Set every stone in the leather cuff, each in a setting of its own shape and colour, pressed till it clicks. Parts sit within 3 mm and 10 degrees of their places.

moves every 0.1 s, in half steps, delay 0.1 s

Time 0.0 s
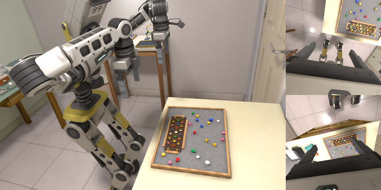C532 R476594415500600500532500595110e420551372 L511595476500600500468500405110e507551547

hold
B500500504
B500500514
B500500528
R501500502 L501500502 B500500542
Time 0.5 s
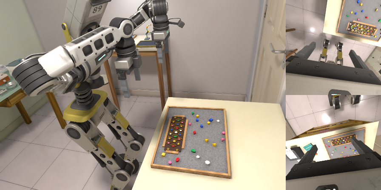C532 R478594417500600500529500596110e422551372 L512595479500600500471500404110e506551549

B500500553
R501500502 L499500503 B500500563
R501500502 L499500503 B500500570
B500500574
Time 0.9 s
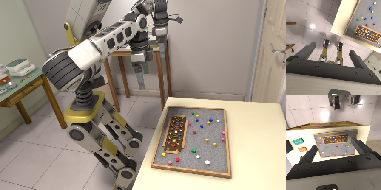C532 R490594429500600500513500599110e440551375 L513595496500600500487500401110e496551563

B500500575
B500500574
B500500570
B500500563
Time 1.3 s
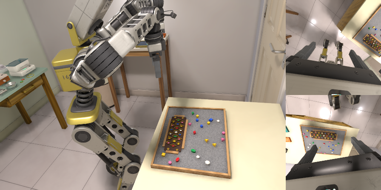C532 R502594448500600500491500600110e465551384 L509595518500600500509500400110e479551580

B500500554
B500500542
B500500529
R501500497 L501500497 B500500515
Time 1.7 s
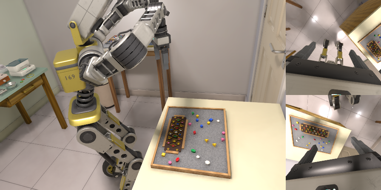C532 R508594462500600500476500597110e482551394 L504595532500600500524500403110e464551590

R500500496 L502500496
hold
hold
hold
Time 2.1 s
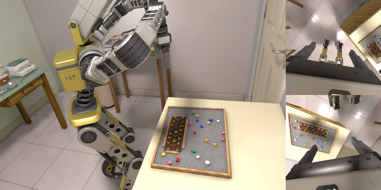C532 R508594462500600500475500597110e485551395 L504595533500600500525500403110e461551591

R502502499500500500460
R506512490500504500460
R512524477500510500460
R519542461500516500460
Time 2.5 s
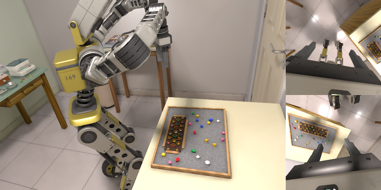C532 R509596461500600500477500597056e484552395 L504595533500600500525500403110e462551591

R524558446500522500469
R525564436500524500500
R524564435500524500500
R520564435500526500500
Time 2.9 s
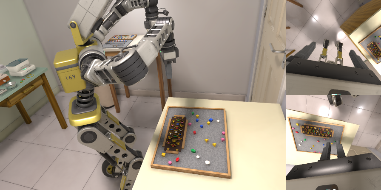C532 R514608450500600500492500600019e482561387 L504595533500600500525500403110e461551591

R516566433500526500500
R514564429500524500500
R511564428499524498500
R507564429497526499500
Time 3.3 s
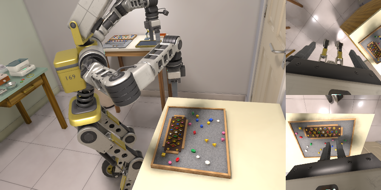C532 R517622435500600501511499599019e475573379 L504595533500600500525500403110e461551591

R503562431498524501500
R502548443500518500500
R498532462500512500500
R499516482
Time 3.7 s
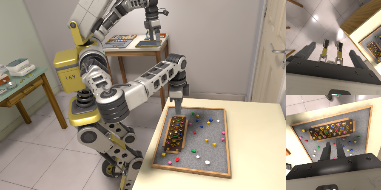C532 R518633422500600500526500597019e466582373 L504595533500600500525500403110e461551591

R501506495499502498500
hold
hold
R514506492
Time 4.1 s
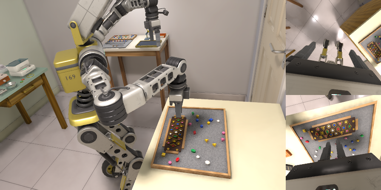C532 R518635420500600500528500596019e464584372 L504595533500600500525500403110e461551591

R530514480501496502500
R551528465501494502500
R566536454500492500500
R574540447499490498500
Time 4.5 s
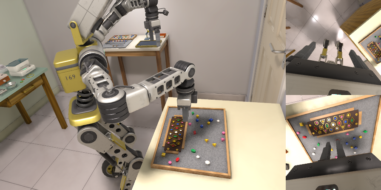C532 R526639415499600500525500597019e466583373 L504595533500600500525500403110e461551591

R575540449499490498500
R560532460
R540520474500496500500
R520510486
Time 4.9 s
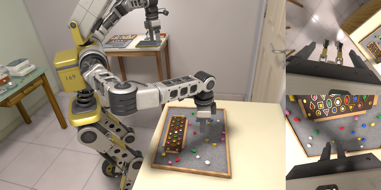C532 R540646406500600500520500598019e474580377 L504595533500600500525500403110e461551591

hold
hold
hold
R503508498
R505518497499502498500
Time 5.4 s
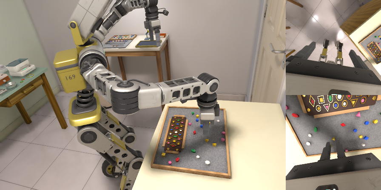C532 R541647405500600500519500598019e476580378 L504595533500600500525500403110e461551591

R505530497499504498500
R502536496500504500500
R502538496
R502538499
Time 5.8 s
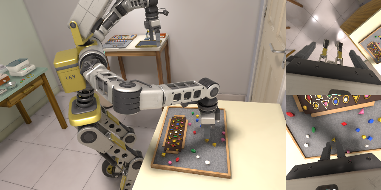C532 R542653404500600500521500598019e477581379 L504595533500600500525500403110e461551591

R501530502
R500520500
hold
R500502500
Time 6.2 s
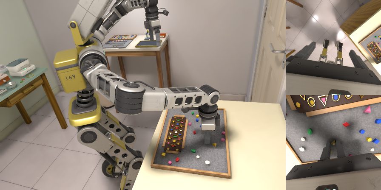C532 R543659404500600500521500598019e478582380 L504595533500600500525500403110e461551591

hold
hold
R500500500500502500481
hold
R500500500500500500500
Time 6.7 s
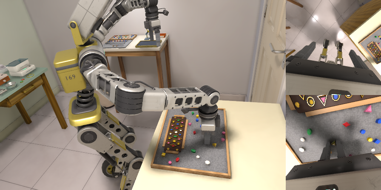C532 R543660404500600500522500598012e478582380 L504595533500600500525500403110e461551591

hold
R500494500
R500480500
R494470506500504500500
R487472517500512500500
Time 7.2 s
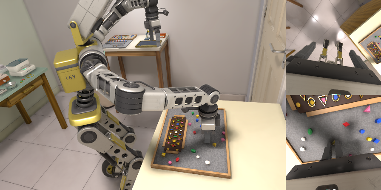C532 R543658404500600500522500598012e478582379 L504595533500600500525500403110e461551591

R473478532500522500500
R459484549500532500500
R451490559500538500500
R449496563500540500500
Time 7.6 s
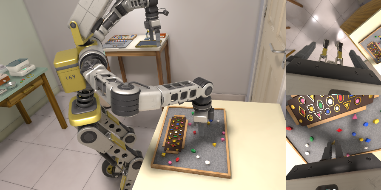C532 R537653410500600500536500593012e475582377 L504595533500600500525500403110e461551591

R447500564501540502500
R447500564501540502500
R455500557500536500500
R467500543500528500500
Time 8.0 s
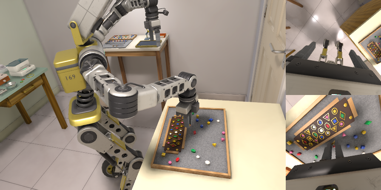C532 R527652422500600500558500581012e473582377 L504595533500600500525500403110e461551591

R480500526501518502500
hold
hold
hold
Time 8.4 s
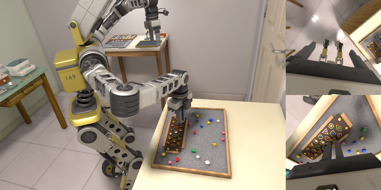C532 R521652430500600499572501569012e474582377 L504595533500600500525500403110e461551591

R500512500
R500522500
R499524498
R501520497
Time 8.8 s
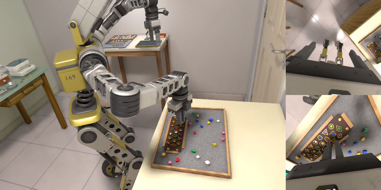C532 R521655430499600500572501569012e475583377 L504595533500600500525500403110e461551591

R500516500502500499500
R500512500
R500510500
R500512500
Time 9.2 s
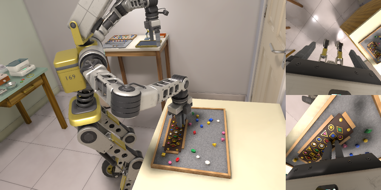C532 R521658430500600500572500569012e475583378 L504595533500600500525500403110e461551591

R500518500
R500522500
R500522500
hold
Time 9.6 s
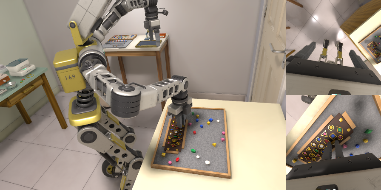C532 R521658430500600500572500569012e475583378 L504594534500600500525500403110e462551591

R499512498
R499504498
R499502498
hold
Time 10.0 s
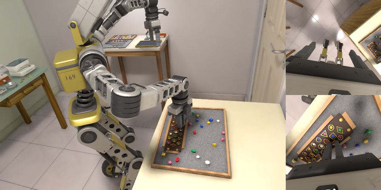C532 R521658430500600500572500570012e475583378 L504595534500600500525500403110e461551591

hold
hold
R500502500500500500510
R500502500500500500507
hold
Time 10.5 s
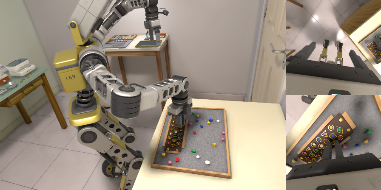C532 R521658430500600500572500569012e475583378 L504594533500600500525500403110e461551591

hold
R500498500
R500486500
R503474501
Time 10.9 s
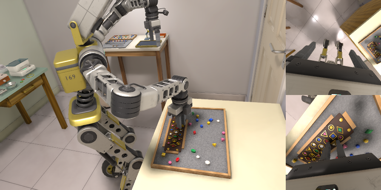C532 R521658430500600500572500570019e475583378 L504595533500600500525500403110e461551591

R510474501500506500500
R521480504500514500500
R536486506500526500500
R547490509500532500500
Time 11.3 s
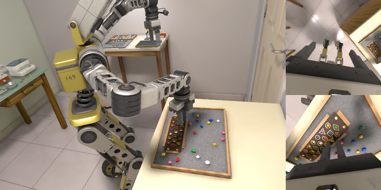C532 R524653430500600500577500564019e476583378 L504595533500600500525500403110e461551591

R542496508500528500500
R528498504500520500500
R513500502
R505500501500504500500
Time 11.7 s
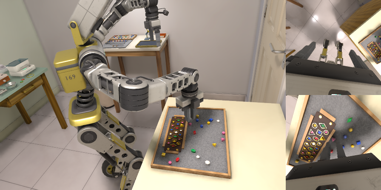C532 R532652432500600500587500549019e481581382 L504595533500600500525500403110e461551591

hold
R500500500
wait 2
R498512501
R498522501
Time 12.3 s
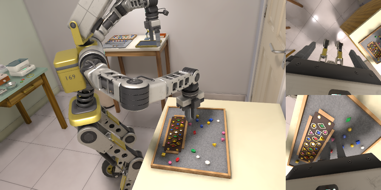C532 R532652432500600500588500548019e482581382 L504595533500600500525500403110e461551591

R498528501
R498526501499498498500
R498522501
R500514500
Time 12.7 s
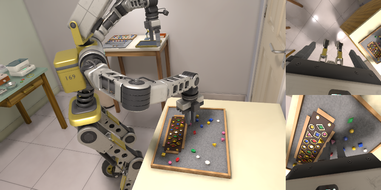C532 R532658432500600500587500549019e483582383 L504595533500600500525500403110e461551591

R500508500
hold
hold
hold
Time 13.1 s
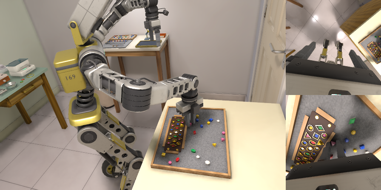C532 R531660432501600500587499549019e483583383 L504595533500600500525500403110e461551591

R500500500500500500481
hold
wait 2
R500492500
R500478500
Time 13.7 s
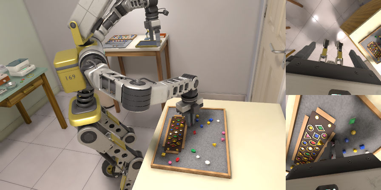C532 R531660432501600500587499549012e483583383 L504595533500600500525500403110e461551591

R496470500501508502500e494486497
R491472501499520503500
R482478501498530501500
R472484500500534500500
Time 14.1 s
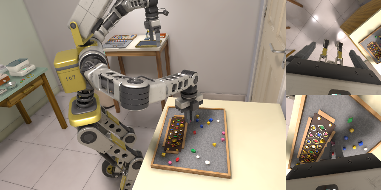C532 R530655432500600500590500543012e482581382 L504595533500600500525500403110e461551590

R466490501500536500500
R462496502500538500500
R460500503500538500500
R459502501500538500500
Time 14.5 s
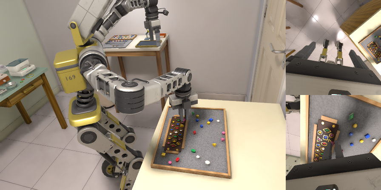C532 R524652432500600500598500518012e478582379 L504594533500600500525500403110e461551590

R462500502501538502500
R464500502501538502500
R469500502500536500500
R475502501500532500500
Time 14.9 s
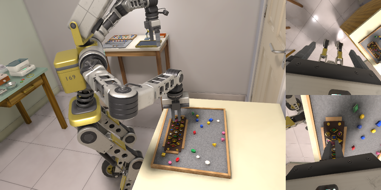C532 R515652433500600500599500490012e473583376 L504595533500600500525500403110e461551590

R484500500500524500500
R496500500500512500500
R500500500
hold
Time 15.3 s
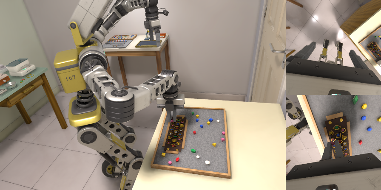C532 R512652433500600500596500473012e470584375 L504595533500600500525500403110e461551590

hold
R500510500
R500520500
R502524499
R500520500
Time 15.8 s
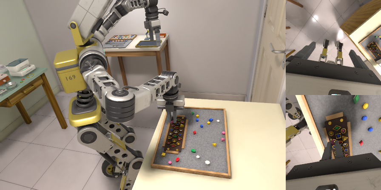C532 R512654433500600500596500473012e471585375 L504595533500600500525500403110e461551590

R500516500
R500512500
R500512500
R500512500
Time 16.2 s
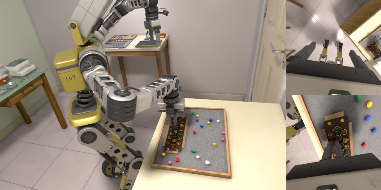C532 R512658433500600500596500473012e472585376 L504595533500600500525500403110e461551590

R500516500
R500522500
hold
hold
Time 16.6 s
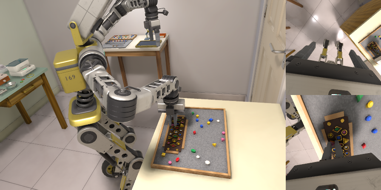C532 R512659433500600500596500473012e472585376 L504594533500600500525500403110e461551590

R499512498
R499504498
R500502500
hold
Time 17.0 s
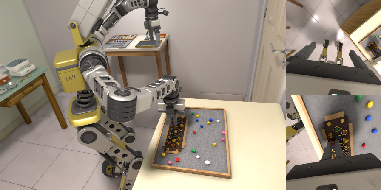C532 R512659433500600500596500473012e472585376 L504595534500600500525500403110e461551591

R500502500
hold
R500502500500500500510
R500502500500500500505
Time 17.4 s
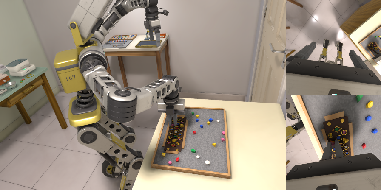C532 R512658433500600500596500473012e472585376 L504594533500600500525500403110e461551590

R500498500
R500486500
R501474502
R515472510500496500500e515486510
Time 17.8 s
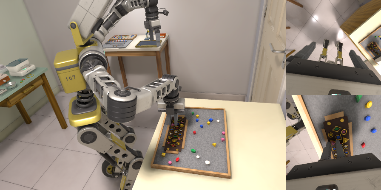C532 R512657433500600500596500473017e472585376 L504594533500600500525500403110e461551590

R534478522500488500500e534476519
R557486538500478500500
R576492550500470500500
R586496559500466500500
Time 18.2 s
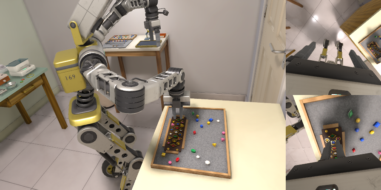C532 R521653439500600500599500484017e478581380 L504595533500600500525500403110e461551591

R585498557500466500500
R566500545499474498500
R545500529499482498500
R523500515
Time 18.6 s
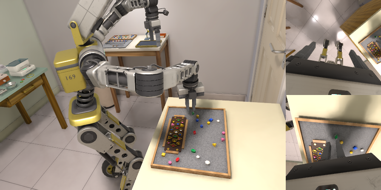C532 R536652450500600499600500506017e494578393 L504595534500600500525500403110e461551591

R508500505502498499500
hold
hold
R500512500500500500500
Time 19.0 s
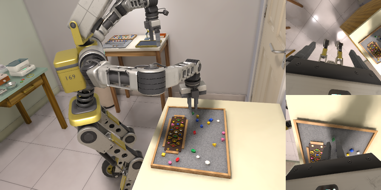C532 R538652451500600500600500508017e496578396 L504594533500600500525500403110e461551591

R500524500
R498530501500498500500
R498528501
R500522500
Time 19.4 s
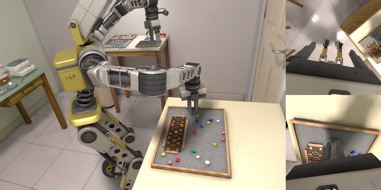C532 R538657451500600500600500509017e496580396 L504595533500600500525500403110e461551591

R500516500
hold
hold
hold
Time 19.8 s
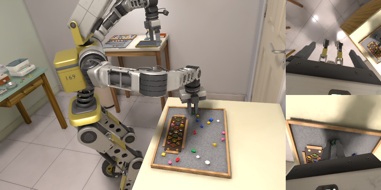C532 R538660451500600500600500509017e497581397 L504595533500600500525500403110e461551591

R501500502500500500483
hold
R500500500
hold
R500492500
R500480500e496484498
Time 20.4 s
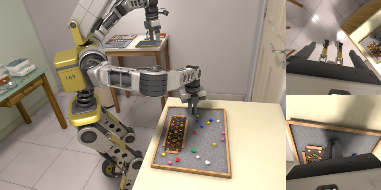C532 R538660451500600500600500509010e497581397 L504595533500600500525500403110e461551591

R499472498500508500500
R495472496500520500500
R490476494500530500500
R484482493500536500500
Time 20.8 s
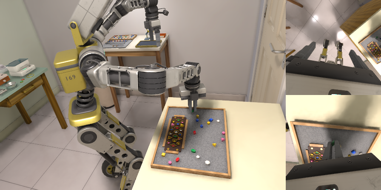C532 R538655451500600500600500502010e496579396 L504595533500600500525500403110e461551590

R483490491500538500500
R482496490500538500500
R480500489500540500500
R478500490501540502500
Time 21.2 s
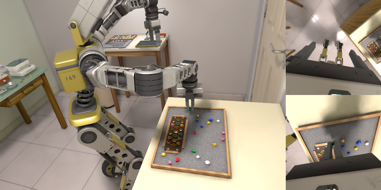C532 R534652449500600500597500475010e493578393 L504595533500600500525500403110e461551590

R480500489501538502500
R481500491498538501500
R480500489498538501500
R480500489500540500500
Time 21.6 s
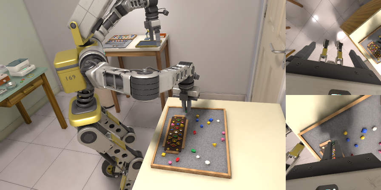C532 R530652447500600500587500451010e490579389 L504595533500600500525500403110e461551590

R480500489500540500500e485496486
R480500489500538500500
R481500491500538500500
R480502489500538500500
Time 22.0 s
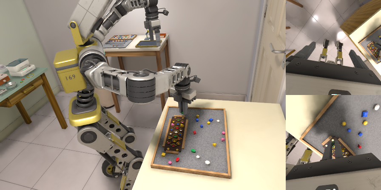C532 R526652444500600500567500426010e487579386 L504594533500600500525500403110e461551591

R480500489500538500500
R481500491500538500500
R484500493500538500500
R488500495500536500500
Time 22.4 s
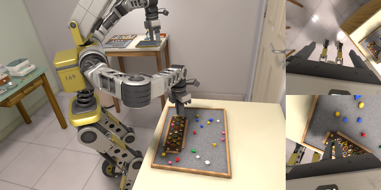C532 R521652442500600500544500410010e483580383 L504595533500600500525500403110e462551591

R494500497500526500500
R496500498
hold
hold
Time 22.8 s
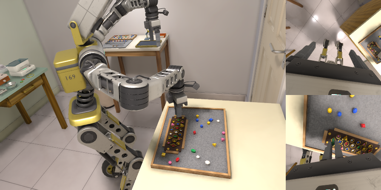C532 R520652441500600500526500403010e481580382 L504595533500600500525500403110e461551591

hold
R501512502500502500500
R501522502
R500524500
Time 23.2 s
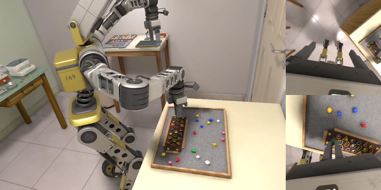C532 R519654441500600500525500403010e482581382 L504595533500600500525500403110e461551591

R500520500
R500516500
R500512500
R500512500
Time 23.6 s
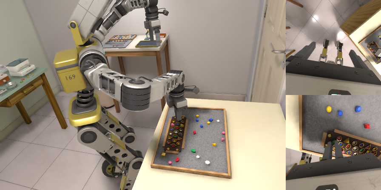C532 R520658441500600500525500403010e483582383 L504595533500600500525500403110e461551591

R500514500
R500518500
R500522500
R500522500
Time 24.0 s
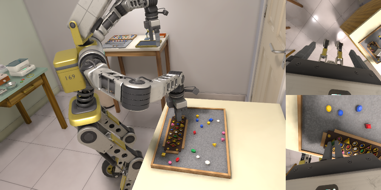C532 R519659441501600500526500403010e483582383 L504594533500600500525500403110e462551591

R500520500
R500512500
R500504500e501494502
R500502500
hold
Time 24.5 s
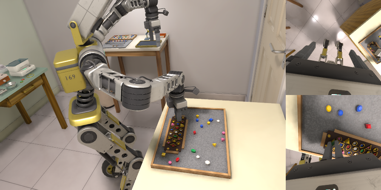C532 R519659441500600500525500403010e483582383 L504595533500600500525500403110e462551591

hold
R500502500500500500510
R500502500500500500508
hold
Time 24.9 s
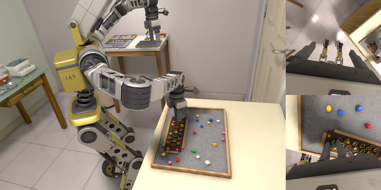C532 R519659441500600500525500403020e483581383 L504595533500600500525500403110e461551591

hold
R500492500
R500480500
R507472500500498500500
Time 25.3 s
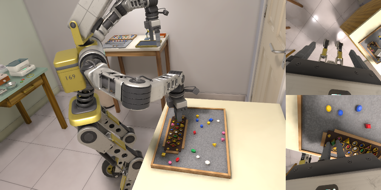C532 R519658441500600500525500403018e483581383 L504594533500600500525500403110e461551591

R520476502500494500500
R538482505500488500500
R559488509500482500500
R571492510500478500500
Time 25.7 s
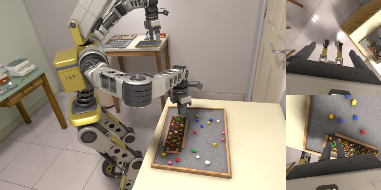C532 R525653442500600500531500405018e484580384 L504594533500600500525500403110e462551591

R575496509500476500500
R565500508500480500500
R548500507500486500500
R528500504500492500500e516492519
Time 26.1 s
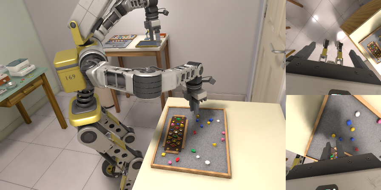C532 R538652444500600500545500411018e492579392 L504595533500600500525500403110e462551591

hold
hold
hold
hold
R502512499
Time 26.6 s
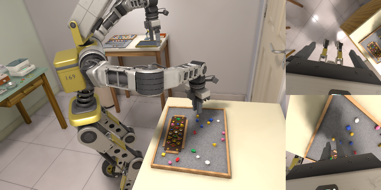C532 R542652444500600500548500412018e494578394 L504595533500600500525500403110e462551591

R503524501499498498500
R503530501
R501528502
R500522500
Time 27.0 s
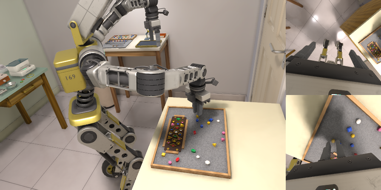C532 R542656445500600500549500413018e495579395 L504595533500600500525500403110e462551591

R500516500
R500508500
hold
hold
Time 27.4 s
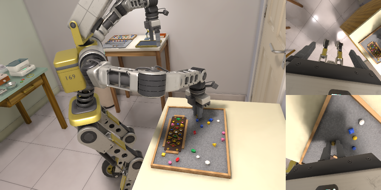C532 R542660445500600500549499413018e496581395 L504595533500600500525500403110e462551591

R500500500500500500482
hold
hold
hold
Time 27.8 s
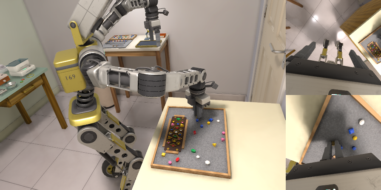C532 R542660445500600500549499413011e496581395 L504595533500600500525500403110e462551591

R500498500
R500486500
R497474499501500502500
R483470498
R464474494
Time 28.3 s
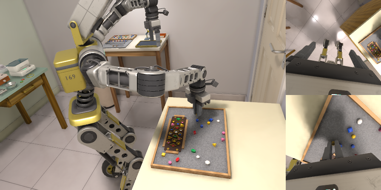C532 R542656445500600500549500413011e495580395 L504595533500600500525500403110e462551591

R437480488
R415486485
R405492484
R408498485
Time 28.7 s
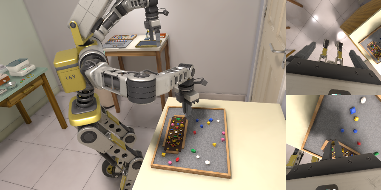C532 R527652442500600500549500413011e487579387 L504595533500600500525500403110e462551591

R427502487
R451502492
R476500495
hold
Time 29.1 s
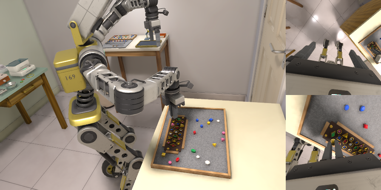C532 R514652440500600500549500413011e478582379 L504595533500600500525500403110e462551591

hold
R501500502
R498502501
R498512501
R500522500
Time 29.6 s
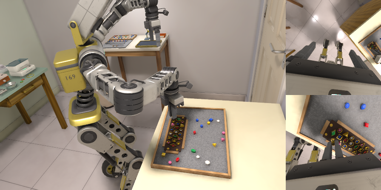C532 R513653440500600500549500413011e477582379 L504595533500600500525500403110e462551591

R501524502e508496505
R500520500
R500514500
R500512500
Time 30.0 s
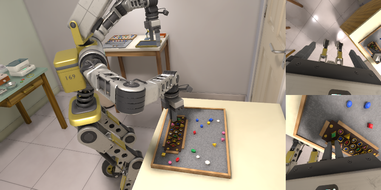C532 R513657440500600500549500413011e479582380 L504595533500600500525500403110e462551591

R500512500
R500514500
R500516500
R500522500500502500500
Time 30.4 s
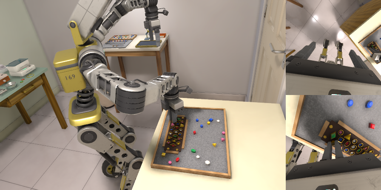C532 R513659440500600500549500413011e479582380 L504594533500600500525500403110e462551591

R500522500
R500520500
R500512500
R500504500
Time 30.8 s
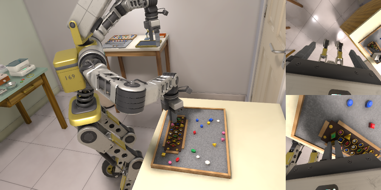C532 R513659440501600499548499412011e479582380 L504595533500600500525500403110e462551591

R500502500
hold
hold
hold
R500502500500500500510
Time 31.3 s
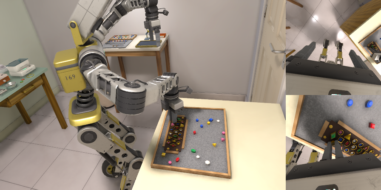C532 R513659440500600500548500412011e479582380 L504594533500600500525500403110e461551591

R500502500500500500507
hold
hold
R500496500
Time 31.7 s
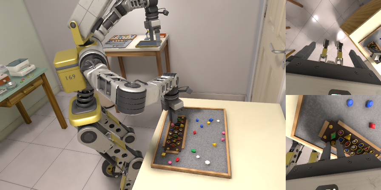C532 R513659440500600500548500412018e479582380 L504595533500600500525500403110e461551591

R500486500
R503474501
R516474500500496500500
R533478497500490500500
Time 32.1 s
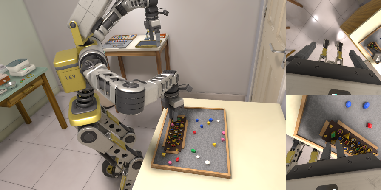C532 R514655440500600500548500412018e478582380 L504594533500600500525500403110e462551591

R559484493500482500500
R577490492500478500500
R588496492500476500500e540486532
R585498491500476500500e542488536
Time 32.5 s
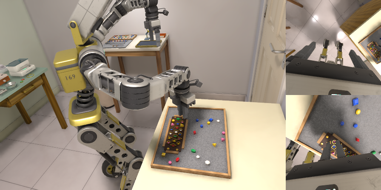C532 R527652438500600500559500420018e482580383 L504595533500600500525500403110e462551591

R568498493500480500500e530490527
R544502495500488500500
R522500498501494497500
hold
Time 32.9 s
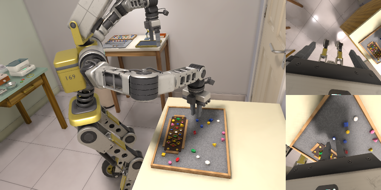C532 R539652437499600500569500427018e489578389 L504595533500600500525500403110e461551591

R500500500
R500500500500500500500
hold
R500502500
R501512502
R503524501
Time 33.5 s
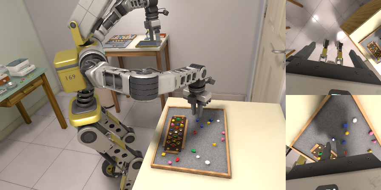C532 R540652437500600500569500428018e490578389 L504595533500600500525500403110e461551591

R503530501498500501500
R503528501
R501522502
R500516500
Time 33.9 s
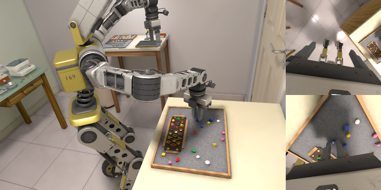C532 R541658438500600500569500428018e491580390 L504595533500600500525500403110e461551591

R500508500
hold
hold
R500500500500500500482
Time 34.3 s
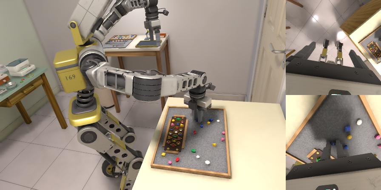C532 R541660438500600500569500428018e492581391 L504595533500600500525500403110e461551591

hold
hold
hold
R500498500
R500486500
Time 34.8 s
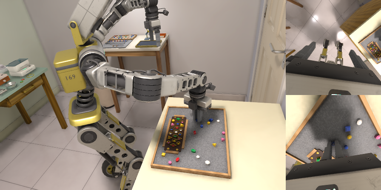C532 R541660438500600500569500428011e492581391 L504595533500600500525500403110e461551591

R497474499
R487470489
R471472475
R450480455
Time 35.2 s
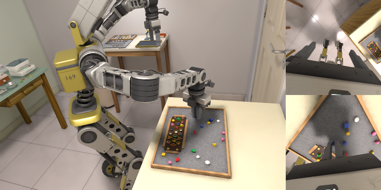C532 R539655436500600500569500428011e490580389 L504595534500600500525500403110e461551591

R434486439
R424494433
R427498436
R443500450
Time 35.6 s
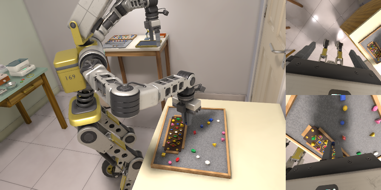C532 R525652423500600500569500428011e475582377 L504595533500600500525500403110e462551591

R462500467
R481500483
hold
hold
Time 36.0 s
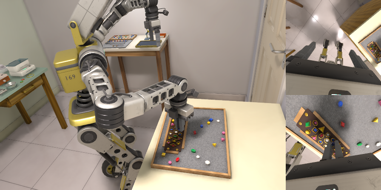C532 R518652417500600500569500428011e463586372 L504595533500600500525500403110e461551591

hold
R500512500
R498524501502500499500
R498526501
R500520500
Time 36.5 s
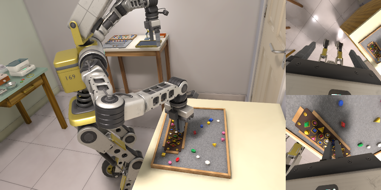C532 R518654417500600500569500428011e463586372 L504595533500600500525500403110e461551591

R501514502
R501512502
R500512500
R500514500
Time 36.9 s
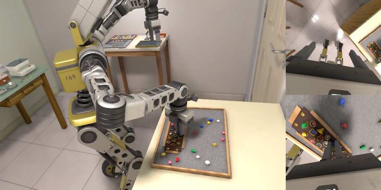C532 R518658418500600500569500428011e464586372 L504595533500600500525500403110e461551591

R500518500
R500522500
R500522500
R500520500
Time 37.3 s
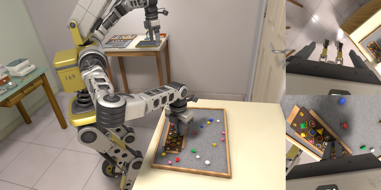C532 R518659417501600500569499428011e464586372 L504594533500600500525500403110e462551591

R500512500
R500504500
R500502500
hold
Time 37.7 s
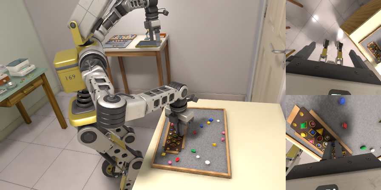C532 R518659417500600500569500428011e464587372 L504595533500600500525500403110e461551591

R500502500
hold
R500502500500500500510
R500502500500500500508
hold
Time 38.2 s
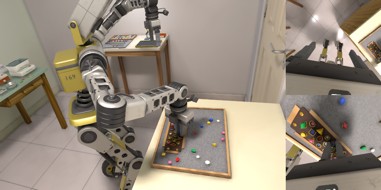C532 R518659417500600500569500428015e464587372 L504594533500600500525500403110e461551591

hold
R500498500
R500486500
R503474498500498500500
R518472494500486500500
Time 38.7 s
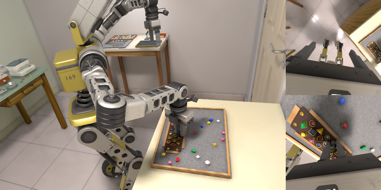C532 R518658417500600500569500428019e464587372 L504595533500600500525500403110e461551591

R537478488501474502500
R566486478500466500500
R588490469500462500500e553478527
R599496463500462500500e563476532
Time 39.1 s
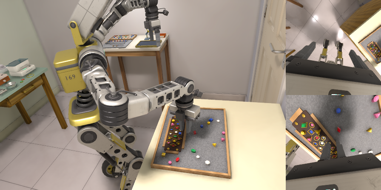C532 R525653415500600500580500440019e467585374 L504594533500600500525500403110e461551591

R600498462500462500500e567478539
R599500463500460500500
R598500466499460498500
R577500473499464498500
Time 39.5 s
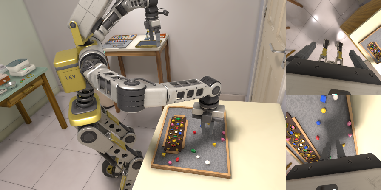C532 R547652407499600501594501465019e481581382 L504595533500600500525500403110e461551591

R552502481499468498500
R524502490499480498500
hold
R500500500
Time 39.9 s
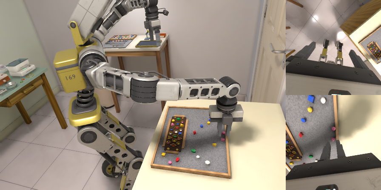C532 R559652403499600500599501487019e490581389 L504595533500600500525500403110e461551591

hold
R500502500
R500510500
R501522502
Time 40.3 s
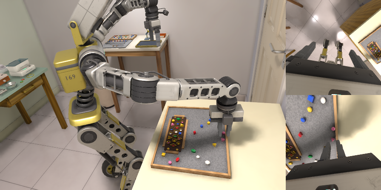C532 R559653403500600500599500487019e490581389 L504595533500600500525500403110e461551591

R501528502
R501526502
R500520500
R500514500
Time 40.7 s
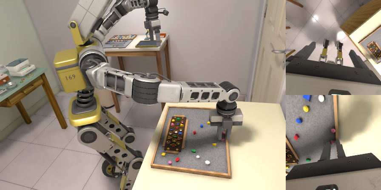C532 R559658403500600500599500487019e491583390 L504595533500600500525500403110e462551591

R500508500
hold
hold
R500500500500502500481
hold
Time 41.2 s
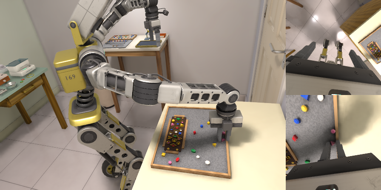C532 R559660403500600500599500487019e491583390 L504595533500600500525500403110e462551591

hold
hold
R500498500
R500486500
R497474499
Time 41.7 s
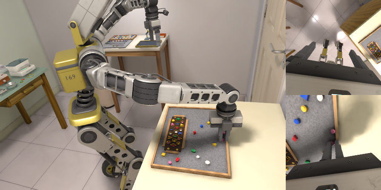C532 R559659403500600500599500486012e491583390 L504595533500600500525500403110e462551591

R481472504
R462476506500502500500
R433482512500506500500
R407486515501510502500
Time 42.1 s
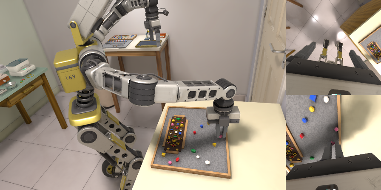C532 R555654404500600500599500485012e487581386 L504595533500600500525500403110e462551591

R395492518501510502500
R396498520501510502500
R396502520501510502500
R399502518501510502500
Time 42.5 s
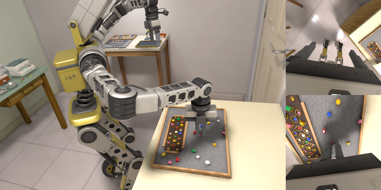C532 R534652407500600500598500479012e471584375 L504595533500600500525500403110e462551591

R420500514500508500500
R446500511500506500500
R474500506
hold
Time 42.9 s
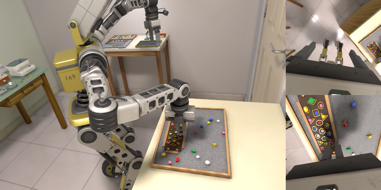C532 R517652410501600500596499473012e458588370 L504595533500600500525500403110e462551591

hold
hold
R499512498
R501522497498498501500
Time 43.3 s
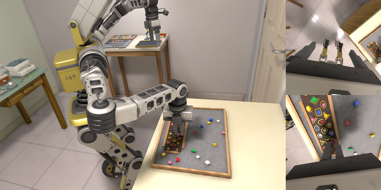C532 R516652411500600500596500472012e457588370 L504595533500600500525500403110e462551591

R502524499
R501520502
R500514500
R500510500
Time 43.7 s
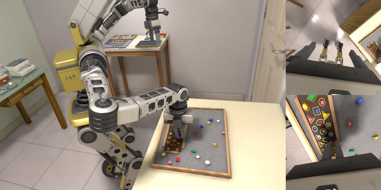C532 R516657411500600500596500473012e458588370 L504595533500600500525500403110e462551591

R500512500
R500514500
R500518500
R499524498
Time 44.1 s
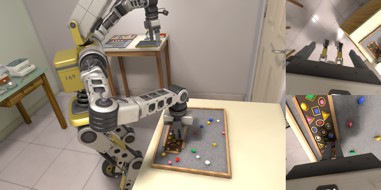C532 R516658411500600499596500473012e459588371 L504594534500600500525500403110e461551591

hold
hold
R499512498501500502500
R499504498
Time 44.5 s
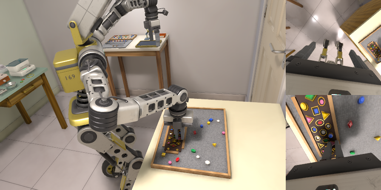C532 R516658411500600499596500473012e459588371 L504595534500600500525500403110e462551591

R499502498
hold
hold
hold
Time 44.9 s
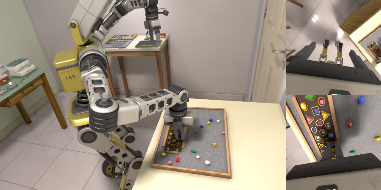C532 R516658410500600500596500473012e458588370 L504595534500600500525500403110e461551591

R500502500500500500510
R500502500500500500505
R500500500
R500486500
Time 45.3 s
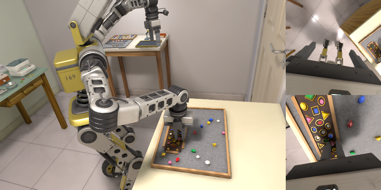C532 R516659410500600500596500473017e458588370 L504594533500600500525500403110e461551591

R503474501500498500500
R516474507500490500500
R531480514500482500500
R557486522500472500500
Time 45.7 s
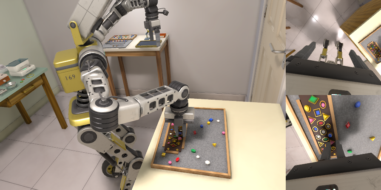C532 R518654411500600500598500478017e459587371 L504594533500600500525500403110e461551591

R572490527500466500500e576472530 Le498500501
R565496527500466500500
R547496517500474500500
R521502508500486500500
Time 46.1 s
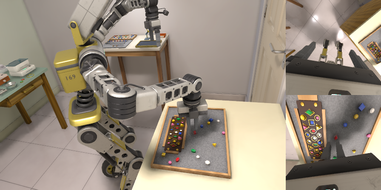C532 R531652416500600500600500498017e472583376 L504595533500600500525500403110e461551591

hold
hold
hold
R500512500
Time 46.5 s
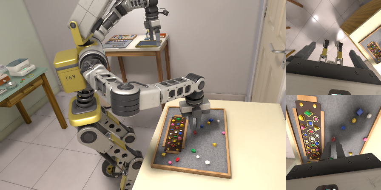C532 R533652417500600500600500505017e475582378 L504594533500600500525500403110e461551591

R498522501500502500500
R498528501
R501528502
R501522502
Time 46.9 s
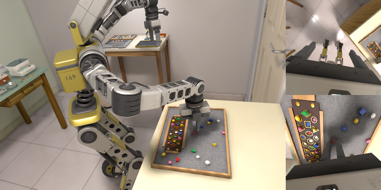C532 R533657417500600500600500504017e476582378 L504595533500600500525500403110e461551591

R500516500
hold
hold
R500500500
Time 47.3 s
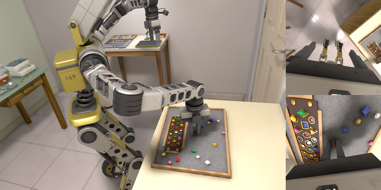C532 R533660417500600500600500504017e477583379 L504595533500600500525500403110e461551591

hold
R500500500500500500483
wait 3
R500498500
R500486500
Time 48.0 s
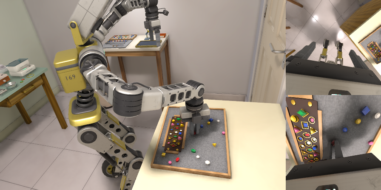C532 R533660417500600500600500504010e477583379 L504595533500600500525500403110e461551591

R500474500502502499500
R496470498500512500500
R490476494500522500500
R483482491500530500500
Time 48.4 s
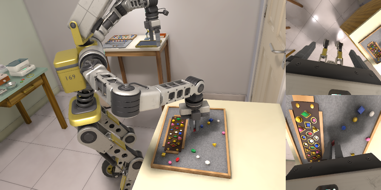C532 R533655417500600500600500498010e475583378 L504595533500600500525500403110e461551591

R479486487500534500500
R475492485500536500500
R474498483500538500500
R473500481501540502500
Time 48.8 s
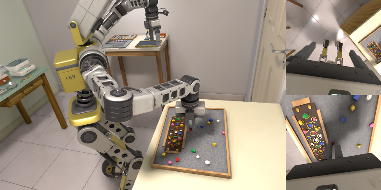C532 R528652414501600500596500473010e470584375 L504595533500600500525500403110e461551591

R472500484501540502500
R472502484500538500500
R472502484498538501500
R472500484498538501500
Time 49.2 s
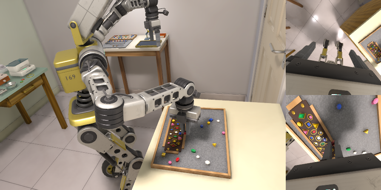C532 R522652411500600500584500446010e463586372 L504595533500600500525500403110e461551591

R474500483500538500500
R473500481500540500500
R472500484500540500500
R472500484500538500500
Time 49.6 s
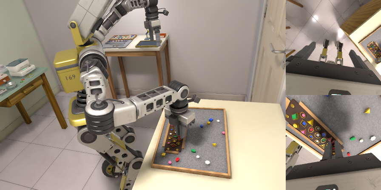C532 R516652407500600500565500424010e456589370 L504595533500600500525500403110e461551591

R474500483500538500500e465518495
R475500485500538500500e465520495
R479500487500536500500
R482500490501532502500
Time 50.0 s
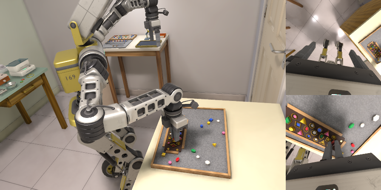C532 R511652404501600500541500409010e448592368 L504595533500600500525500403110e461551591

R486500492501526502500
R492500495500516500500
hold
R500500500
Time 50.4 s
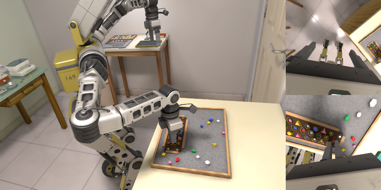C532 R508652402500600500526500403010e445593368 L504595533500600500525500403110e461551591

hold
R500502500
R500512500
R500520500
R502522499
R502520499
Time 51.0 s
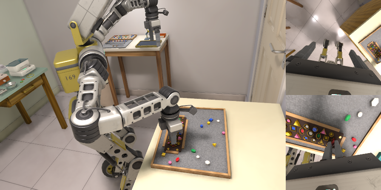C532 R508655402500600500526500404010e445593368 L504595533500600500525500403110e461551591

R500516500
R500512500
R500512500
R500514500
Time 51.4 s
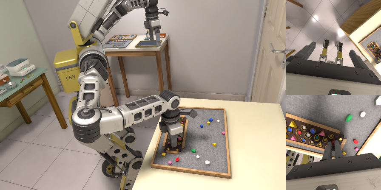C532 R508658402500600500527500404010e445592368 L504595533500600500525500403110e461551591

R500518500
R500522500
hold
hold
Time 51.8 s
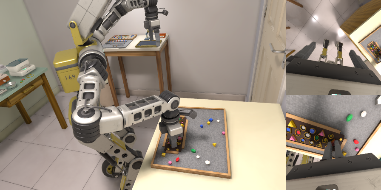C532 R508659402501600500527500404010e446592368 L504594534500600500525500403110e461551590

R500512500
R500504500
R500502500
hold
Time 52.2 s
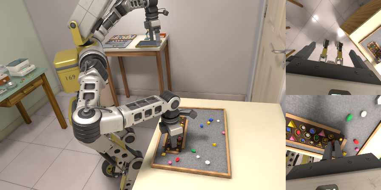C532 R508659402500600500526500404010e446592368 L504595534500600500525500403110e461551591

hold
hold
R500502500500500500510
R500502500500500500508
hold
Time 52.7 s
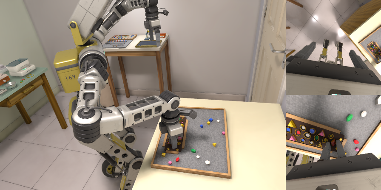C532 R508659402500600500526500404020e445592368 L504594533500600500525500403110e461551591

hold
R500498500
R503486501
R503474498500498500500e498508501
R513472490500488500500
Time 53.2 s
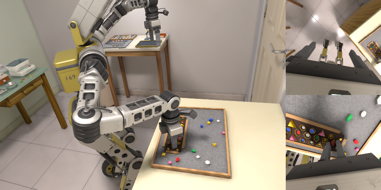C532 R508658402500600500526500404018e445592368 L504594533500600500525500403110e461551590

R525480479500476500500
R544486460500468500500
R559490447500464500500
R568496442500462500500
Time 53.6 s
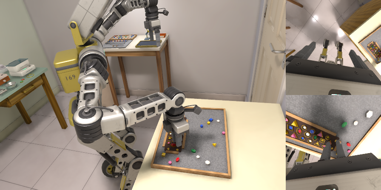C532 R514653398500600500541500409018e448592368 L504595533500600500525500403110e461551590

R566498443500462500500
R550500454499464498500
R535500468499470498500
R517500485499482498500
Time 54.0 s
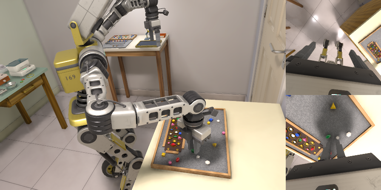C532 R527652386500600501564501423018e457588370 L504595533500600500525500403110e461551590

R507500496
hold
hold
R500512500
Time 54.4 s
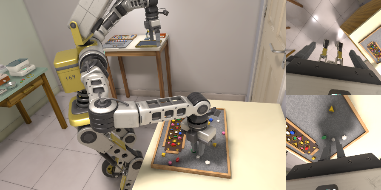C532 R529652384501600500570500428018e459588371 L504595533500600500525500403110e461551590

R500524500
R501528502499500503500
R501526502
R501522502
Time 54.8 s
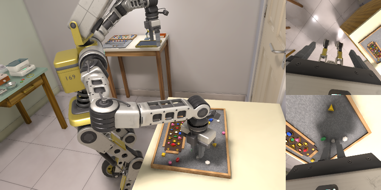C532 R529656384500600500570500428018e460588371 L504595533500600500525500403110e461551590

R500516500
R500508500
hold
hold
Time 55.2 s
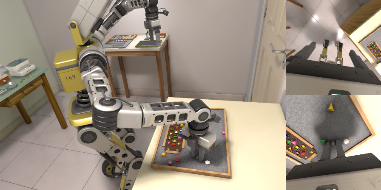C532 R529660384499600500570500428018e461587371 L504595533500600500525500403110e461551590

hold
R500500500500502500482
hold
hold
hold
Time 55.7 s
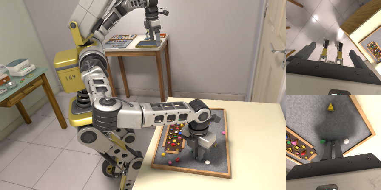C532 R529660384499600500569500428011e461587371 L504595533500600500525500403110e461551590

R500492500
R500480500
R495472508501498497500
R485472523
R473476544500500500500
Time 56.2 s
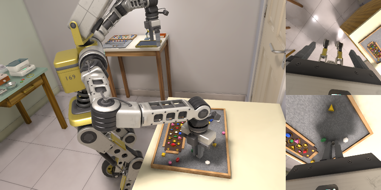C532 R529656385500600500569500428011e459588371 L504595533500600500525500403110e461551590

R459482568
R451490582
R447496587
R448500589
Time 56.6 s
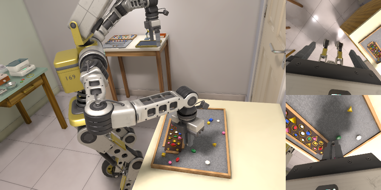C532 R523653396501600500569499428011e455589370 L504595533500600500525500403110e461551590

R450500588
R454500576
R465500555
R480502533
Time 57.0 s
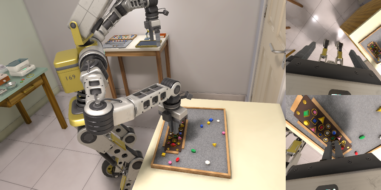C532 R510652416501600500569499428011e455588370 L504595533500600500525500403110e461551590

hold
R499500503
hold
hold
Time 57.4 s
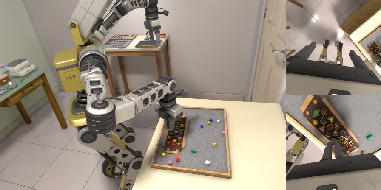C532 R508652420500600500569500428011e456588370 L504595533500600500525500403110e461551590

R502510499
R502522499
R500524500
R501520502
R500514500
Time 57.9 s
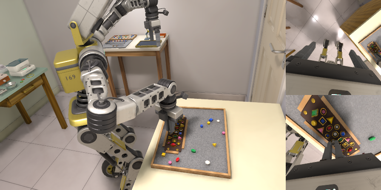C532 R508656420500600500569500428011e457588370 L504595533500600500525500403110e461551590

R500512500
R500512500
R500514500
R500516500
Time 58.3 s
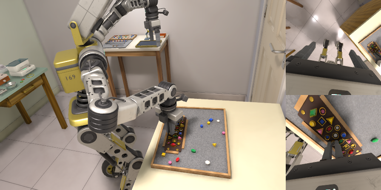C532 R508658420500600500569500428011e458588370 L504595533500600500525500403110e461551590

R500520500
R500520500
hold
R500510500
R500502500
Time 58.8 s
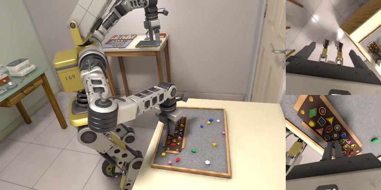C532 R508659420501600500569499428011e458588370 L504594534500600500525500403110e461551590

R500500500
hold
hold
hold
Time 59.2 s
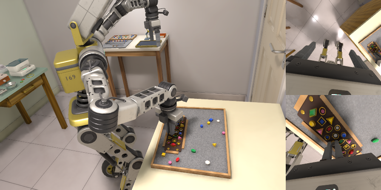C532 R508659420500600500569500428011e458588370 L504595534500600500525500403110e461551591

R500500500500500500510
R500500500500500500508
hold
hold
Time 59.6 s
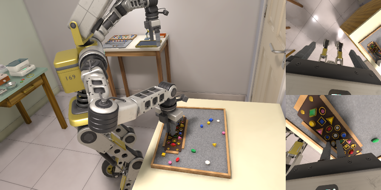C532 R508659420500600500569500428019e458588370 L504594533500600500525500403110e461551590

R500498500
R500486500
R503476501
R515474503
R532478507
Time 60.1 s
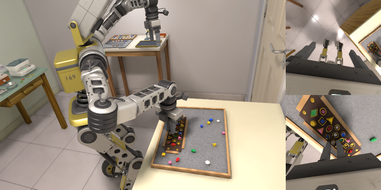C532 R508656420500600500569500428019e457588370 L504595533500600500525500403110e461551590

R554484512
R570490517
R581496520
R587500521
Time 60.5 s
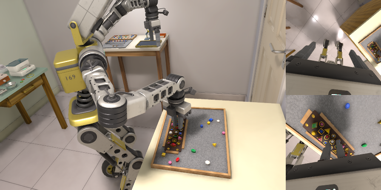C532 R518652422500600500569500428019e467586373 L504595533500600500525500403110e461551590

R588500520e572482543
R588500520
R586498519
R576502518
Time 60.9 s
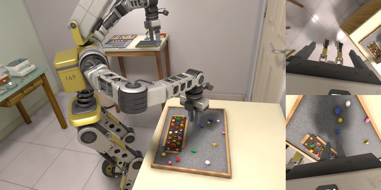C532 R535652426500600500569500428019e482583382 L504595533500600500525500403110e461551590

R561500513
R543500510
R522500506
hold
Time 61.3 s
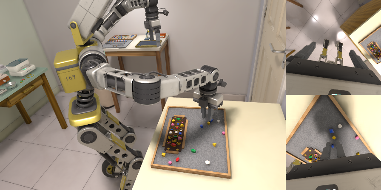C532 R550652430500600500569500428019e492583391 L504595533500600500525500403110e461551590

R500500500
hold
R500502500
R502510499
R502522499
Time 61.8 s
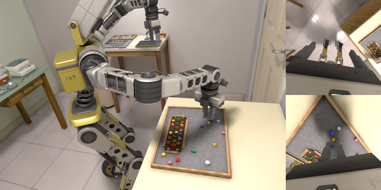C532 R551652430500600500569500428019e492583391 L504595533500600500525500403110e461551590

R502528499
R501528502
R500522500
R500516500
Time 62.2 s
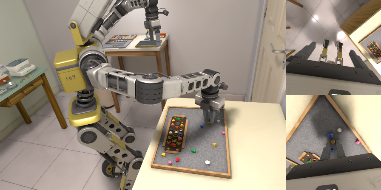C532 R552657430500600500569500428019e493584392 L504595533500600500525500403110e461551590

R500508500
hold
hold
hold
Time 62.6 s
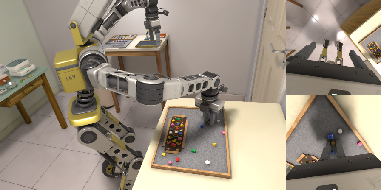C532 R552660431500600500569500428019e493585392 L504595533500600500525500403110e461551590

R500500500500500500481
hold
hold
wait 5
R500492500
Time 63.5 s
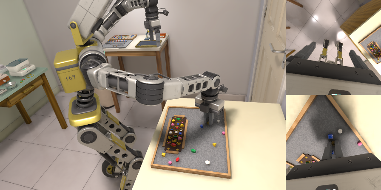C532 R552660430500600500569500428011e493585392 L504595533500600500525500403110e461551590

R500480500
R494472494
R480472486
R461476474
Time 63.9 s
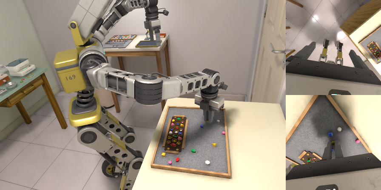C532 R551656430500600500569500428011e492584391 L504595533500600500525500403110e461551590

R446482464
R434490455
R427498450
R420500447
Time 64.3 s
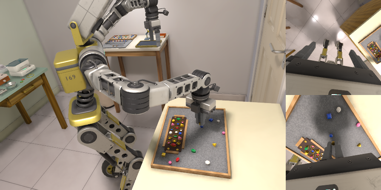C532 R539652422501600500569500428011e482584382 L504595533500600500525500403110e461551590

R420500447
R424500450
R429500454
R439500459
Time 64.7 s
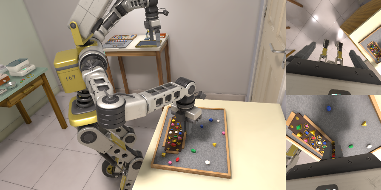C532 R522652410501600500569500428011e464587372 L504595533500600500525500403110e461551590

R454500469
R472502480
hold
R499500498
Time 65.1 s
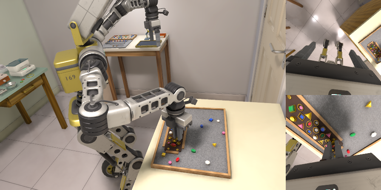C532 R514652405500600500569500428011e452588369 L504595533500600500525500403110e461551590

hold
hold
R500510500
R500522500
R500524500
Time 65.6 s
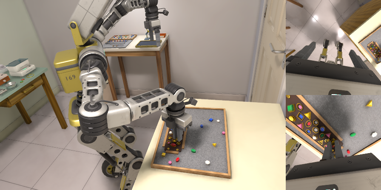C532 R514653405500600500569500428011e451588369 L504595533500600500525500403110e461551590

R501520502
R501514502
R500512500
R499512498
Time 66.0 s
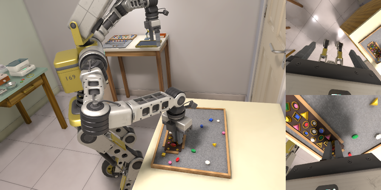C532 R514658405500600500569500428011e452588369 L504595533500600500525500403110e461551590

R500514500
R500520500
R499526498
R499528498
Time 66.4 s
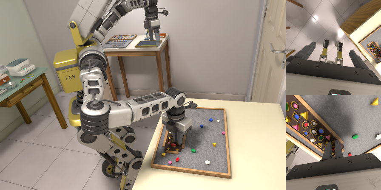C532 R514658405501600500569500428011e453588369 L504594534500600500525500403110e461551590

R499526498
R499518498
R497508499
hold
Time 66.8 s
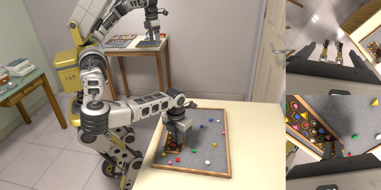C532 R514658405501600500569500428011e453588369 L504595534500600500525500403110e461551591

hold
hold
hold
R499494498
R499482498e498506501
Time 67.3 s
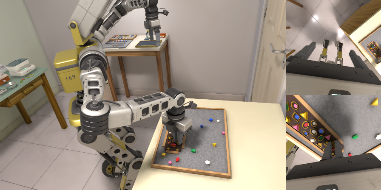C532 R514658405501600500569499428011e452588369 L504594534500600500525500403110e461551590

R500472500e496506500
R499472503e497504502
R500482500
R500494500
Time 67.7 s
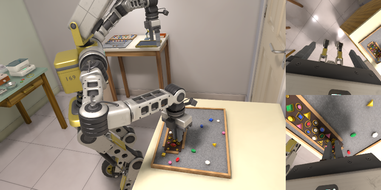C532 R514653405500600500569500428011e451589369 L504594533500600500525500403110e461551590

hold
hold
R500510500
R500522500
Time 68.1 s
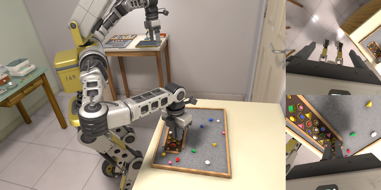C532 R514652405500600500569500428011e451589369 L504595533500600500525500403110e461551590

R500524500
R500520500
R500516500
R500512500
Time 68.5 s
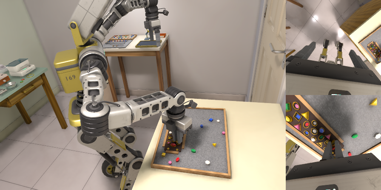C532 R514657405500600500569500428011e452589369 L504595533500600500525500403110e461551590

R500512500
R500514500
R500520500
R500526500
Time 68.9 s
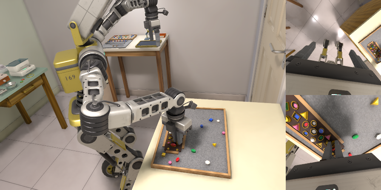C532 R514658405501600500569499428011e452589369 L504594534500600500525500403110e461551590

hold
hold
R499518498
R499510498
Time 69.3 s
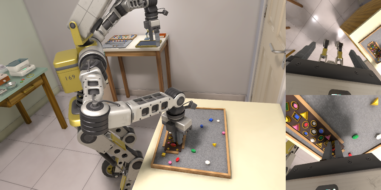C532 R514658405501600500569499428011e453589369 L504595534500600500525500403110e461551590

R499508498
hold
hold
hold
R499494498
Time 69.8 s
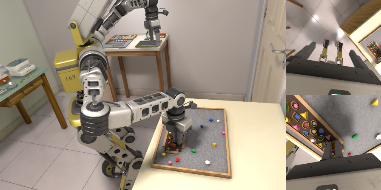C532 R514658405501600500569500428011e452589369 L504594534500600500525500403110e461551590

R497482499
R500472500
R501472502
R501482502
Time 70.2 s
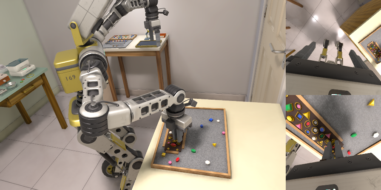C532 R514654405500600500569500428011e452589369 L504594533500600500525500403110e461551590

hold
hold
hold
R501504497
R501508497
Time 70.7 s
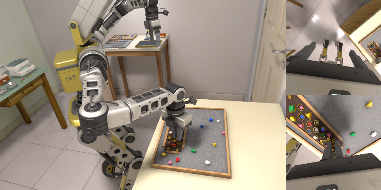C532 R514652405500600500569500428011e451589369 L504594533500600500525500403110e461551590

R501514497
R502518499
R502520499
R502518499
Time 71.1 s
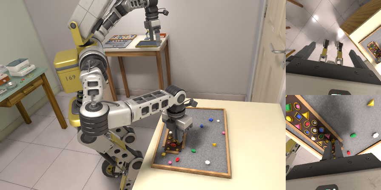C532 R514655404500600500569500428011e452589369 L504594533500600500525500403110e461551590

R500514500
R500510500
R500510500
R500514500
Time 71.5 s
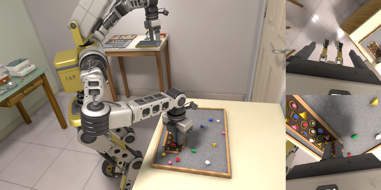C532 R514658404500600500569500428011e453589369 L504595533500600500525500403110e461551590

R500516500
R500522500
hold
hold
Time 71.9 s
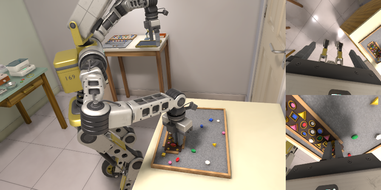C532 R514659404501600499569499428011e453588369 L504594534500600500525500403110e461551590

R500512500
R500504500
R500502500501500502500
hold
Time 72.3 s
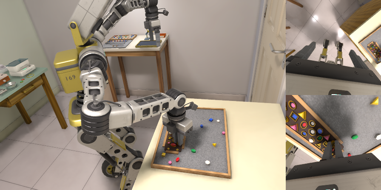C532 R514659404500600500569500428011e453589369 L504595534500600500525500403110e461551590

R500502500
hold
R500502500500500500510
R500502500500500500507
R500498500
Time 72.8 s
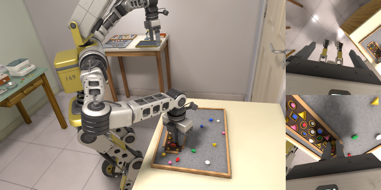C532 R514659404500600500569500428021e453588369 L504594533500600500525500403110e461551590

R500486500
R499474498
R496474489
R495480475500496500500e478508499
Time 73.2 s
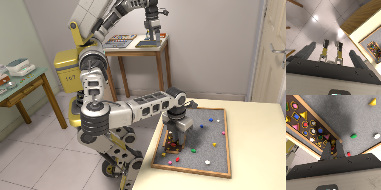C532 R514657404500600500569500428018e452588369 L504594533500600500525500403110e461551590

R492486456500492500500e470512497
R488490440500488500500e463512496
R485496432501488502500e459512497
R484500433500488500500
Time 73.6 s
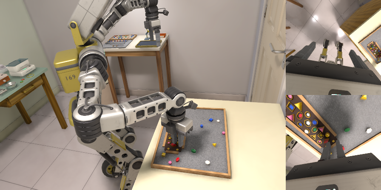C532 R513653397500600500572500431018e446590368 L504594533500600500525500403110e461551590

R490500448500490500500
R493500465498494501500
R497500483
hold
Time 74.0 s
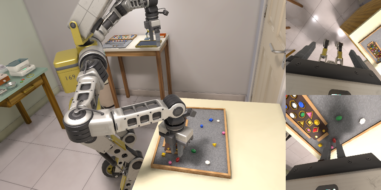C532 R510652385500600500578500437018e440592368 L504595533500600500525500403110e461551591

hold
R500500500
R500502500500498500500
R501512502500496500500
R501522502500494500500
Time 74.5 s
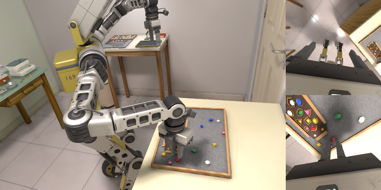C532 R510652383500600500578500437018e440592368 L504595533500600500525500403110e461551591

R503526501500494500500
R501526502500496500500
R501522502
R500516500
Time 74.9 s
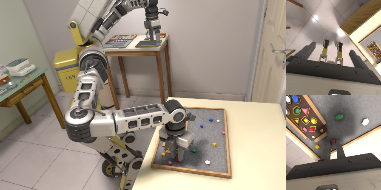C532 R510658384500600500580500441018e441591368 L504595533500600500525500403110e461551591

R500508500
hold
hold
R500500500
R500500500500500500482
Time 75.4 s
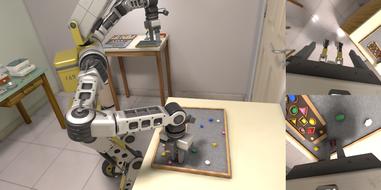C532 R510660384500600500581500441018e441591368 L504595533500600500525500403110e461551591

hold
hold
hold
R500498500
R500488500
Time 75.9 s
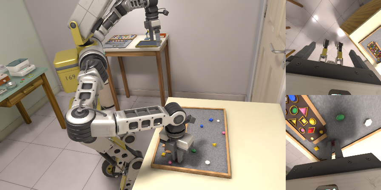C532 R510660384500600500581500441010e441591368 L504595533500600500525500403110e461551591

R501474502502502499500
R502470511502512499500
R502474520500522500500
R505482532500530500500
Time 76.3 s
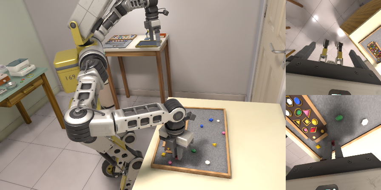C532 R510655385500600500578500438010e440591368 L504595533500600500525500403110e461551591

R506486543500536500500
R507494552500538500500
R506498554500538500500
R506500554501538502500
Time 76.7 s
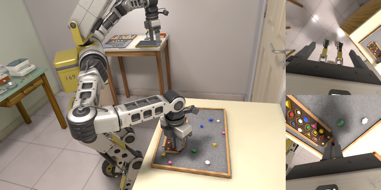C532 R511652393500600500561500420010e444590368 L504595533500600500525500403110e461551591

R506500554501540502500
R507502556500540500500
R509500555500540500500
R509500555502538499500
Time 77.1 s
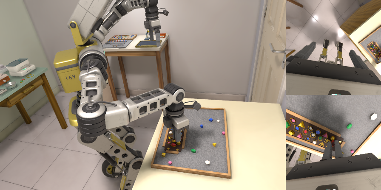C532 R513652403500600500539500408010e451589369 L504595533500600500525500403110e461551590

R507500556502538499500
R507500556500540500500
R508500553500540500500
R507500552500538500500
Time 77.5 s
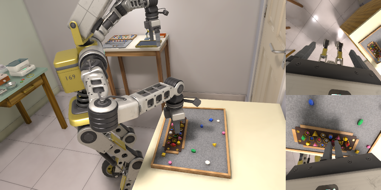C532 R514652417500600500508500400010e460587371 L504595533500600500525500403110e461551591

R507500547500536500500
R506500538500534500500
R504500526500530500500
R501500513502518499500
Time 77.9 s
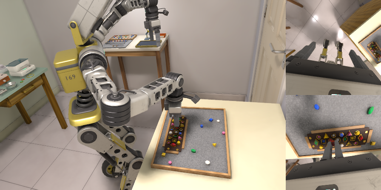C532 R516653427500600500481500402010e468586374 L504595533500600500525500403110e461551591

hold
hold
R500510500498500501500
R500520500498502501500
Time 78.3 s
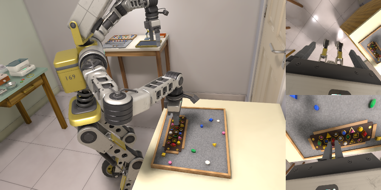C532 R516653428500600501473501404010e469586374 L504595533500600500525500403110e461551591

R500522500
R500520500
R500514500
R500512500
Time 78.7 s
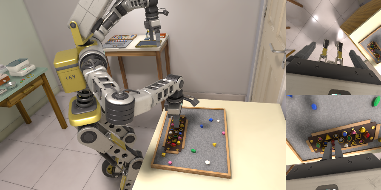C532 R516657428500600500472500404010e470586375 L504595533500600500525500403110e461551591

R500512500e504494502 Le498500501
R500514500
R500514500
R499520498
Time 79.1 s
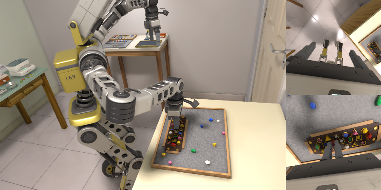C532 R516659428500600500472500404010e471586375 L504594534500600500525500403110e461551590

hold
hold
R499512498
R499502498
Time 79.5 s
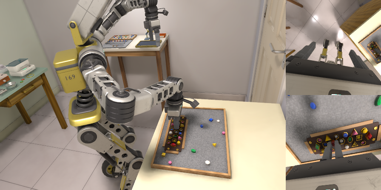C532 R516659428501600500472500404010e471586375 L504595534500600500525500403110e461551590

hold
hold
hold
R500500500
R500500500500500500510
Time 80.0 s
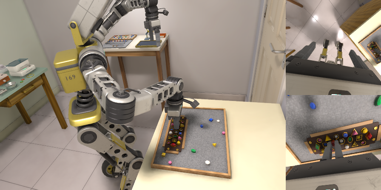C532 R516659428500600500472500404010e471586375 L504594533500600500525500403110e461551590

R500500500500500500508
R500498500
R500486500
R503476498
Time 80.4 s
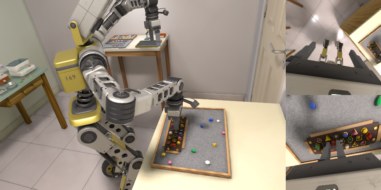C532 R516658428500600500472500404018e471586375 L504594533500600500525500403110e461551590

R516474495
R533480490
R558486480
R578490470
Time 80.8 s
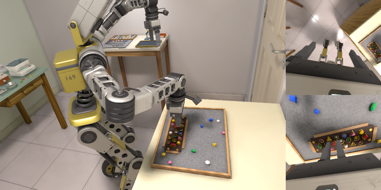C532 R519654427500600500472500404018e471585375 L504594533500600500525500403110e461551590

R587494470
R589498471
R588500469
R588500469e546490535
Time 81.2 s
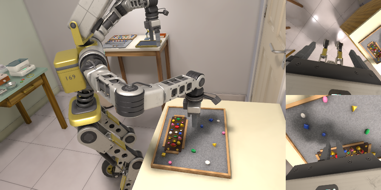C532 R537652421500600500472500404018e479584380 L504595533500600500525500403110e461551590

R588500469e553490543
R587500470
R566502475
R545500483
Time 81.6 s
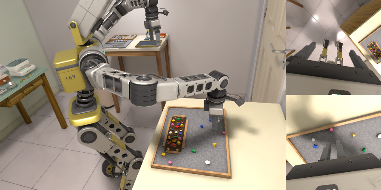C532 R556652415499600500472500404018e490582389 L504594533500600500525500403110e461551590

R523500491
hold
hold
hold
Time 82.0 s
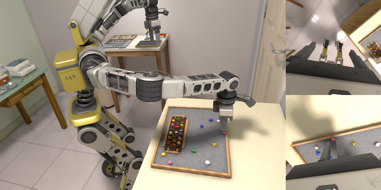C532 R562652413500600500472500404018e494583393 L504595533500600500525500403110e461551590

R503510498
R506522499
R506528499
R503526498
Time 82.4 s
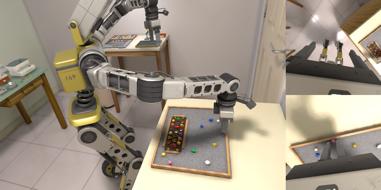C532 R562655412500600500472500404018e494584394 L504595533500600500525500403110e461551590

R502520499
R500516500
hold
hold
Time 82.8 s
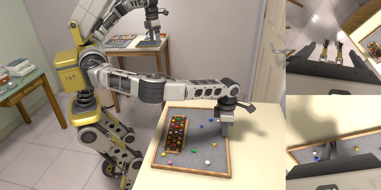C532 R563659412500600500472500404018e495586395 L504595533500600500525500403110e461551590

hold
R500500500500500500482
hold
hold
hold
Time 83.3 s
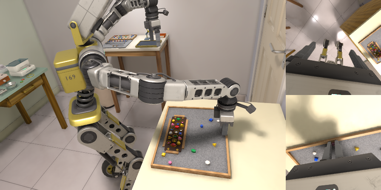C532 R563659412500600500472500404011e495586395 L504595533500600500525500403110e461551590

R500494500
R500480500
R491470505
R478472513500504500500
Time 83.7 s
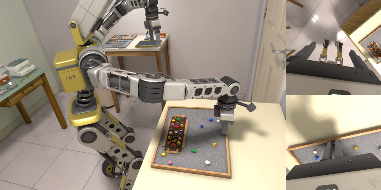C532 R563657412500600500472500404011e495585394 L504595533500600500525500403110e461551590

R460480523500508500500
R446486534500512500500
R432490542501514502500
R423496547501514502500
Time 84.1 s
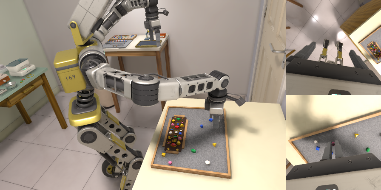C532 R553653418501600500466500406011e490583389 L504595533500600500525500403110e461551590

R421500551501514502500
R421500551501516502500
R423500550500516500500
R427500545500514500500
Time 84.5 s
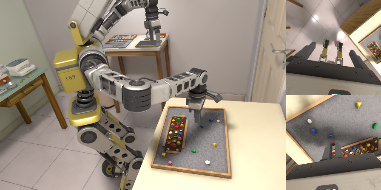C532 R539652427500600500457500410011e483583383 L504595533500600500525500403110e461551590

R437500539501512502500e490494494
R453500530501508502500
R472500519501506502500
R488502507
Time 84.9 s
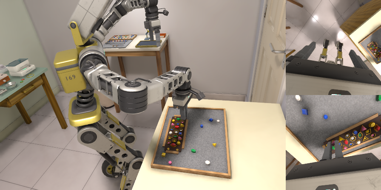C532 R525652436500600500450500414011e480582381 L504595533500600500525500403110e461551590

hold
hold
hold
R500510500
R500520500
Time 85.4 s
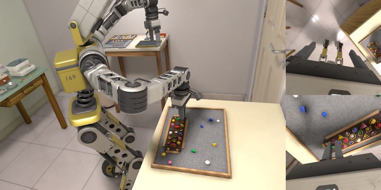C532 R524652437500600500448500414011e480582381 L504595533500600500525500403110e461551590

R499522498
R500518500499500498500
R500514500
R500512500
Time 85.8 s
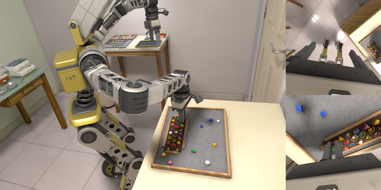C532 R524656436500600500448500414011e481583381 L504595533500600500525500403110e461551590

R500512500
R500512500
R500518500
R500522500
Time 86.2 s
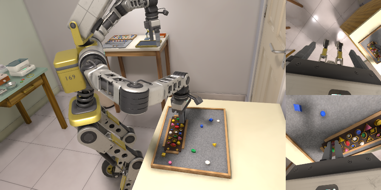C532 R524658437501600500448500414011e481584382 L504594533500600500525500403110e461551590

R500522500
R499520498
R499512498
R499504498
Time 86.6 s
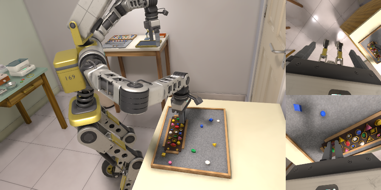C532 R524658437501600500448500414011e481584382 L504595534500600500525500403110e461551590

R499502498
hold
R500502500
hold
R500502500500500500510
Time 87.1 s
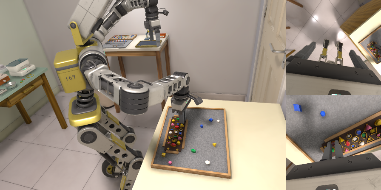C532 R524658437500600500448500414011e481584381 L504594533500600500525500403110e461551590

R500502500500500500507
hold
hold
R500498500
R500486500
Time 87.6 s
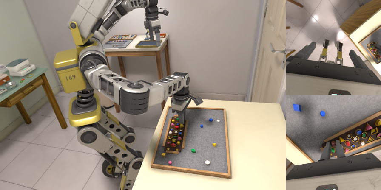C532 R524658436500600500448500414018e481584382 L504594533500600500525500403110e461551590

R504474500
R518474499500506500500
R538480498500512500500
R569486499500522500500
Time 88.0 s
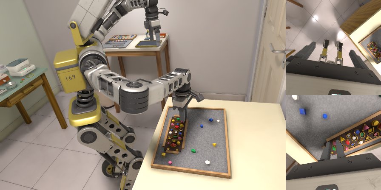C532 R526654436500600500446500416018e481583382 L504594533500600500525500403110e461551590

R592492499500530500500
R601496498500534500500e555490551
R598498498500532500500e552490553
R580500497500526500500
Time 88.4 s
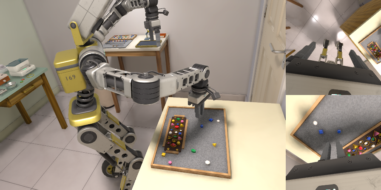C532 R543652436500600500431500427018e490582389 L504595533500600500525500403110e461551590

R553502499500518500500
R527500498
hold
R500500500
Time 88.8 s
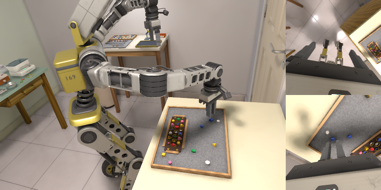C532 R555652436499600500422499438018e497581397 L504595533500600500525500403110e461551590

hold
R500502500
R502512499
R502522496
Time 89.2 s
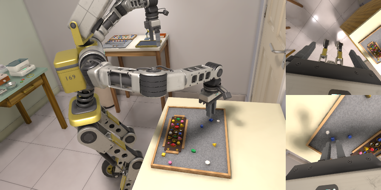C532 R555653436500600500422500437018e497581397 L504595533500600500525500403110e461551590

R501528497
R502528499501500497500
R502524499
R500518500500500500500
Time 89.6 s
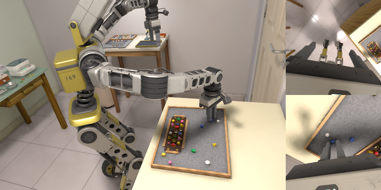C532 R556658436500600500422500437018e497583397 L504595533500600500525500403110e461551590

hold
hold
hold
R500500500500500500482
hold
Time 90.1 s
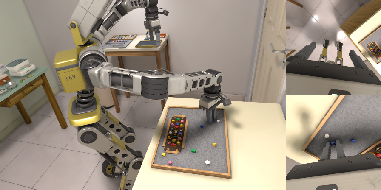C532 R556660436500600500422500437018e498584398 L504595533500600500525500403110e461551590

hold
hold
R500492500
R500480500
R492470498500494500500
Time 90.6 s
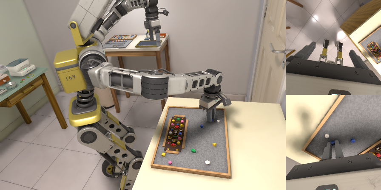C532 R556660436500600500422500437012e498584398 L504595533500600500525500403110e461551590

R476472498500484500500
R453476500500474500500
R428482500500468500500
R411490499500464500500
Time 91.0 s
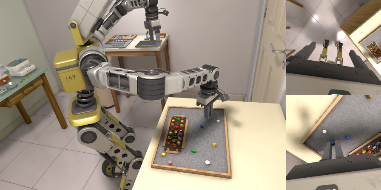C532 R550654435500600500429500429012e494582393 L504595533500600500525500403110e461551590

R406496497501462502500
R407500499501460502500
R409500500500460500500
R420500498498464501500
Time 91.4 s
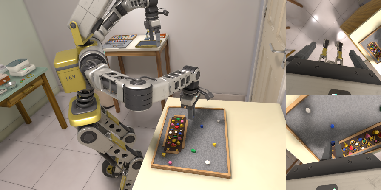C532 R531652435501600500451501413012e483583383 L504595533500600500525500403110e461551590

R439500499499470503500
R465500500501480502500
R487502501
hold
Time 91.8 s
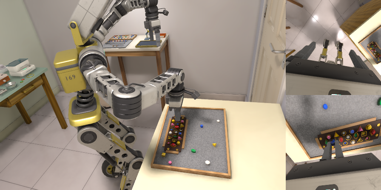C532 R518652435501600500472500404012e475584378 L504595533500600500525500403110e461551590

R500500500
hold
R500506500
R500516500
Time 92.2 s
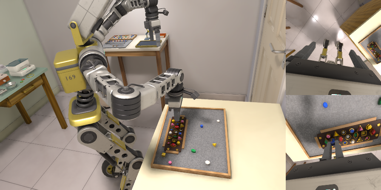C532 R518652435500600500472501404012e475584378 L504595533500600500525500403110e461551590

R497524499498498501500
R497524499e505498504
R500518500500500500500e504496502
R502512499
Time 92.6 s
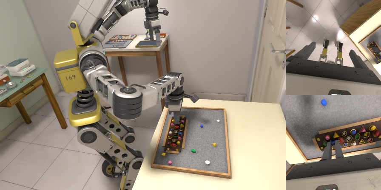C532 R517657435500600500473500404012e476585378 L504594533500600500525500403110e461551590

R500512500
R500512500
R500514500
R500520500
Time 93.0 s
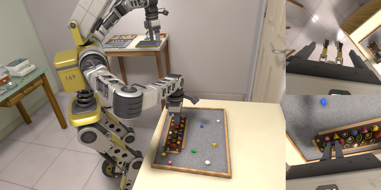C532 R517658435500600500473500404012e476585378 L504594533500600500525500403110e461551590

R499522498
R499522498
R499516498
R499508498
R499502498
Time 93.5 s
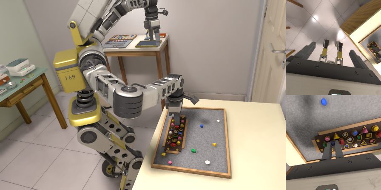C532 R518659435501600500473500404012e477585379 L504595534500600500525500403110e461551590

hold
R499502498
hold
hold
R499502498500500500510
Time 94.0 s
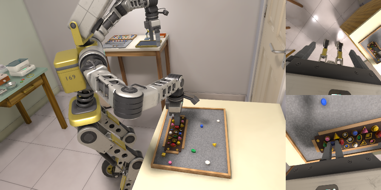C532 R518659435500600500473500404012e477585378 L504594533500600500525500403110e461551590

R499502498500500500506
hold
hold
R500492500
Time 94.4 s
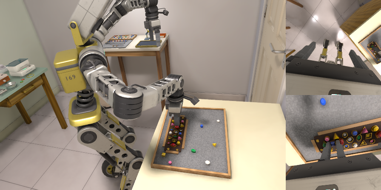C532 R517659435500600500473500404018e476585378 L504594533500600500525500403110e461551590

R500480500
R502472492500502500500
R506474475500506500500
R511482447500514500500
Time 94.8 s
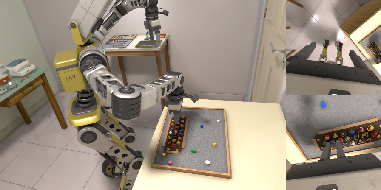C532 R518655433500600500472500404018e475585378 L504595533500600500525500403110e461551590

R518488420500520500500
R519492403500524500500
R522496399500526500500
R521500397498526501500
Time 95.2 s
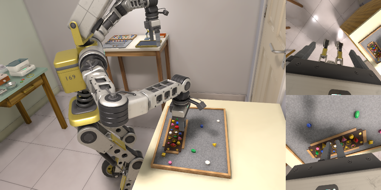C532 R521652416500600500457500409018e466586373 L504595533500600500525500403110e461551590

R521500397498524501500
R517500411500522500500
R513500435500516500500
R508500463499510498500
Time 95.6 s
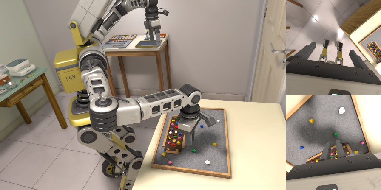C532 R525652396500600501443500418018e459587371 L504595533500600500525500403110e461551590

R505500485
hold
hold
hold
R500512500498494501500
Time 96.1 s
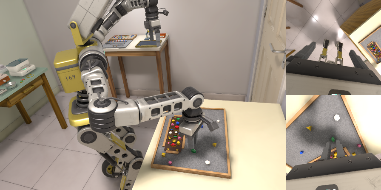C532 R526652393500600500440500420018e458587370 L504595533500600500525500403110e461551590

R502524499498490501500
R503530498500490500500
R502528499500492500500
R500522500
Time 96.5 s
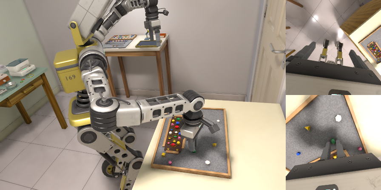C532 R527655393500600499444499417018e459587371 L504595533500600500525500403110e461551590

R500516500
hold
hold
R500500500
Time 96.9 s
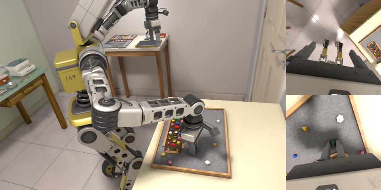C532 R527660393500600499446499416018e460588371 L504595533500600500525500403110e461551590

hold
R500500500500500500482
hold
hold
hold
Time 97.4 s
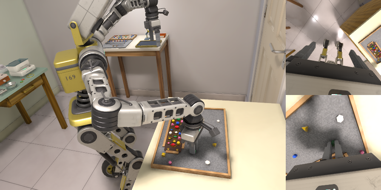C532 R527660393500600499446499416010e460588371 L504595533500600500525500403110e461551590

R500498500
R500486500
R499474503
R492470514503496501500
R481474527503490501500
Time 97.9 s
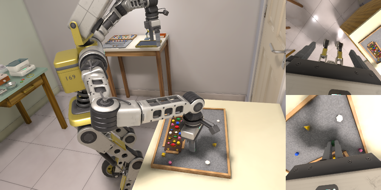C532 R527656393500600500447500415010e460587371 L504595533500600500525500403110e461551590

R468482549500482500500
R458486567500476500500
R450494573500472500500
R452498572501472502500
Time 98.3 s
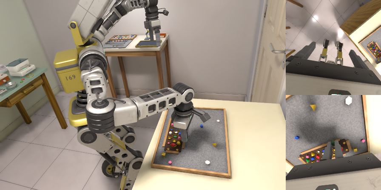C532 R519652404500600500459500409010e457588370 L504595533500600500525500403110e461551590

R464500556501480502500
R476500538500486500500
R488502519
hold
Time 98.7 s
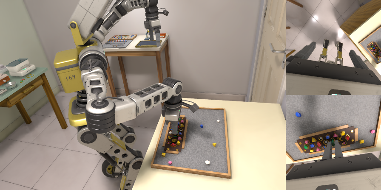C532 R512652415500600500472500404010e456588370 L504595533500600500525500403110e461551590

R498500501501500502500
hold
hold
R502510499
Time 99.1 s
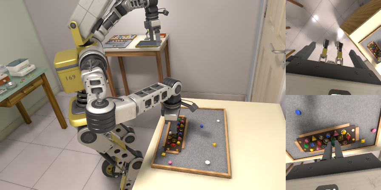C532 R512652415500600500473500404010e457587370 L504595533500600500525500403110e461551590

R502522499500498500500
R502524499
R500520500
R500514500
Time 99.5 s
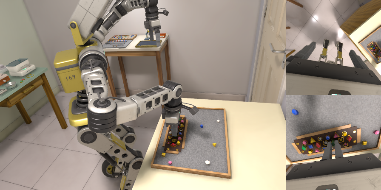C532 R512656415499600500473500404010e457588370 L504595533500600500525500403110e461551590

R500512500
R500512500
R500514500
R500516500
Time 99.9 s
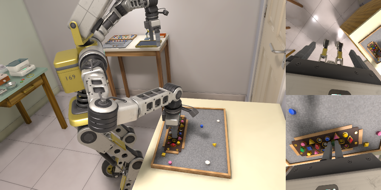C532 R512658415500600500473500404010e458588370 L504594533500600500525500403110e461551590

R500522500500500500500
hold
hold
R497512499
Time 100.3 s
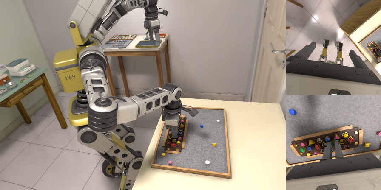C532 R512659415501600500473500404010e458587370 L504594534500600500525500403110e461551590

R497504499
R497502499
hold
hold
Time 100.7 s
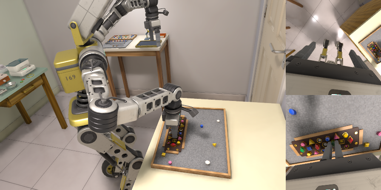C532 R512659415500600500473500404010e458588370 L504595534500600500525500403110e461551590

hold
R500502500500500500511
hold
hold
hold
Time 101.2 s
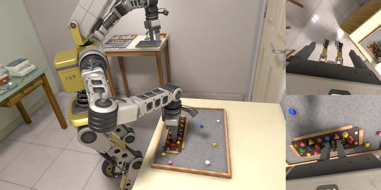C532 R512659415500600500473500404021e458588370 L504594533500600500525500403110e461551590

R500496500
R500486500
R501474497
R508472486500490500500
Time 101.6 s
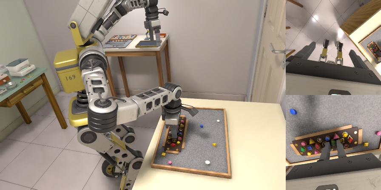C532 R512658415500600500473500404021e458588370 L504595533500600500525500403110e461551590

R518478471500478500500
R530486452500470500500
R538490438500466500500
R543496428500462500500
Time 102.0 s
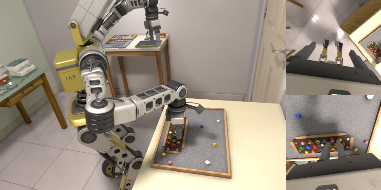C532 R517653408500600500490500401021e456587370 L504595533500600500525500403110e461551590

R548498423500460500500
R551500421500460500500
R549500422500460500500
R546500424499462498500
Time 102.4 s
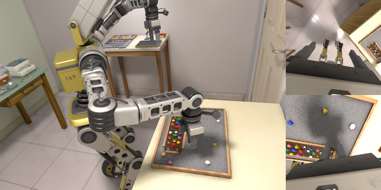C532 R526652393500600501515501401021e458587370 L504595533500600500525500403110e461551590

R541500432497464499500
R533500446497468499500
R524500462500472500500
R512500481500482500500
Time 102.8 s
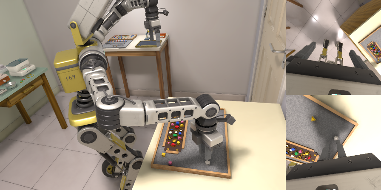C532 R535652378500600500542500409021e463587372 L504595533500600500525500403110e461551590

hold
R500500500
hold
R500504500
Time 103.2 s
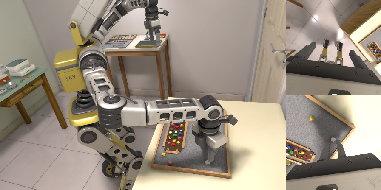C532 R536652377500600500547500412021e465587373 L504595533500600500525500403110e461551590

R503512501
R506522503499498498500
R506528503
R504528502500498500500
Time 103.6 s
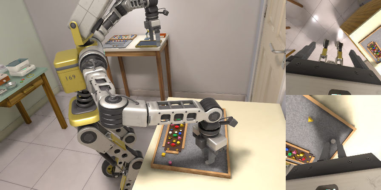C532 R537655377500600500548500412021e466587373 L504595533500600500525500403110e461551590

R501524502
R501516502
R500508500
hold
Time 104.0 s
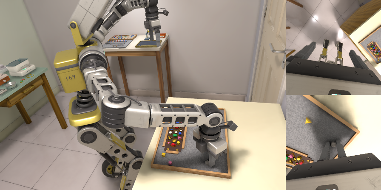C532 R537660378500600500548500412021e467588374 L504595533500600500525500403110e461551590

hold
R500500500500500500479
hold
hold
hold
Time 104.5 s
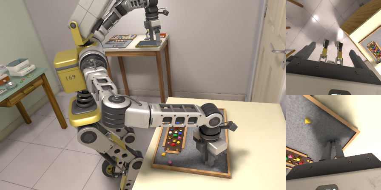C532 R537660377500600500548500412014e467588374 L504595533500600500525500403110e461551590

R500498500
R500486500
R499474503500498500500
R493470516500488500500
R484474532500476500500
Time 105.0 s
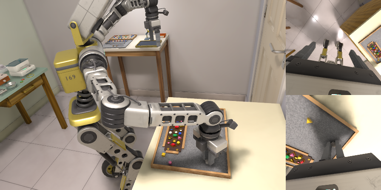C532 R537657378500600500548500413014e467588373 L504595533500600500525500403110e461551590

R471478557500468500500
R460486577500464500500
R456494586501462502500
R457498588501460502500
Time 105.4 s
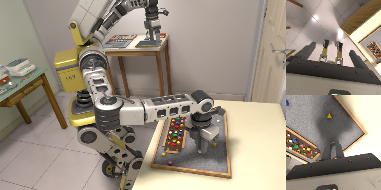C532 R531653389501600499566499425014e462587372 L504595533500600500525500403110e461551590

R457500588501460502500
R455500589501462502500
R454500587502462499500
R456500584502462499500
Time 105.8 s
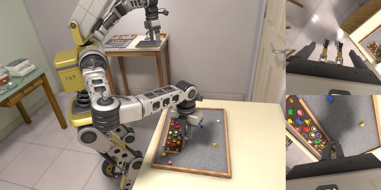C532 R523652405500600499583500444014e461587371 L504595533500600500525500403110e461551590

R467500566501464502500
R478500545501470502500
R490502522501484502500
R497502506500494500500
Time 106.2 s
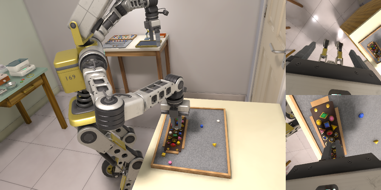C532 R515652422500600500596500471014e463587372 L504595533500600500525500403110e461551590

R500500500
hold
R500502500
R500512500
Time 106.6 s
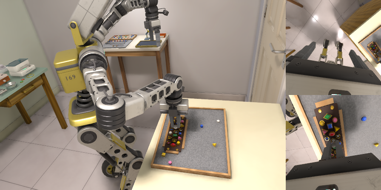C532 R514652423500600500596500473014e463587372 L504595533500600500525500403110e461551590

R500522500
R500524500
R502520499
R500514500
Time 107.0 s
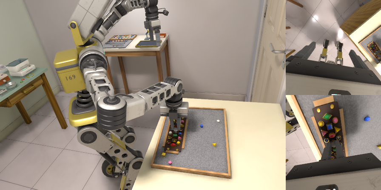C532 R514657423500600500596500473014e464588372 L504595533500600500525500403110e461551590

R500512500
R500512500
R500512500
R500516500
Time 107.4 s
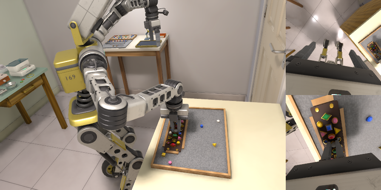C532 R514659423500600500596500473014e465588372 L504594533500600500525500403110e461551590

R500522500
hold
hold
R499512498
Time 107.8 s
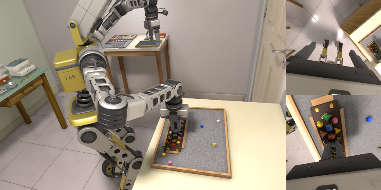C532 R514659423501600500596499473014e465588373 L504594534500600500525500403110e461551590

R499502498
hold
hold
hold
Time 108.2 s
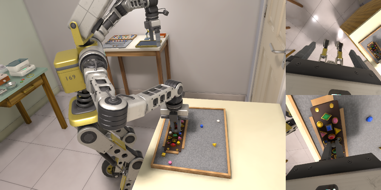C532 R514659423500600500596500473014e465588372 L504595533500600500525500403110e461551590

hold
R500502500500502500510
R500502500500502500505
R500498500
R500486500
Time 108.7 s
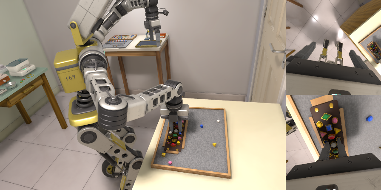C532 R514659423500600500596500472019e465588372 L504594533500600500525500403110e461551590

R499474498
R494472482
R489478462
R481484432
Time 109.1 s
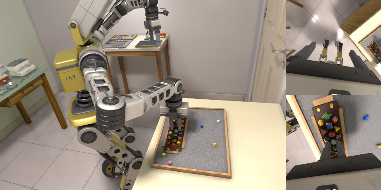C532 R514656422500600500596500472019e462587372 L504595533500600500525500403110e461551590

R475488410
R471494399
R471500396e422496490
R471500399
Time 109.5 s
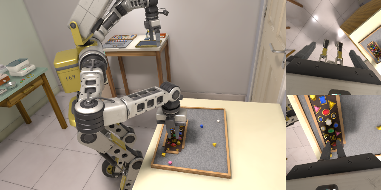C532 R509652404501600500596500472019e447585368 L504594533500600500525500403110e461551590

R473500402
R478500423
R485500446
R494500474
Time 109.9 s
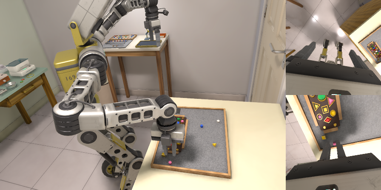C532 R503652384500600500596500472019e434584368 L504594533500600500525500403110e461551590

hold
hold
hold
R499512503
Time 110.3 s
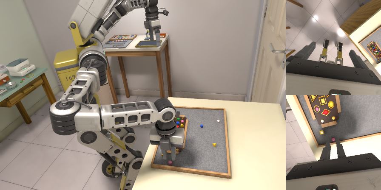C532 R503652381500600500596500472019e433584368 L504595533500600500525500403110e461551590

R499524503
R501530502
R501528502
R501522502
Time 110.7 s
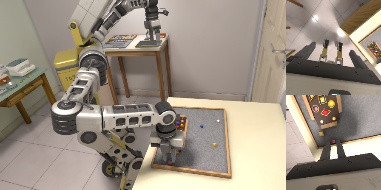C532 R502655381500600500596500472019e434583368 L504595533500600500525500403110e461551590

R501516502
R500508500
hold
hold
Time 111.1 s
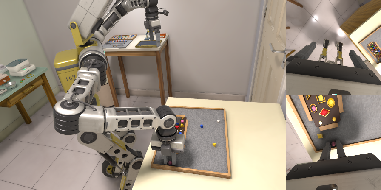C532 R503660381500600500596500472019e435583368 L504595533500600500525500403110e461551590

R500500500500500500481
hold
hold
hold
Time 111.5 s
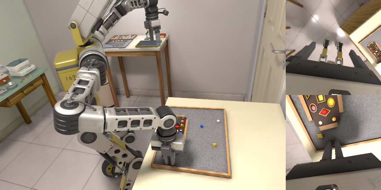C532 R503660381500600500596500472011e435583368 L504595533500600500525500403110e461551590

R500492500e500508500
R500480500
R500472507500498500500
R500472523501494502500
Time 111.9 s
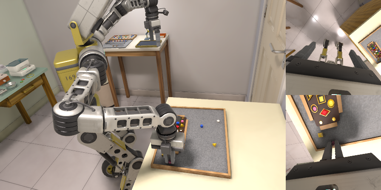C532 R503657381500600500596500472011e434584368 L504594533500600500525500403110e461551590

R503476545501488502500
R505482567500480500500
R505490580500476500500
R504496586500476500500
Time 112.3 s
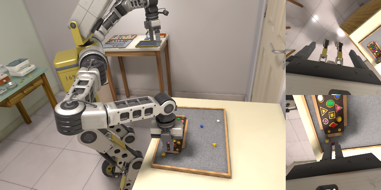C532 R503653390500600500598500481011e436584368 L504595533500600500525500403110e461551590

R504500574500478500500
R504500554500484500500
R502500531500490500500
hold
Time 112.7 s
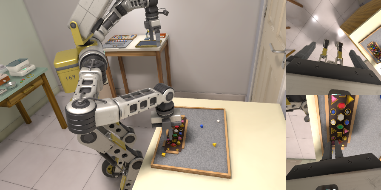C532 R504652406500600500600500497011e444584368 L504595533500600500525500403110e461551590

R499500503
hold
hold
R500512500
R500524500
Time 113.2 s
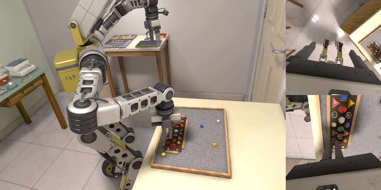C532 R504652407500600500600500498011e445585368 L504595533500600500525500403110e461551590

R502526499
R503520501
R500516500
R500512500
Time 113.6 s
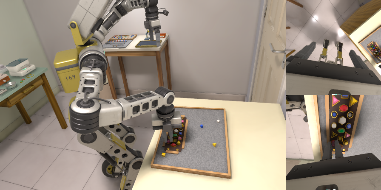C532 R504657407500600500600500498011e446585368 L504595533500600500525500403110e461551590

R500510500
R500512500
R500518500
R500522500501500502500
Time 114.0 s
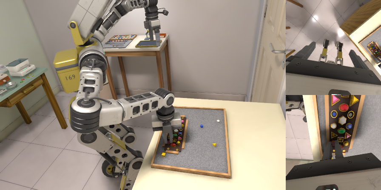C532 R504659407500600499600500498011e447584368 L504594534500600500525500403110e461551590

R500522500
R500520500
R500512500
R500504500e496508498
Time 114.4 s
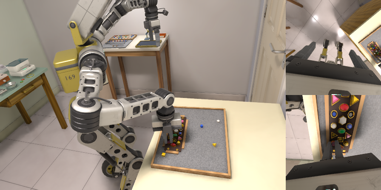C532 R504659407500600500600500498011e447584368 L504595534500600500525500403110e461551590

R500502500
hold
hold
hold
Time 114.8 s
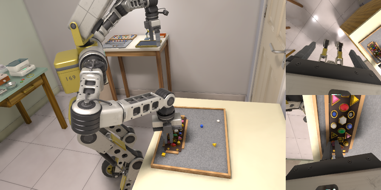C532 R504659407500600500600500498011e447586368 L504594534500600500525500403110e461551590

R498502501500500500510
R498502501500500500508
hold
hold
R500498500
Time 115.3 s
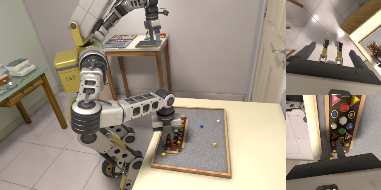C532 R504659407500600500600500498019e446586368 L504594533500600500525500403110e461551590

R502486499
R501474497500502500500
R494474485500512500500
R486478469500522500500
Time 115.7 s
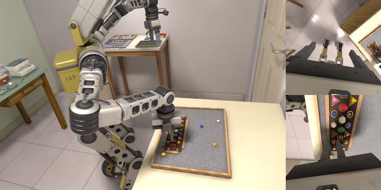C532 R504656407500600500600500498019e446585368 L504595533500600500525500403110e461551590

R475486445500530500500
R470490429500536500500
R472494437500534500500e443500501
R482498457500528500500
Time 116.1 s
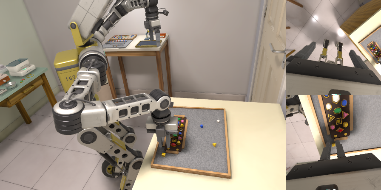C532 R499652395500600500596500474019e435583368 L504594533500600500525500403110e461551590

R492502479500516500500
R496502493
hold
hold
R501512502
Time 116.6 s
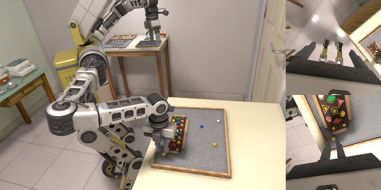C532 R497652391500600500593500464019e430584368 L504595533500600500525500403110e461551591

R501524502
R500528500
R500526500500502500500
R500522500
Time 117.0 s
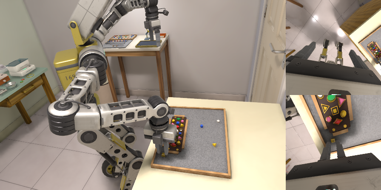C532 R497656391500600500594500465019e431584368 L504595533500600500525500403110e461551591

R500516500
R500508500
hold
hold
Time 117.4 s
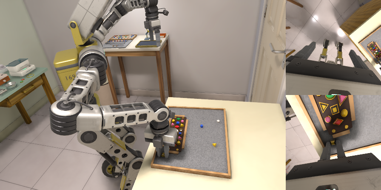C532 R497660391500600500593500464019e432584368 L504595533500600500525500403110e461551591

R500500500500500500481
hold
hold
hold
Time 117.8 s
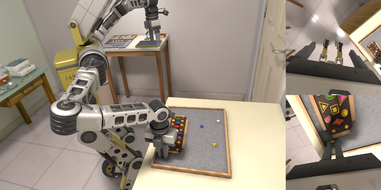C532 R497660391500600500593500464012e432584368 L504595533500600500525500403110e461551590

R500498500
R500486500
R500474500
R502470503500510500500
R504474507500522500500
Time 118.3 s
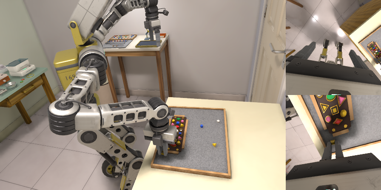C532 R497656391500600500593500463012e431583368 L504595533500600500525500403110e461551590

R509480511500530500500
R511486514500534500500
R512494516500536500500e512510497
R510498517500538500500
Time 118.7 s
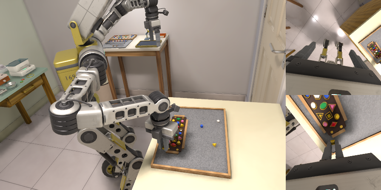C532 R499653393500600500584500446012e432583368 L504595533500600500525500403110e461551590

R513500518500540500500
R513500518500540500500
R512500516500538500500
R511500519500538500500
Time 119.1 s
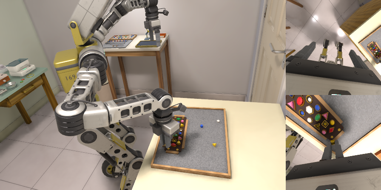C532 R501652397500600500565500424012e436585368 L504595533500600500525500403110e461551590

R511500519500538500500
R513500518500538500500
R512500516500540500500
R512500516500540500500
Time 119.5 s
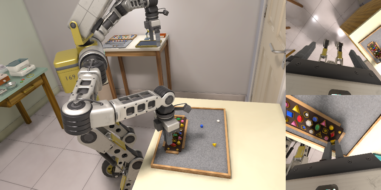C532 R504652401500600500538500407012e441585368 L504595533500600500525500403110e461551590

R513500518500540500500
R513500518500538500500
R513500518500538500500
R512500516500538500500
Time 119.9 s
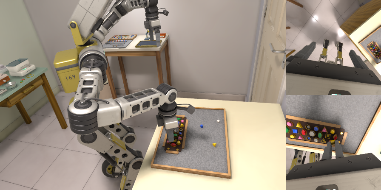C532 R507652405500600500510500400012e445585368 L504595533500600500525500403110e461551590

R510500517500538500500
R509500516500536500500
R509500511500532500500
R507500508500528500500
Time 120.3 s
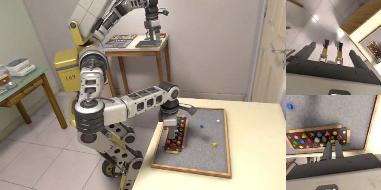C532 R508652408500600500486500401012e449585368 L504595533500600500525500403110e461551590

R503500505500516500500
hold
hold
R500512500
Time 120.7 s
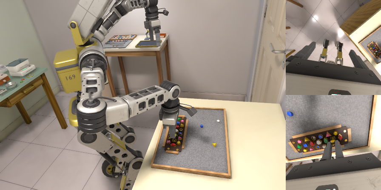C532 R509652409500600500473500404012e451585369 L504595533500600500525500403110e461551590

R500522500
R500524500
R500520500
R501516502
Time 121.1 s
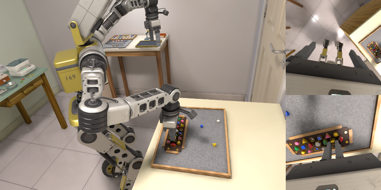C532 R509656409500600500473500404012e452586369 L504595533500600500525500403110e461551590

R501512502
R500512500
R500514500
R500518500
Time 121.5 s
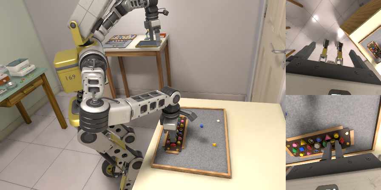C532 R510658409500600500473500404012e452586369 L504594534500600500525500403110e461551590

R500522500500502500500
R500522500
R500520500
R500512500
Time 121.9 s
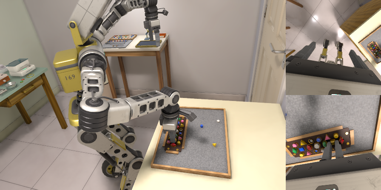C532 R509659409501600500472500404012e452586369 L504594534500600500525500403110e461551590

R500504500
R500502500
hold
hold
hold
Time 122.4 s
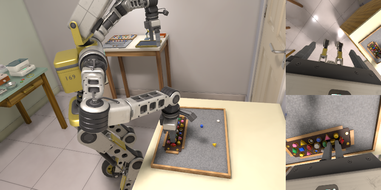C532 R509659409500600500473500404012e452586369 L504595534500600500525500403110e461551591

R500502500500500500510
R500502500500500500506
hold
hold
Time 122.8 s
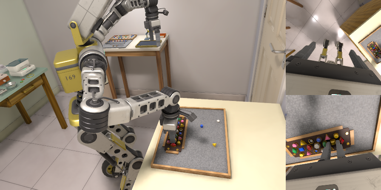C532 R509659409500600500473500404018e452586369 L504594533500600500525500403110e461551590

R500498500
R500486500
R503474501
R516472507
R531478514
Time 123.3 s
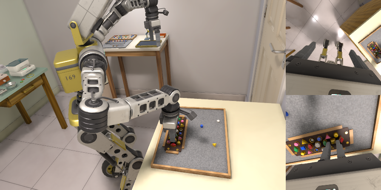C532 R510656409500600500473500404018e452585369 L504594533500600500525500403110e461551590

R553486522
R570490528
R581494536
R587498537e586506535
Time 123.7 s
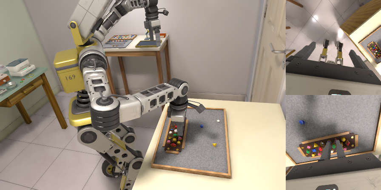C532 R520653414500600500472500404018e462587372 L504594533500600500525500403110e461551590

R590500538e584502541
R590500538e581498547
R590500538e575504553
R587500537
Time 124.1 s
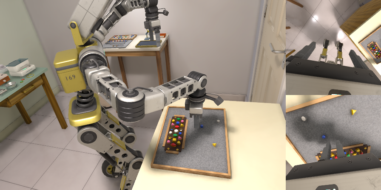C532 R539652422500600500473500404018e480588381 L504595533500600500525500403110e461551590

R581502536
R575502533
R559500526
R542500517
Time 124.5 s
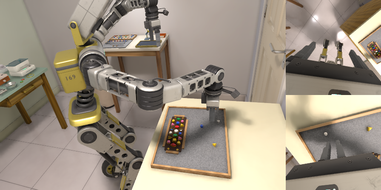C532 R556652430500600500472500404018e494589393 L504595533500600500525500403110e461551590

R523500507
hold
hold
hold
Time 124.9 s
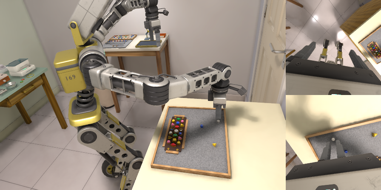C532 R562652432500600500472500404018e498590399 L504595533500600500525500403110e461551590

hold
R504512500
R508524498
R508530498
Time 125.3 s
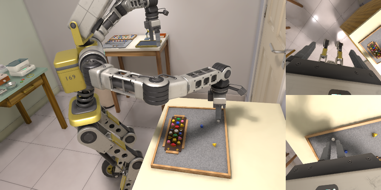C532 R562653432500600500472500404018e498590399 L504595533500600500525500403110e461551590

R505528497
R502522499
R502516499
hold
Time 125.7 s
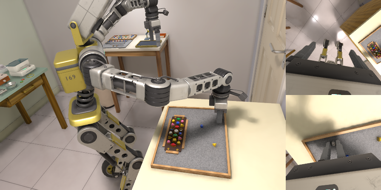C532 R563659431500600500473500404018e499592400 L504595533500600500525500403110e461551590

R500504500
hold
hold
R500500500500500500482
hold
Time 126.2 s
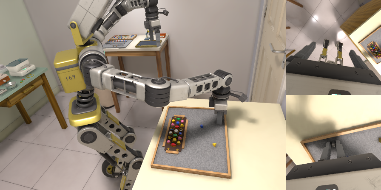C532 R563660431500600500472500404018e499593400 L504595533500600500525500403110e461551590

hold
hold
R500496500
R500486500
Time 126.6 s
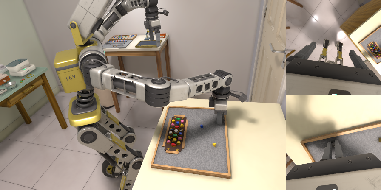C532 R563660431500600500472500404011e499593400 L504595533500600500525500403110e461551590

R497474499
R482470497
R461472493
R432480487
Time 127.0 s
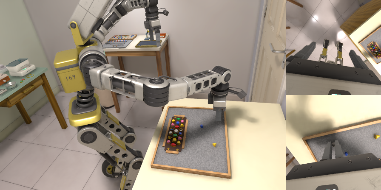C532 R561655431501600500472500404011e498591399 L504595533500600500525500403110e461551590

R408486485501500502500
R395492483
R394498481
R394502481
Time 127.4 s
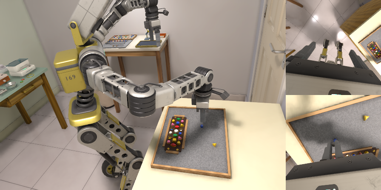C532 R542652427501600500473500404011e486589385 L504595533500600500525500403110e461551590

R398502484
R418500488
R446500490
R474502495
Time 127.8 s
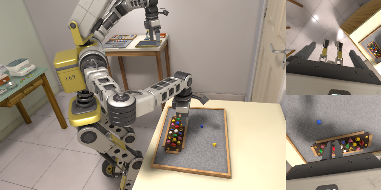C532 R523652424501600500472500404011e471588375 L504594533500600500525500403110e461551590

hold
hold
R500500500
R500502500
R500512500
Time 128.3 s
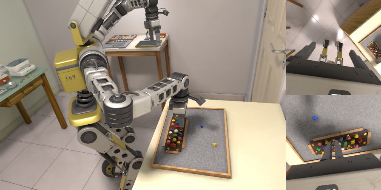C532 R521652424500600500472500404011e469588374 L504595533500600500525500403110e461551590

R499522498
R499524498
R500520500
R500516500
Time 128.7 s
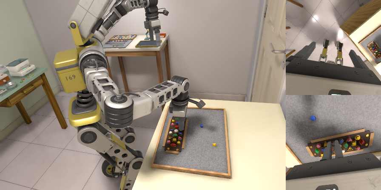C532 R520656423500600500472500404011e469589374 L504595533500600500525500403110e461551590

R500512500
R500512500
R500514500
R500516500
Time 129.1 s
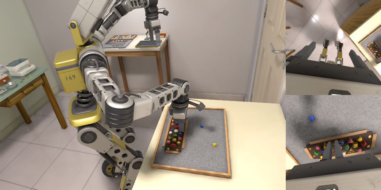C532 R520659423500600500472500404011e469589375 L504594533500600500525500403110e461551590

R500522500
hold
hold
R500512500
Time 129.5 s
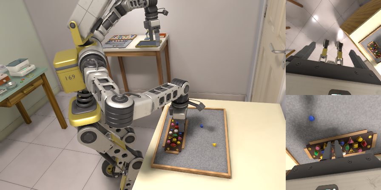C532 R521659424500600500472500404011e470589375 L504594534500600500525500403110e461551590

R500504500
R500502500
hold
hold
hold
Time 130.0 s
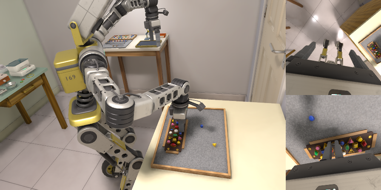C532 R521659424500600500472500404011e469589375 L504595533500600500525500403110e461551590

R500502500500500500510
R500502500500500500504
R500498500
R500486500
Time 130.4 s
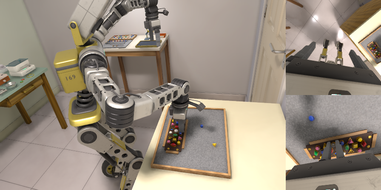C532 R521659423500600500472500404015e469589375 L504594533500600500525500403110e461551590

R501474502
R511472503500496500500
R528478504500490500500
R548484507500484500500e538494517
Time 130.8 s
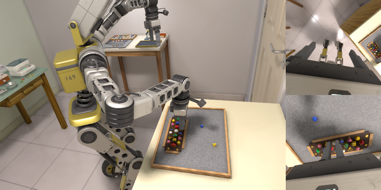C532 R521655424500600500473500404015e470589375 L504594533500600500525500403110e461551590

R563490509500478500500
R572494511500476500500
R569500511500476500500
R556500509499482498500
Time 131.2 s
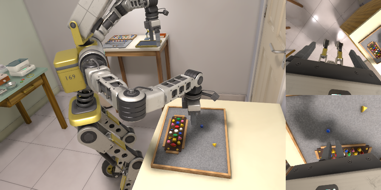C532 R535652426499600500490500401015e479588380 L504595533500600500525500403110e461551590

R538500505499488498500
R517500502500494500500
R504500500
hold
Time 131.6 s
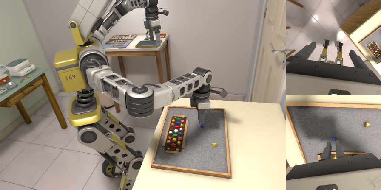C532 R542652427500600500498500400015e485589384 L504595533500600500525500403110e461551590

R500500500
R500502500499500498504
R502512499
R502524499
R502528499
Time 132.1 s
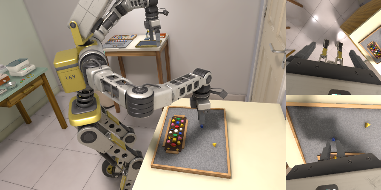C532 R542654427500600500498500400019e485589384 L504595533500600500525500403110e461551590

R500528500
R500522500
R500516500
R501508502
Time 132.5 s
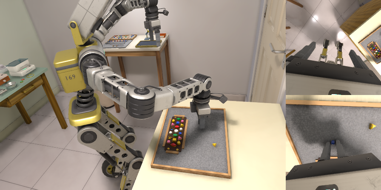C532 R543659427500600500498500400019e485591385 L504595533500600500525500403110e461551590

hold
hold
hold
R500500500500500500481
hold
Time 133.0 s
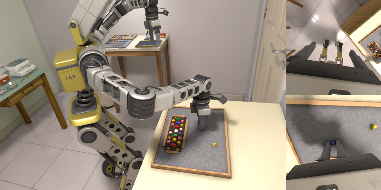C532 R543660427500600500498500400019e486591385 L504595533500600500525500403110e461551590

hold
hold
R500492500
R500478500
R493470500
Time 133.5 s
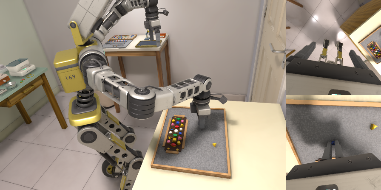C532 R543660427500600500498500400011e485591385 L504595533500600500525500403110e461551590

R479472501
R458478499
R437482500
R423488499
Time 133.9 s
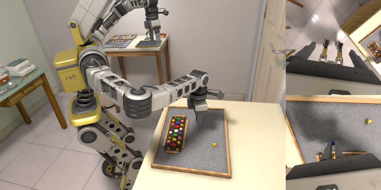C532 R538654427501600500498500400011e482589382 L504595533500600500525500403110e461551590

R418496499
R418500499501500502500
R418500499
R428500500
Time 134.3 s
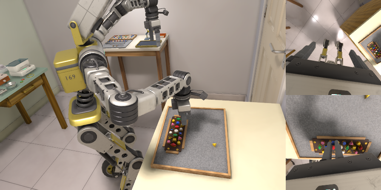C532 R521652427501600500498500400011e471588375 L504595533500600500525500403110e461551590

R447500501
R470502501
R488502500
hold
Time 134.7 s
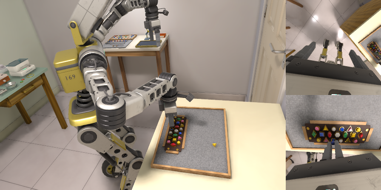C532 R510652427500600500498500400011e463587372 L504595533500600500525500403110e461551591

hold
R502510499
R500522500
R500524500
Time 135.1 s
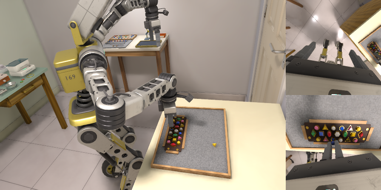C532 R509653427500600500498500400011e463587372 L504595533500600500525500403110e461551590

R500520500
R500516500
R500512500
R500512500
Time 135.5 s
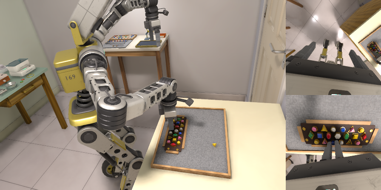C532 R509658427500600500498500400011e464588372 L504595533500600500525500403110e461551590

R500514500
R500516500
R500522500
hold
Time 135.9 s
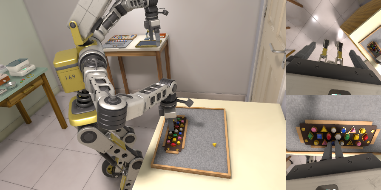C532 R509659427500600500498500400011e464588372 L504594534500600500525500403110e461551590

hold
R500510500
R500502500
hold
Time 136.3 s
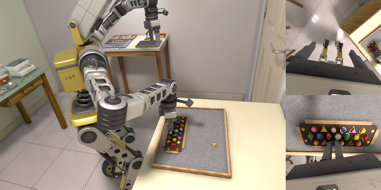C532 R509659427500600500498500400011e464588372 L504595534500600500525500403110e461551591

R500500500
hold
hold
R500500500500500500510
R500500500500500500506
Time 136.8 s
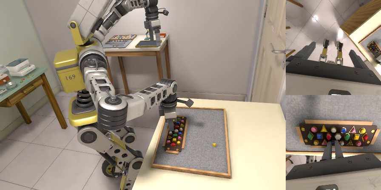C532 R509659427500600500498500400011e464588372 L504594533500600500525500403110e461551591

hold
hold
R500494500
R500480500
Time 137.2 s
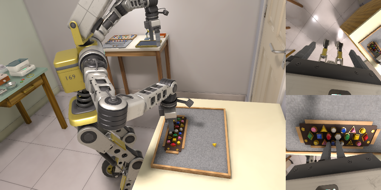C532 R509659427500600500498500400017e464588372 L504594533500600500525500403110e461551590

R507472496500492500500
R515476486500480500500
R531482475500468500500
R544486465500464500500
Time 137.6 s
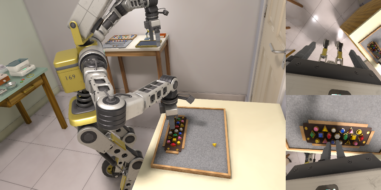C532 R511654425500600500505500400017e464587372 L504595533500600500525500403110e461551590

R556492458500462500500
R561498455500462500500
R564500451500460500500
R563500449500460500500
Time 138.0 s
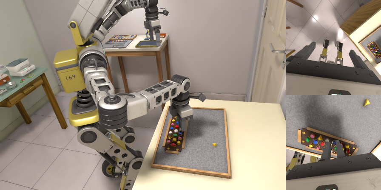C532 R522652417500600500531500405017e466588373 L504595533500600500525500403110e461551590

R565500448500460500500
R566500450499460498500e530498512
R562500452499462498500e531496514
R559500454499462498500e532498516
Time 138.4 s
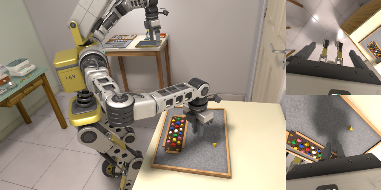C532 R536652406499600500558501418017e471588376 L504594533500600500525500403110e461551591

R549500462500462500500e531500517
R537500472500464500500
R522500482499474498500
R511500491499488498500
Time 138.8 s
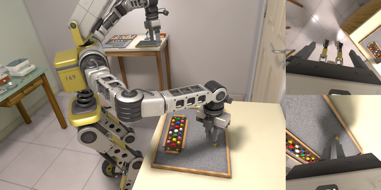C532 R546652398499600501577501437017e478588379 L504595533500600500525500403110e461551590

hold
hold
hold
R498512501500502500500
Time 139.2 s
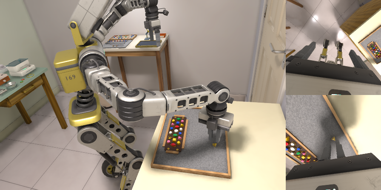C532 R548652397500600500581500441017e478588380 L504595533500600500525500403110e461551590

R498524501500504500500
R498530501
R500528500500502500500
R500522500
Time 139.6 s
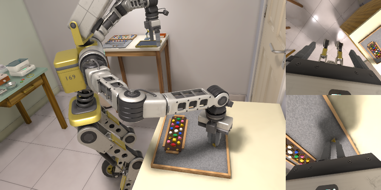C532 R548656397500600500580500440017e479589380 L504595533500600500525500403110e461551590

R500516500
hold
hold
R500500500
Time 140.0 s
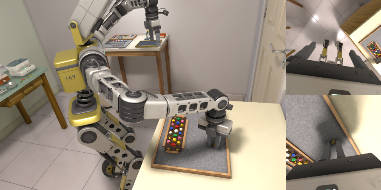C532 R548660397500600500579500439017e479590380 L504595533500600500525500403110e461551590

hold
R500500500500500500483
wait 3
R500498500
R500486500
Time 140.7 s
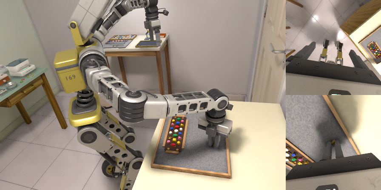C532 R548660397500600500579500439012e479590380 L504595533500600500525500403110e461551590

R498474501499502498500
R485470506499508498500
R468474512500516500500
R449480520501524502500
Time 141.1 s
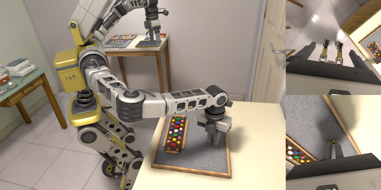C532 R546655398501600500578499437012e477589379 L504595533500600500525500403110e461551590

R432486526501530502500
R421494531500534500500
R414498535500538500500
R413500537501540502500
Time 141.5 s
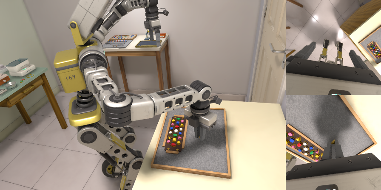C532 R533652403501600500563499422012e467587374 L504595533500600500525500403110e461551590

R414500535501540502500
R417502533501536502500
R425500530501534502500
R441500526501528502500
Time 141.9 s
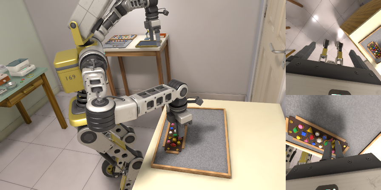C532 R514652410501600500539499408012e456586370 L504595533500600500525500403110e461551590

R459500517500520500500
R477502509500510500500
hold
R500500500
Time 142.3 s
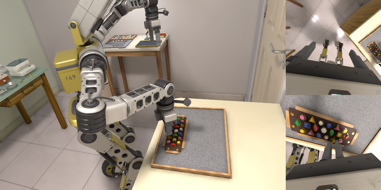C532 R505652414501600500524499403012e450585369 L504595533500600500525500403110e461551590

hold
hold
hold
R500512500
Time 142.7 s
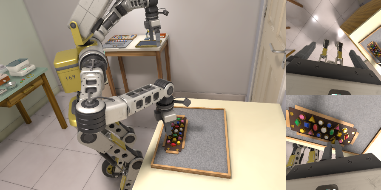C532 R505652414500600500524500403012e450585369 L504595533500600500525500403110e461551590

R500522500
R500524500
R500520500
R500514500
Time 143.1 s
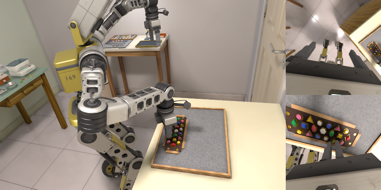C532 R505656414500600500525500403012e451586369 L504595533500600500525500403110e461551590

R500512500
R500512500
R500512500
R500516500
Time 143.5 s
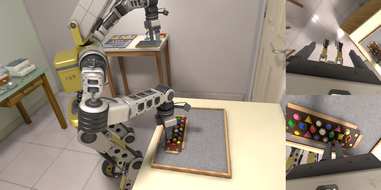C532 R505658414500600500524500403012e452586369 L504594533500600500525500403110e461551590

R500522500501500502500
hold
hold
R500512500
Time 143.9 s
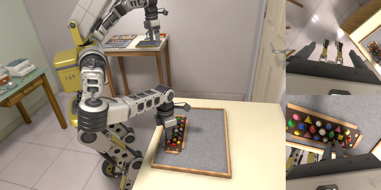C532 R505659414501600500524500403012e452586369 L504594534500600500525500403110e461551590

R500504500
R500502500
hold
R500502500
hold
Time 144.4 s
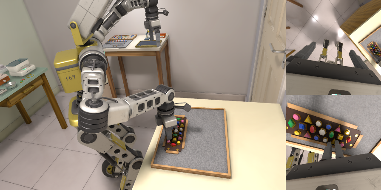C532 R505659414500600500524500403012e452586369 L504595534500600500525500403110e461551590

R500502500500500500510
R500502500500500500504
hold
R500500500
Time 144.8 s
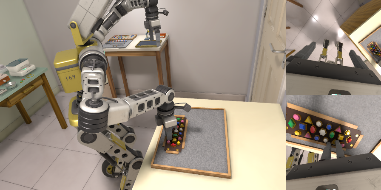C532 R505659414500600500524500403016e452586369 L504595533500600500525500403110e461551590

R500496500
R500486500
R501476502500502500500
R501470506500512500500
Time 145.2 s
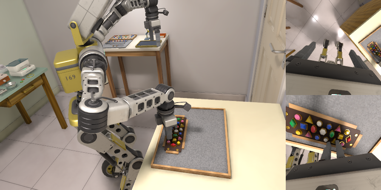C532 R505657414500600500524500403016e451586369 L504594533500600500525500403110e461551590

R503466512500526500500
R507452519500534500500
R509436527500538500500
R509430532500538500500
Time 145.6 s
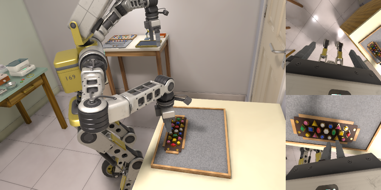C532 R506650416500600500509500400016e452585369 L504595533500600500525500403110e461551590

R509430532500538500500
R507446524500536500500
R505464516501532502500
R502482508501518502500
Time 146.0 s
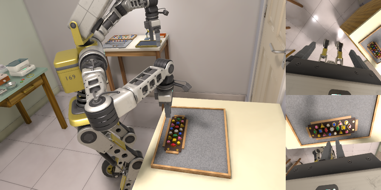C532 R508635423501600500478500402016e458586370 L504595533500600500525500403110e461551590

R502494503500506500500
R500500500
hold
hold
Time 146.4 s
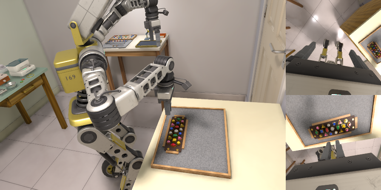C532 R508633424500600500473500404016e459585371 L504595533500600500525500403110e461551590

hold
hold
hold
hold
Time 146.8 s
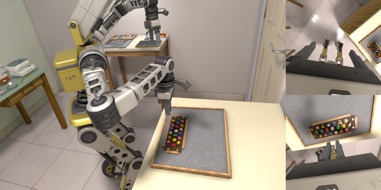C532 R508633424500600500473500404016e459585371 L504595533500600500525500403110e461551590

hold
hold
hold
hold
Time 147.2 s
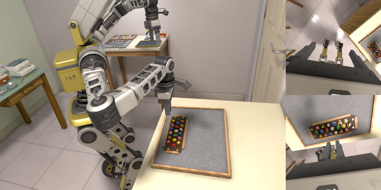C532 R508633424500600500473500404016e459585371 L504595533500600500525500403110e461551590

done
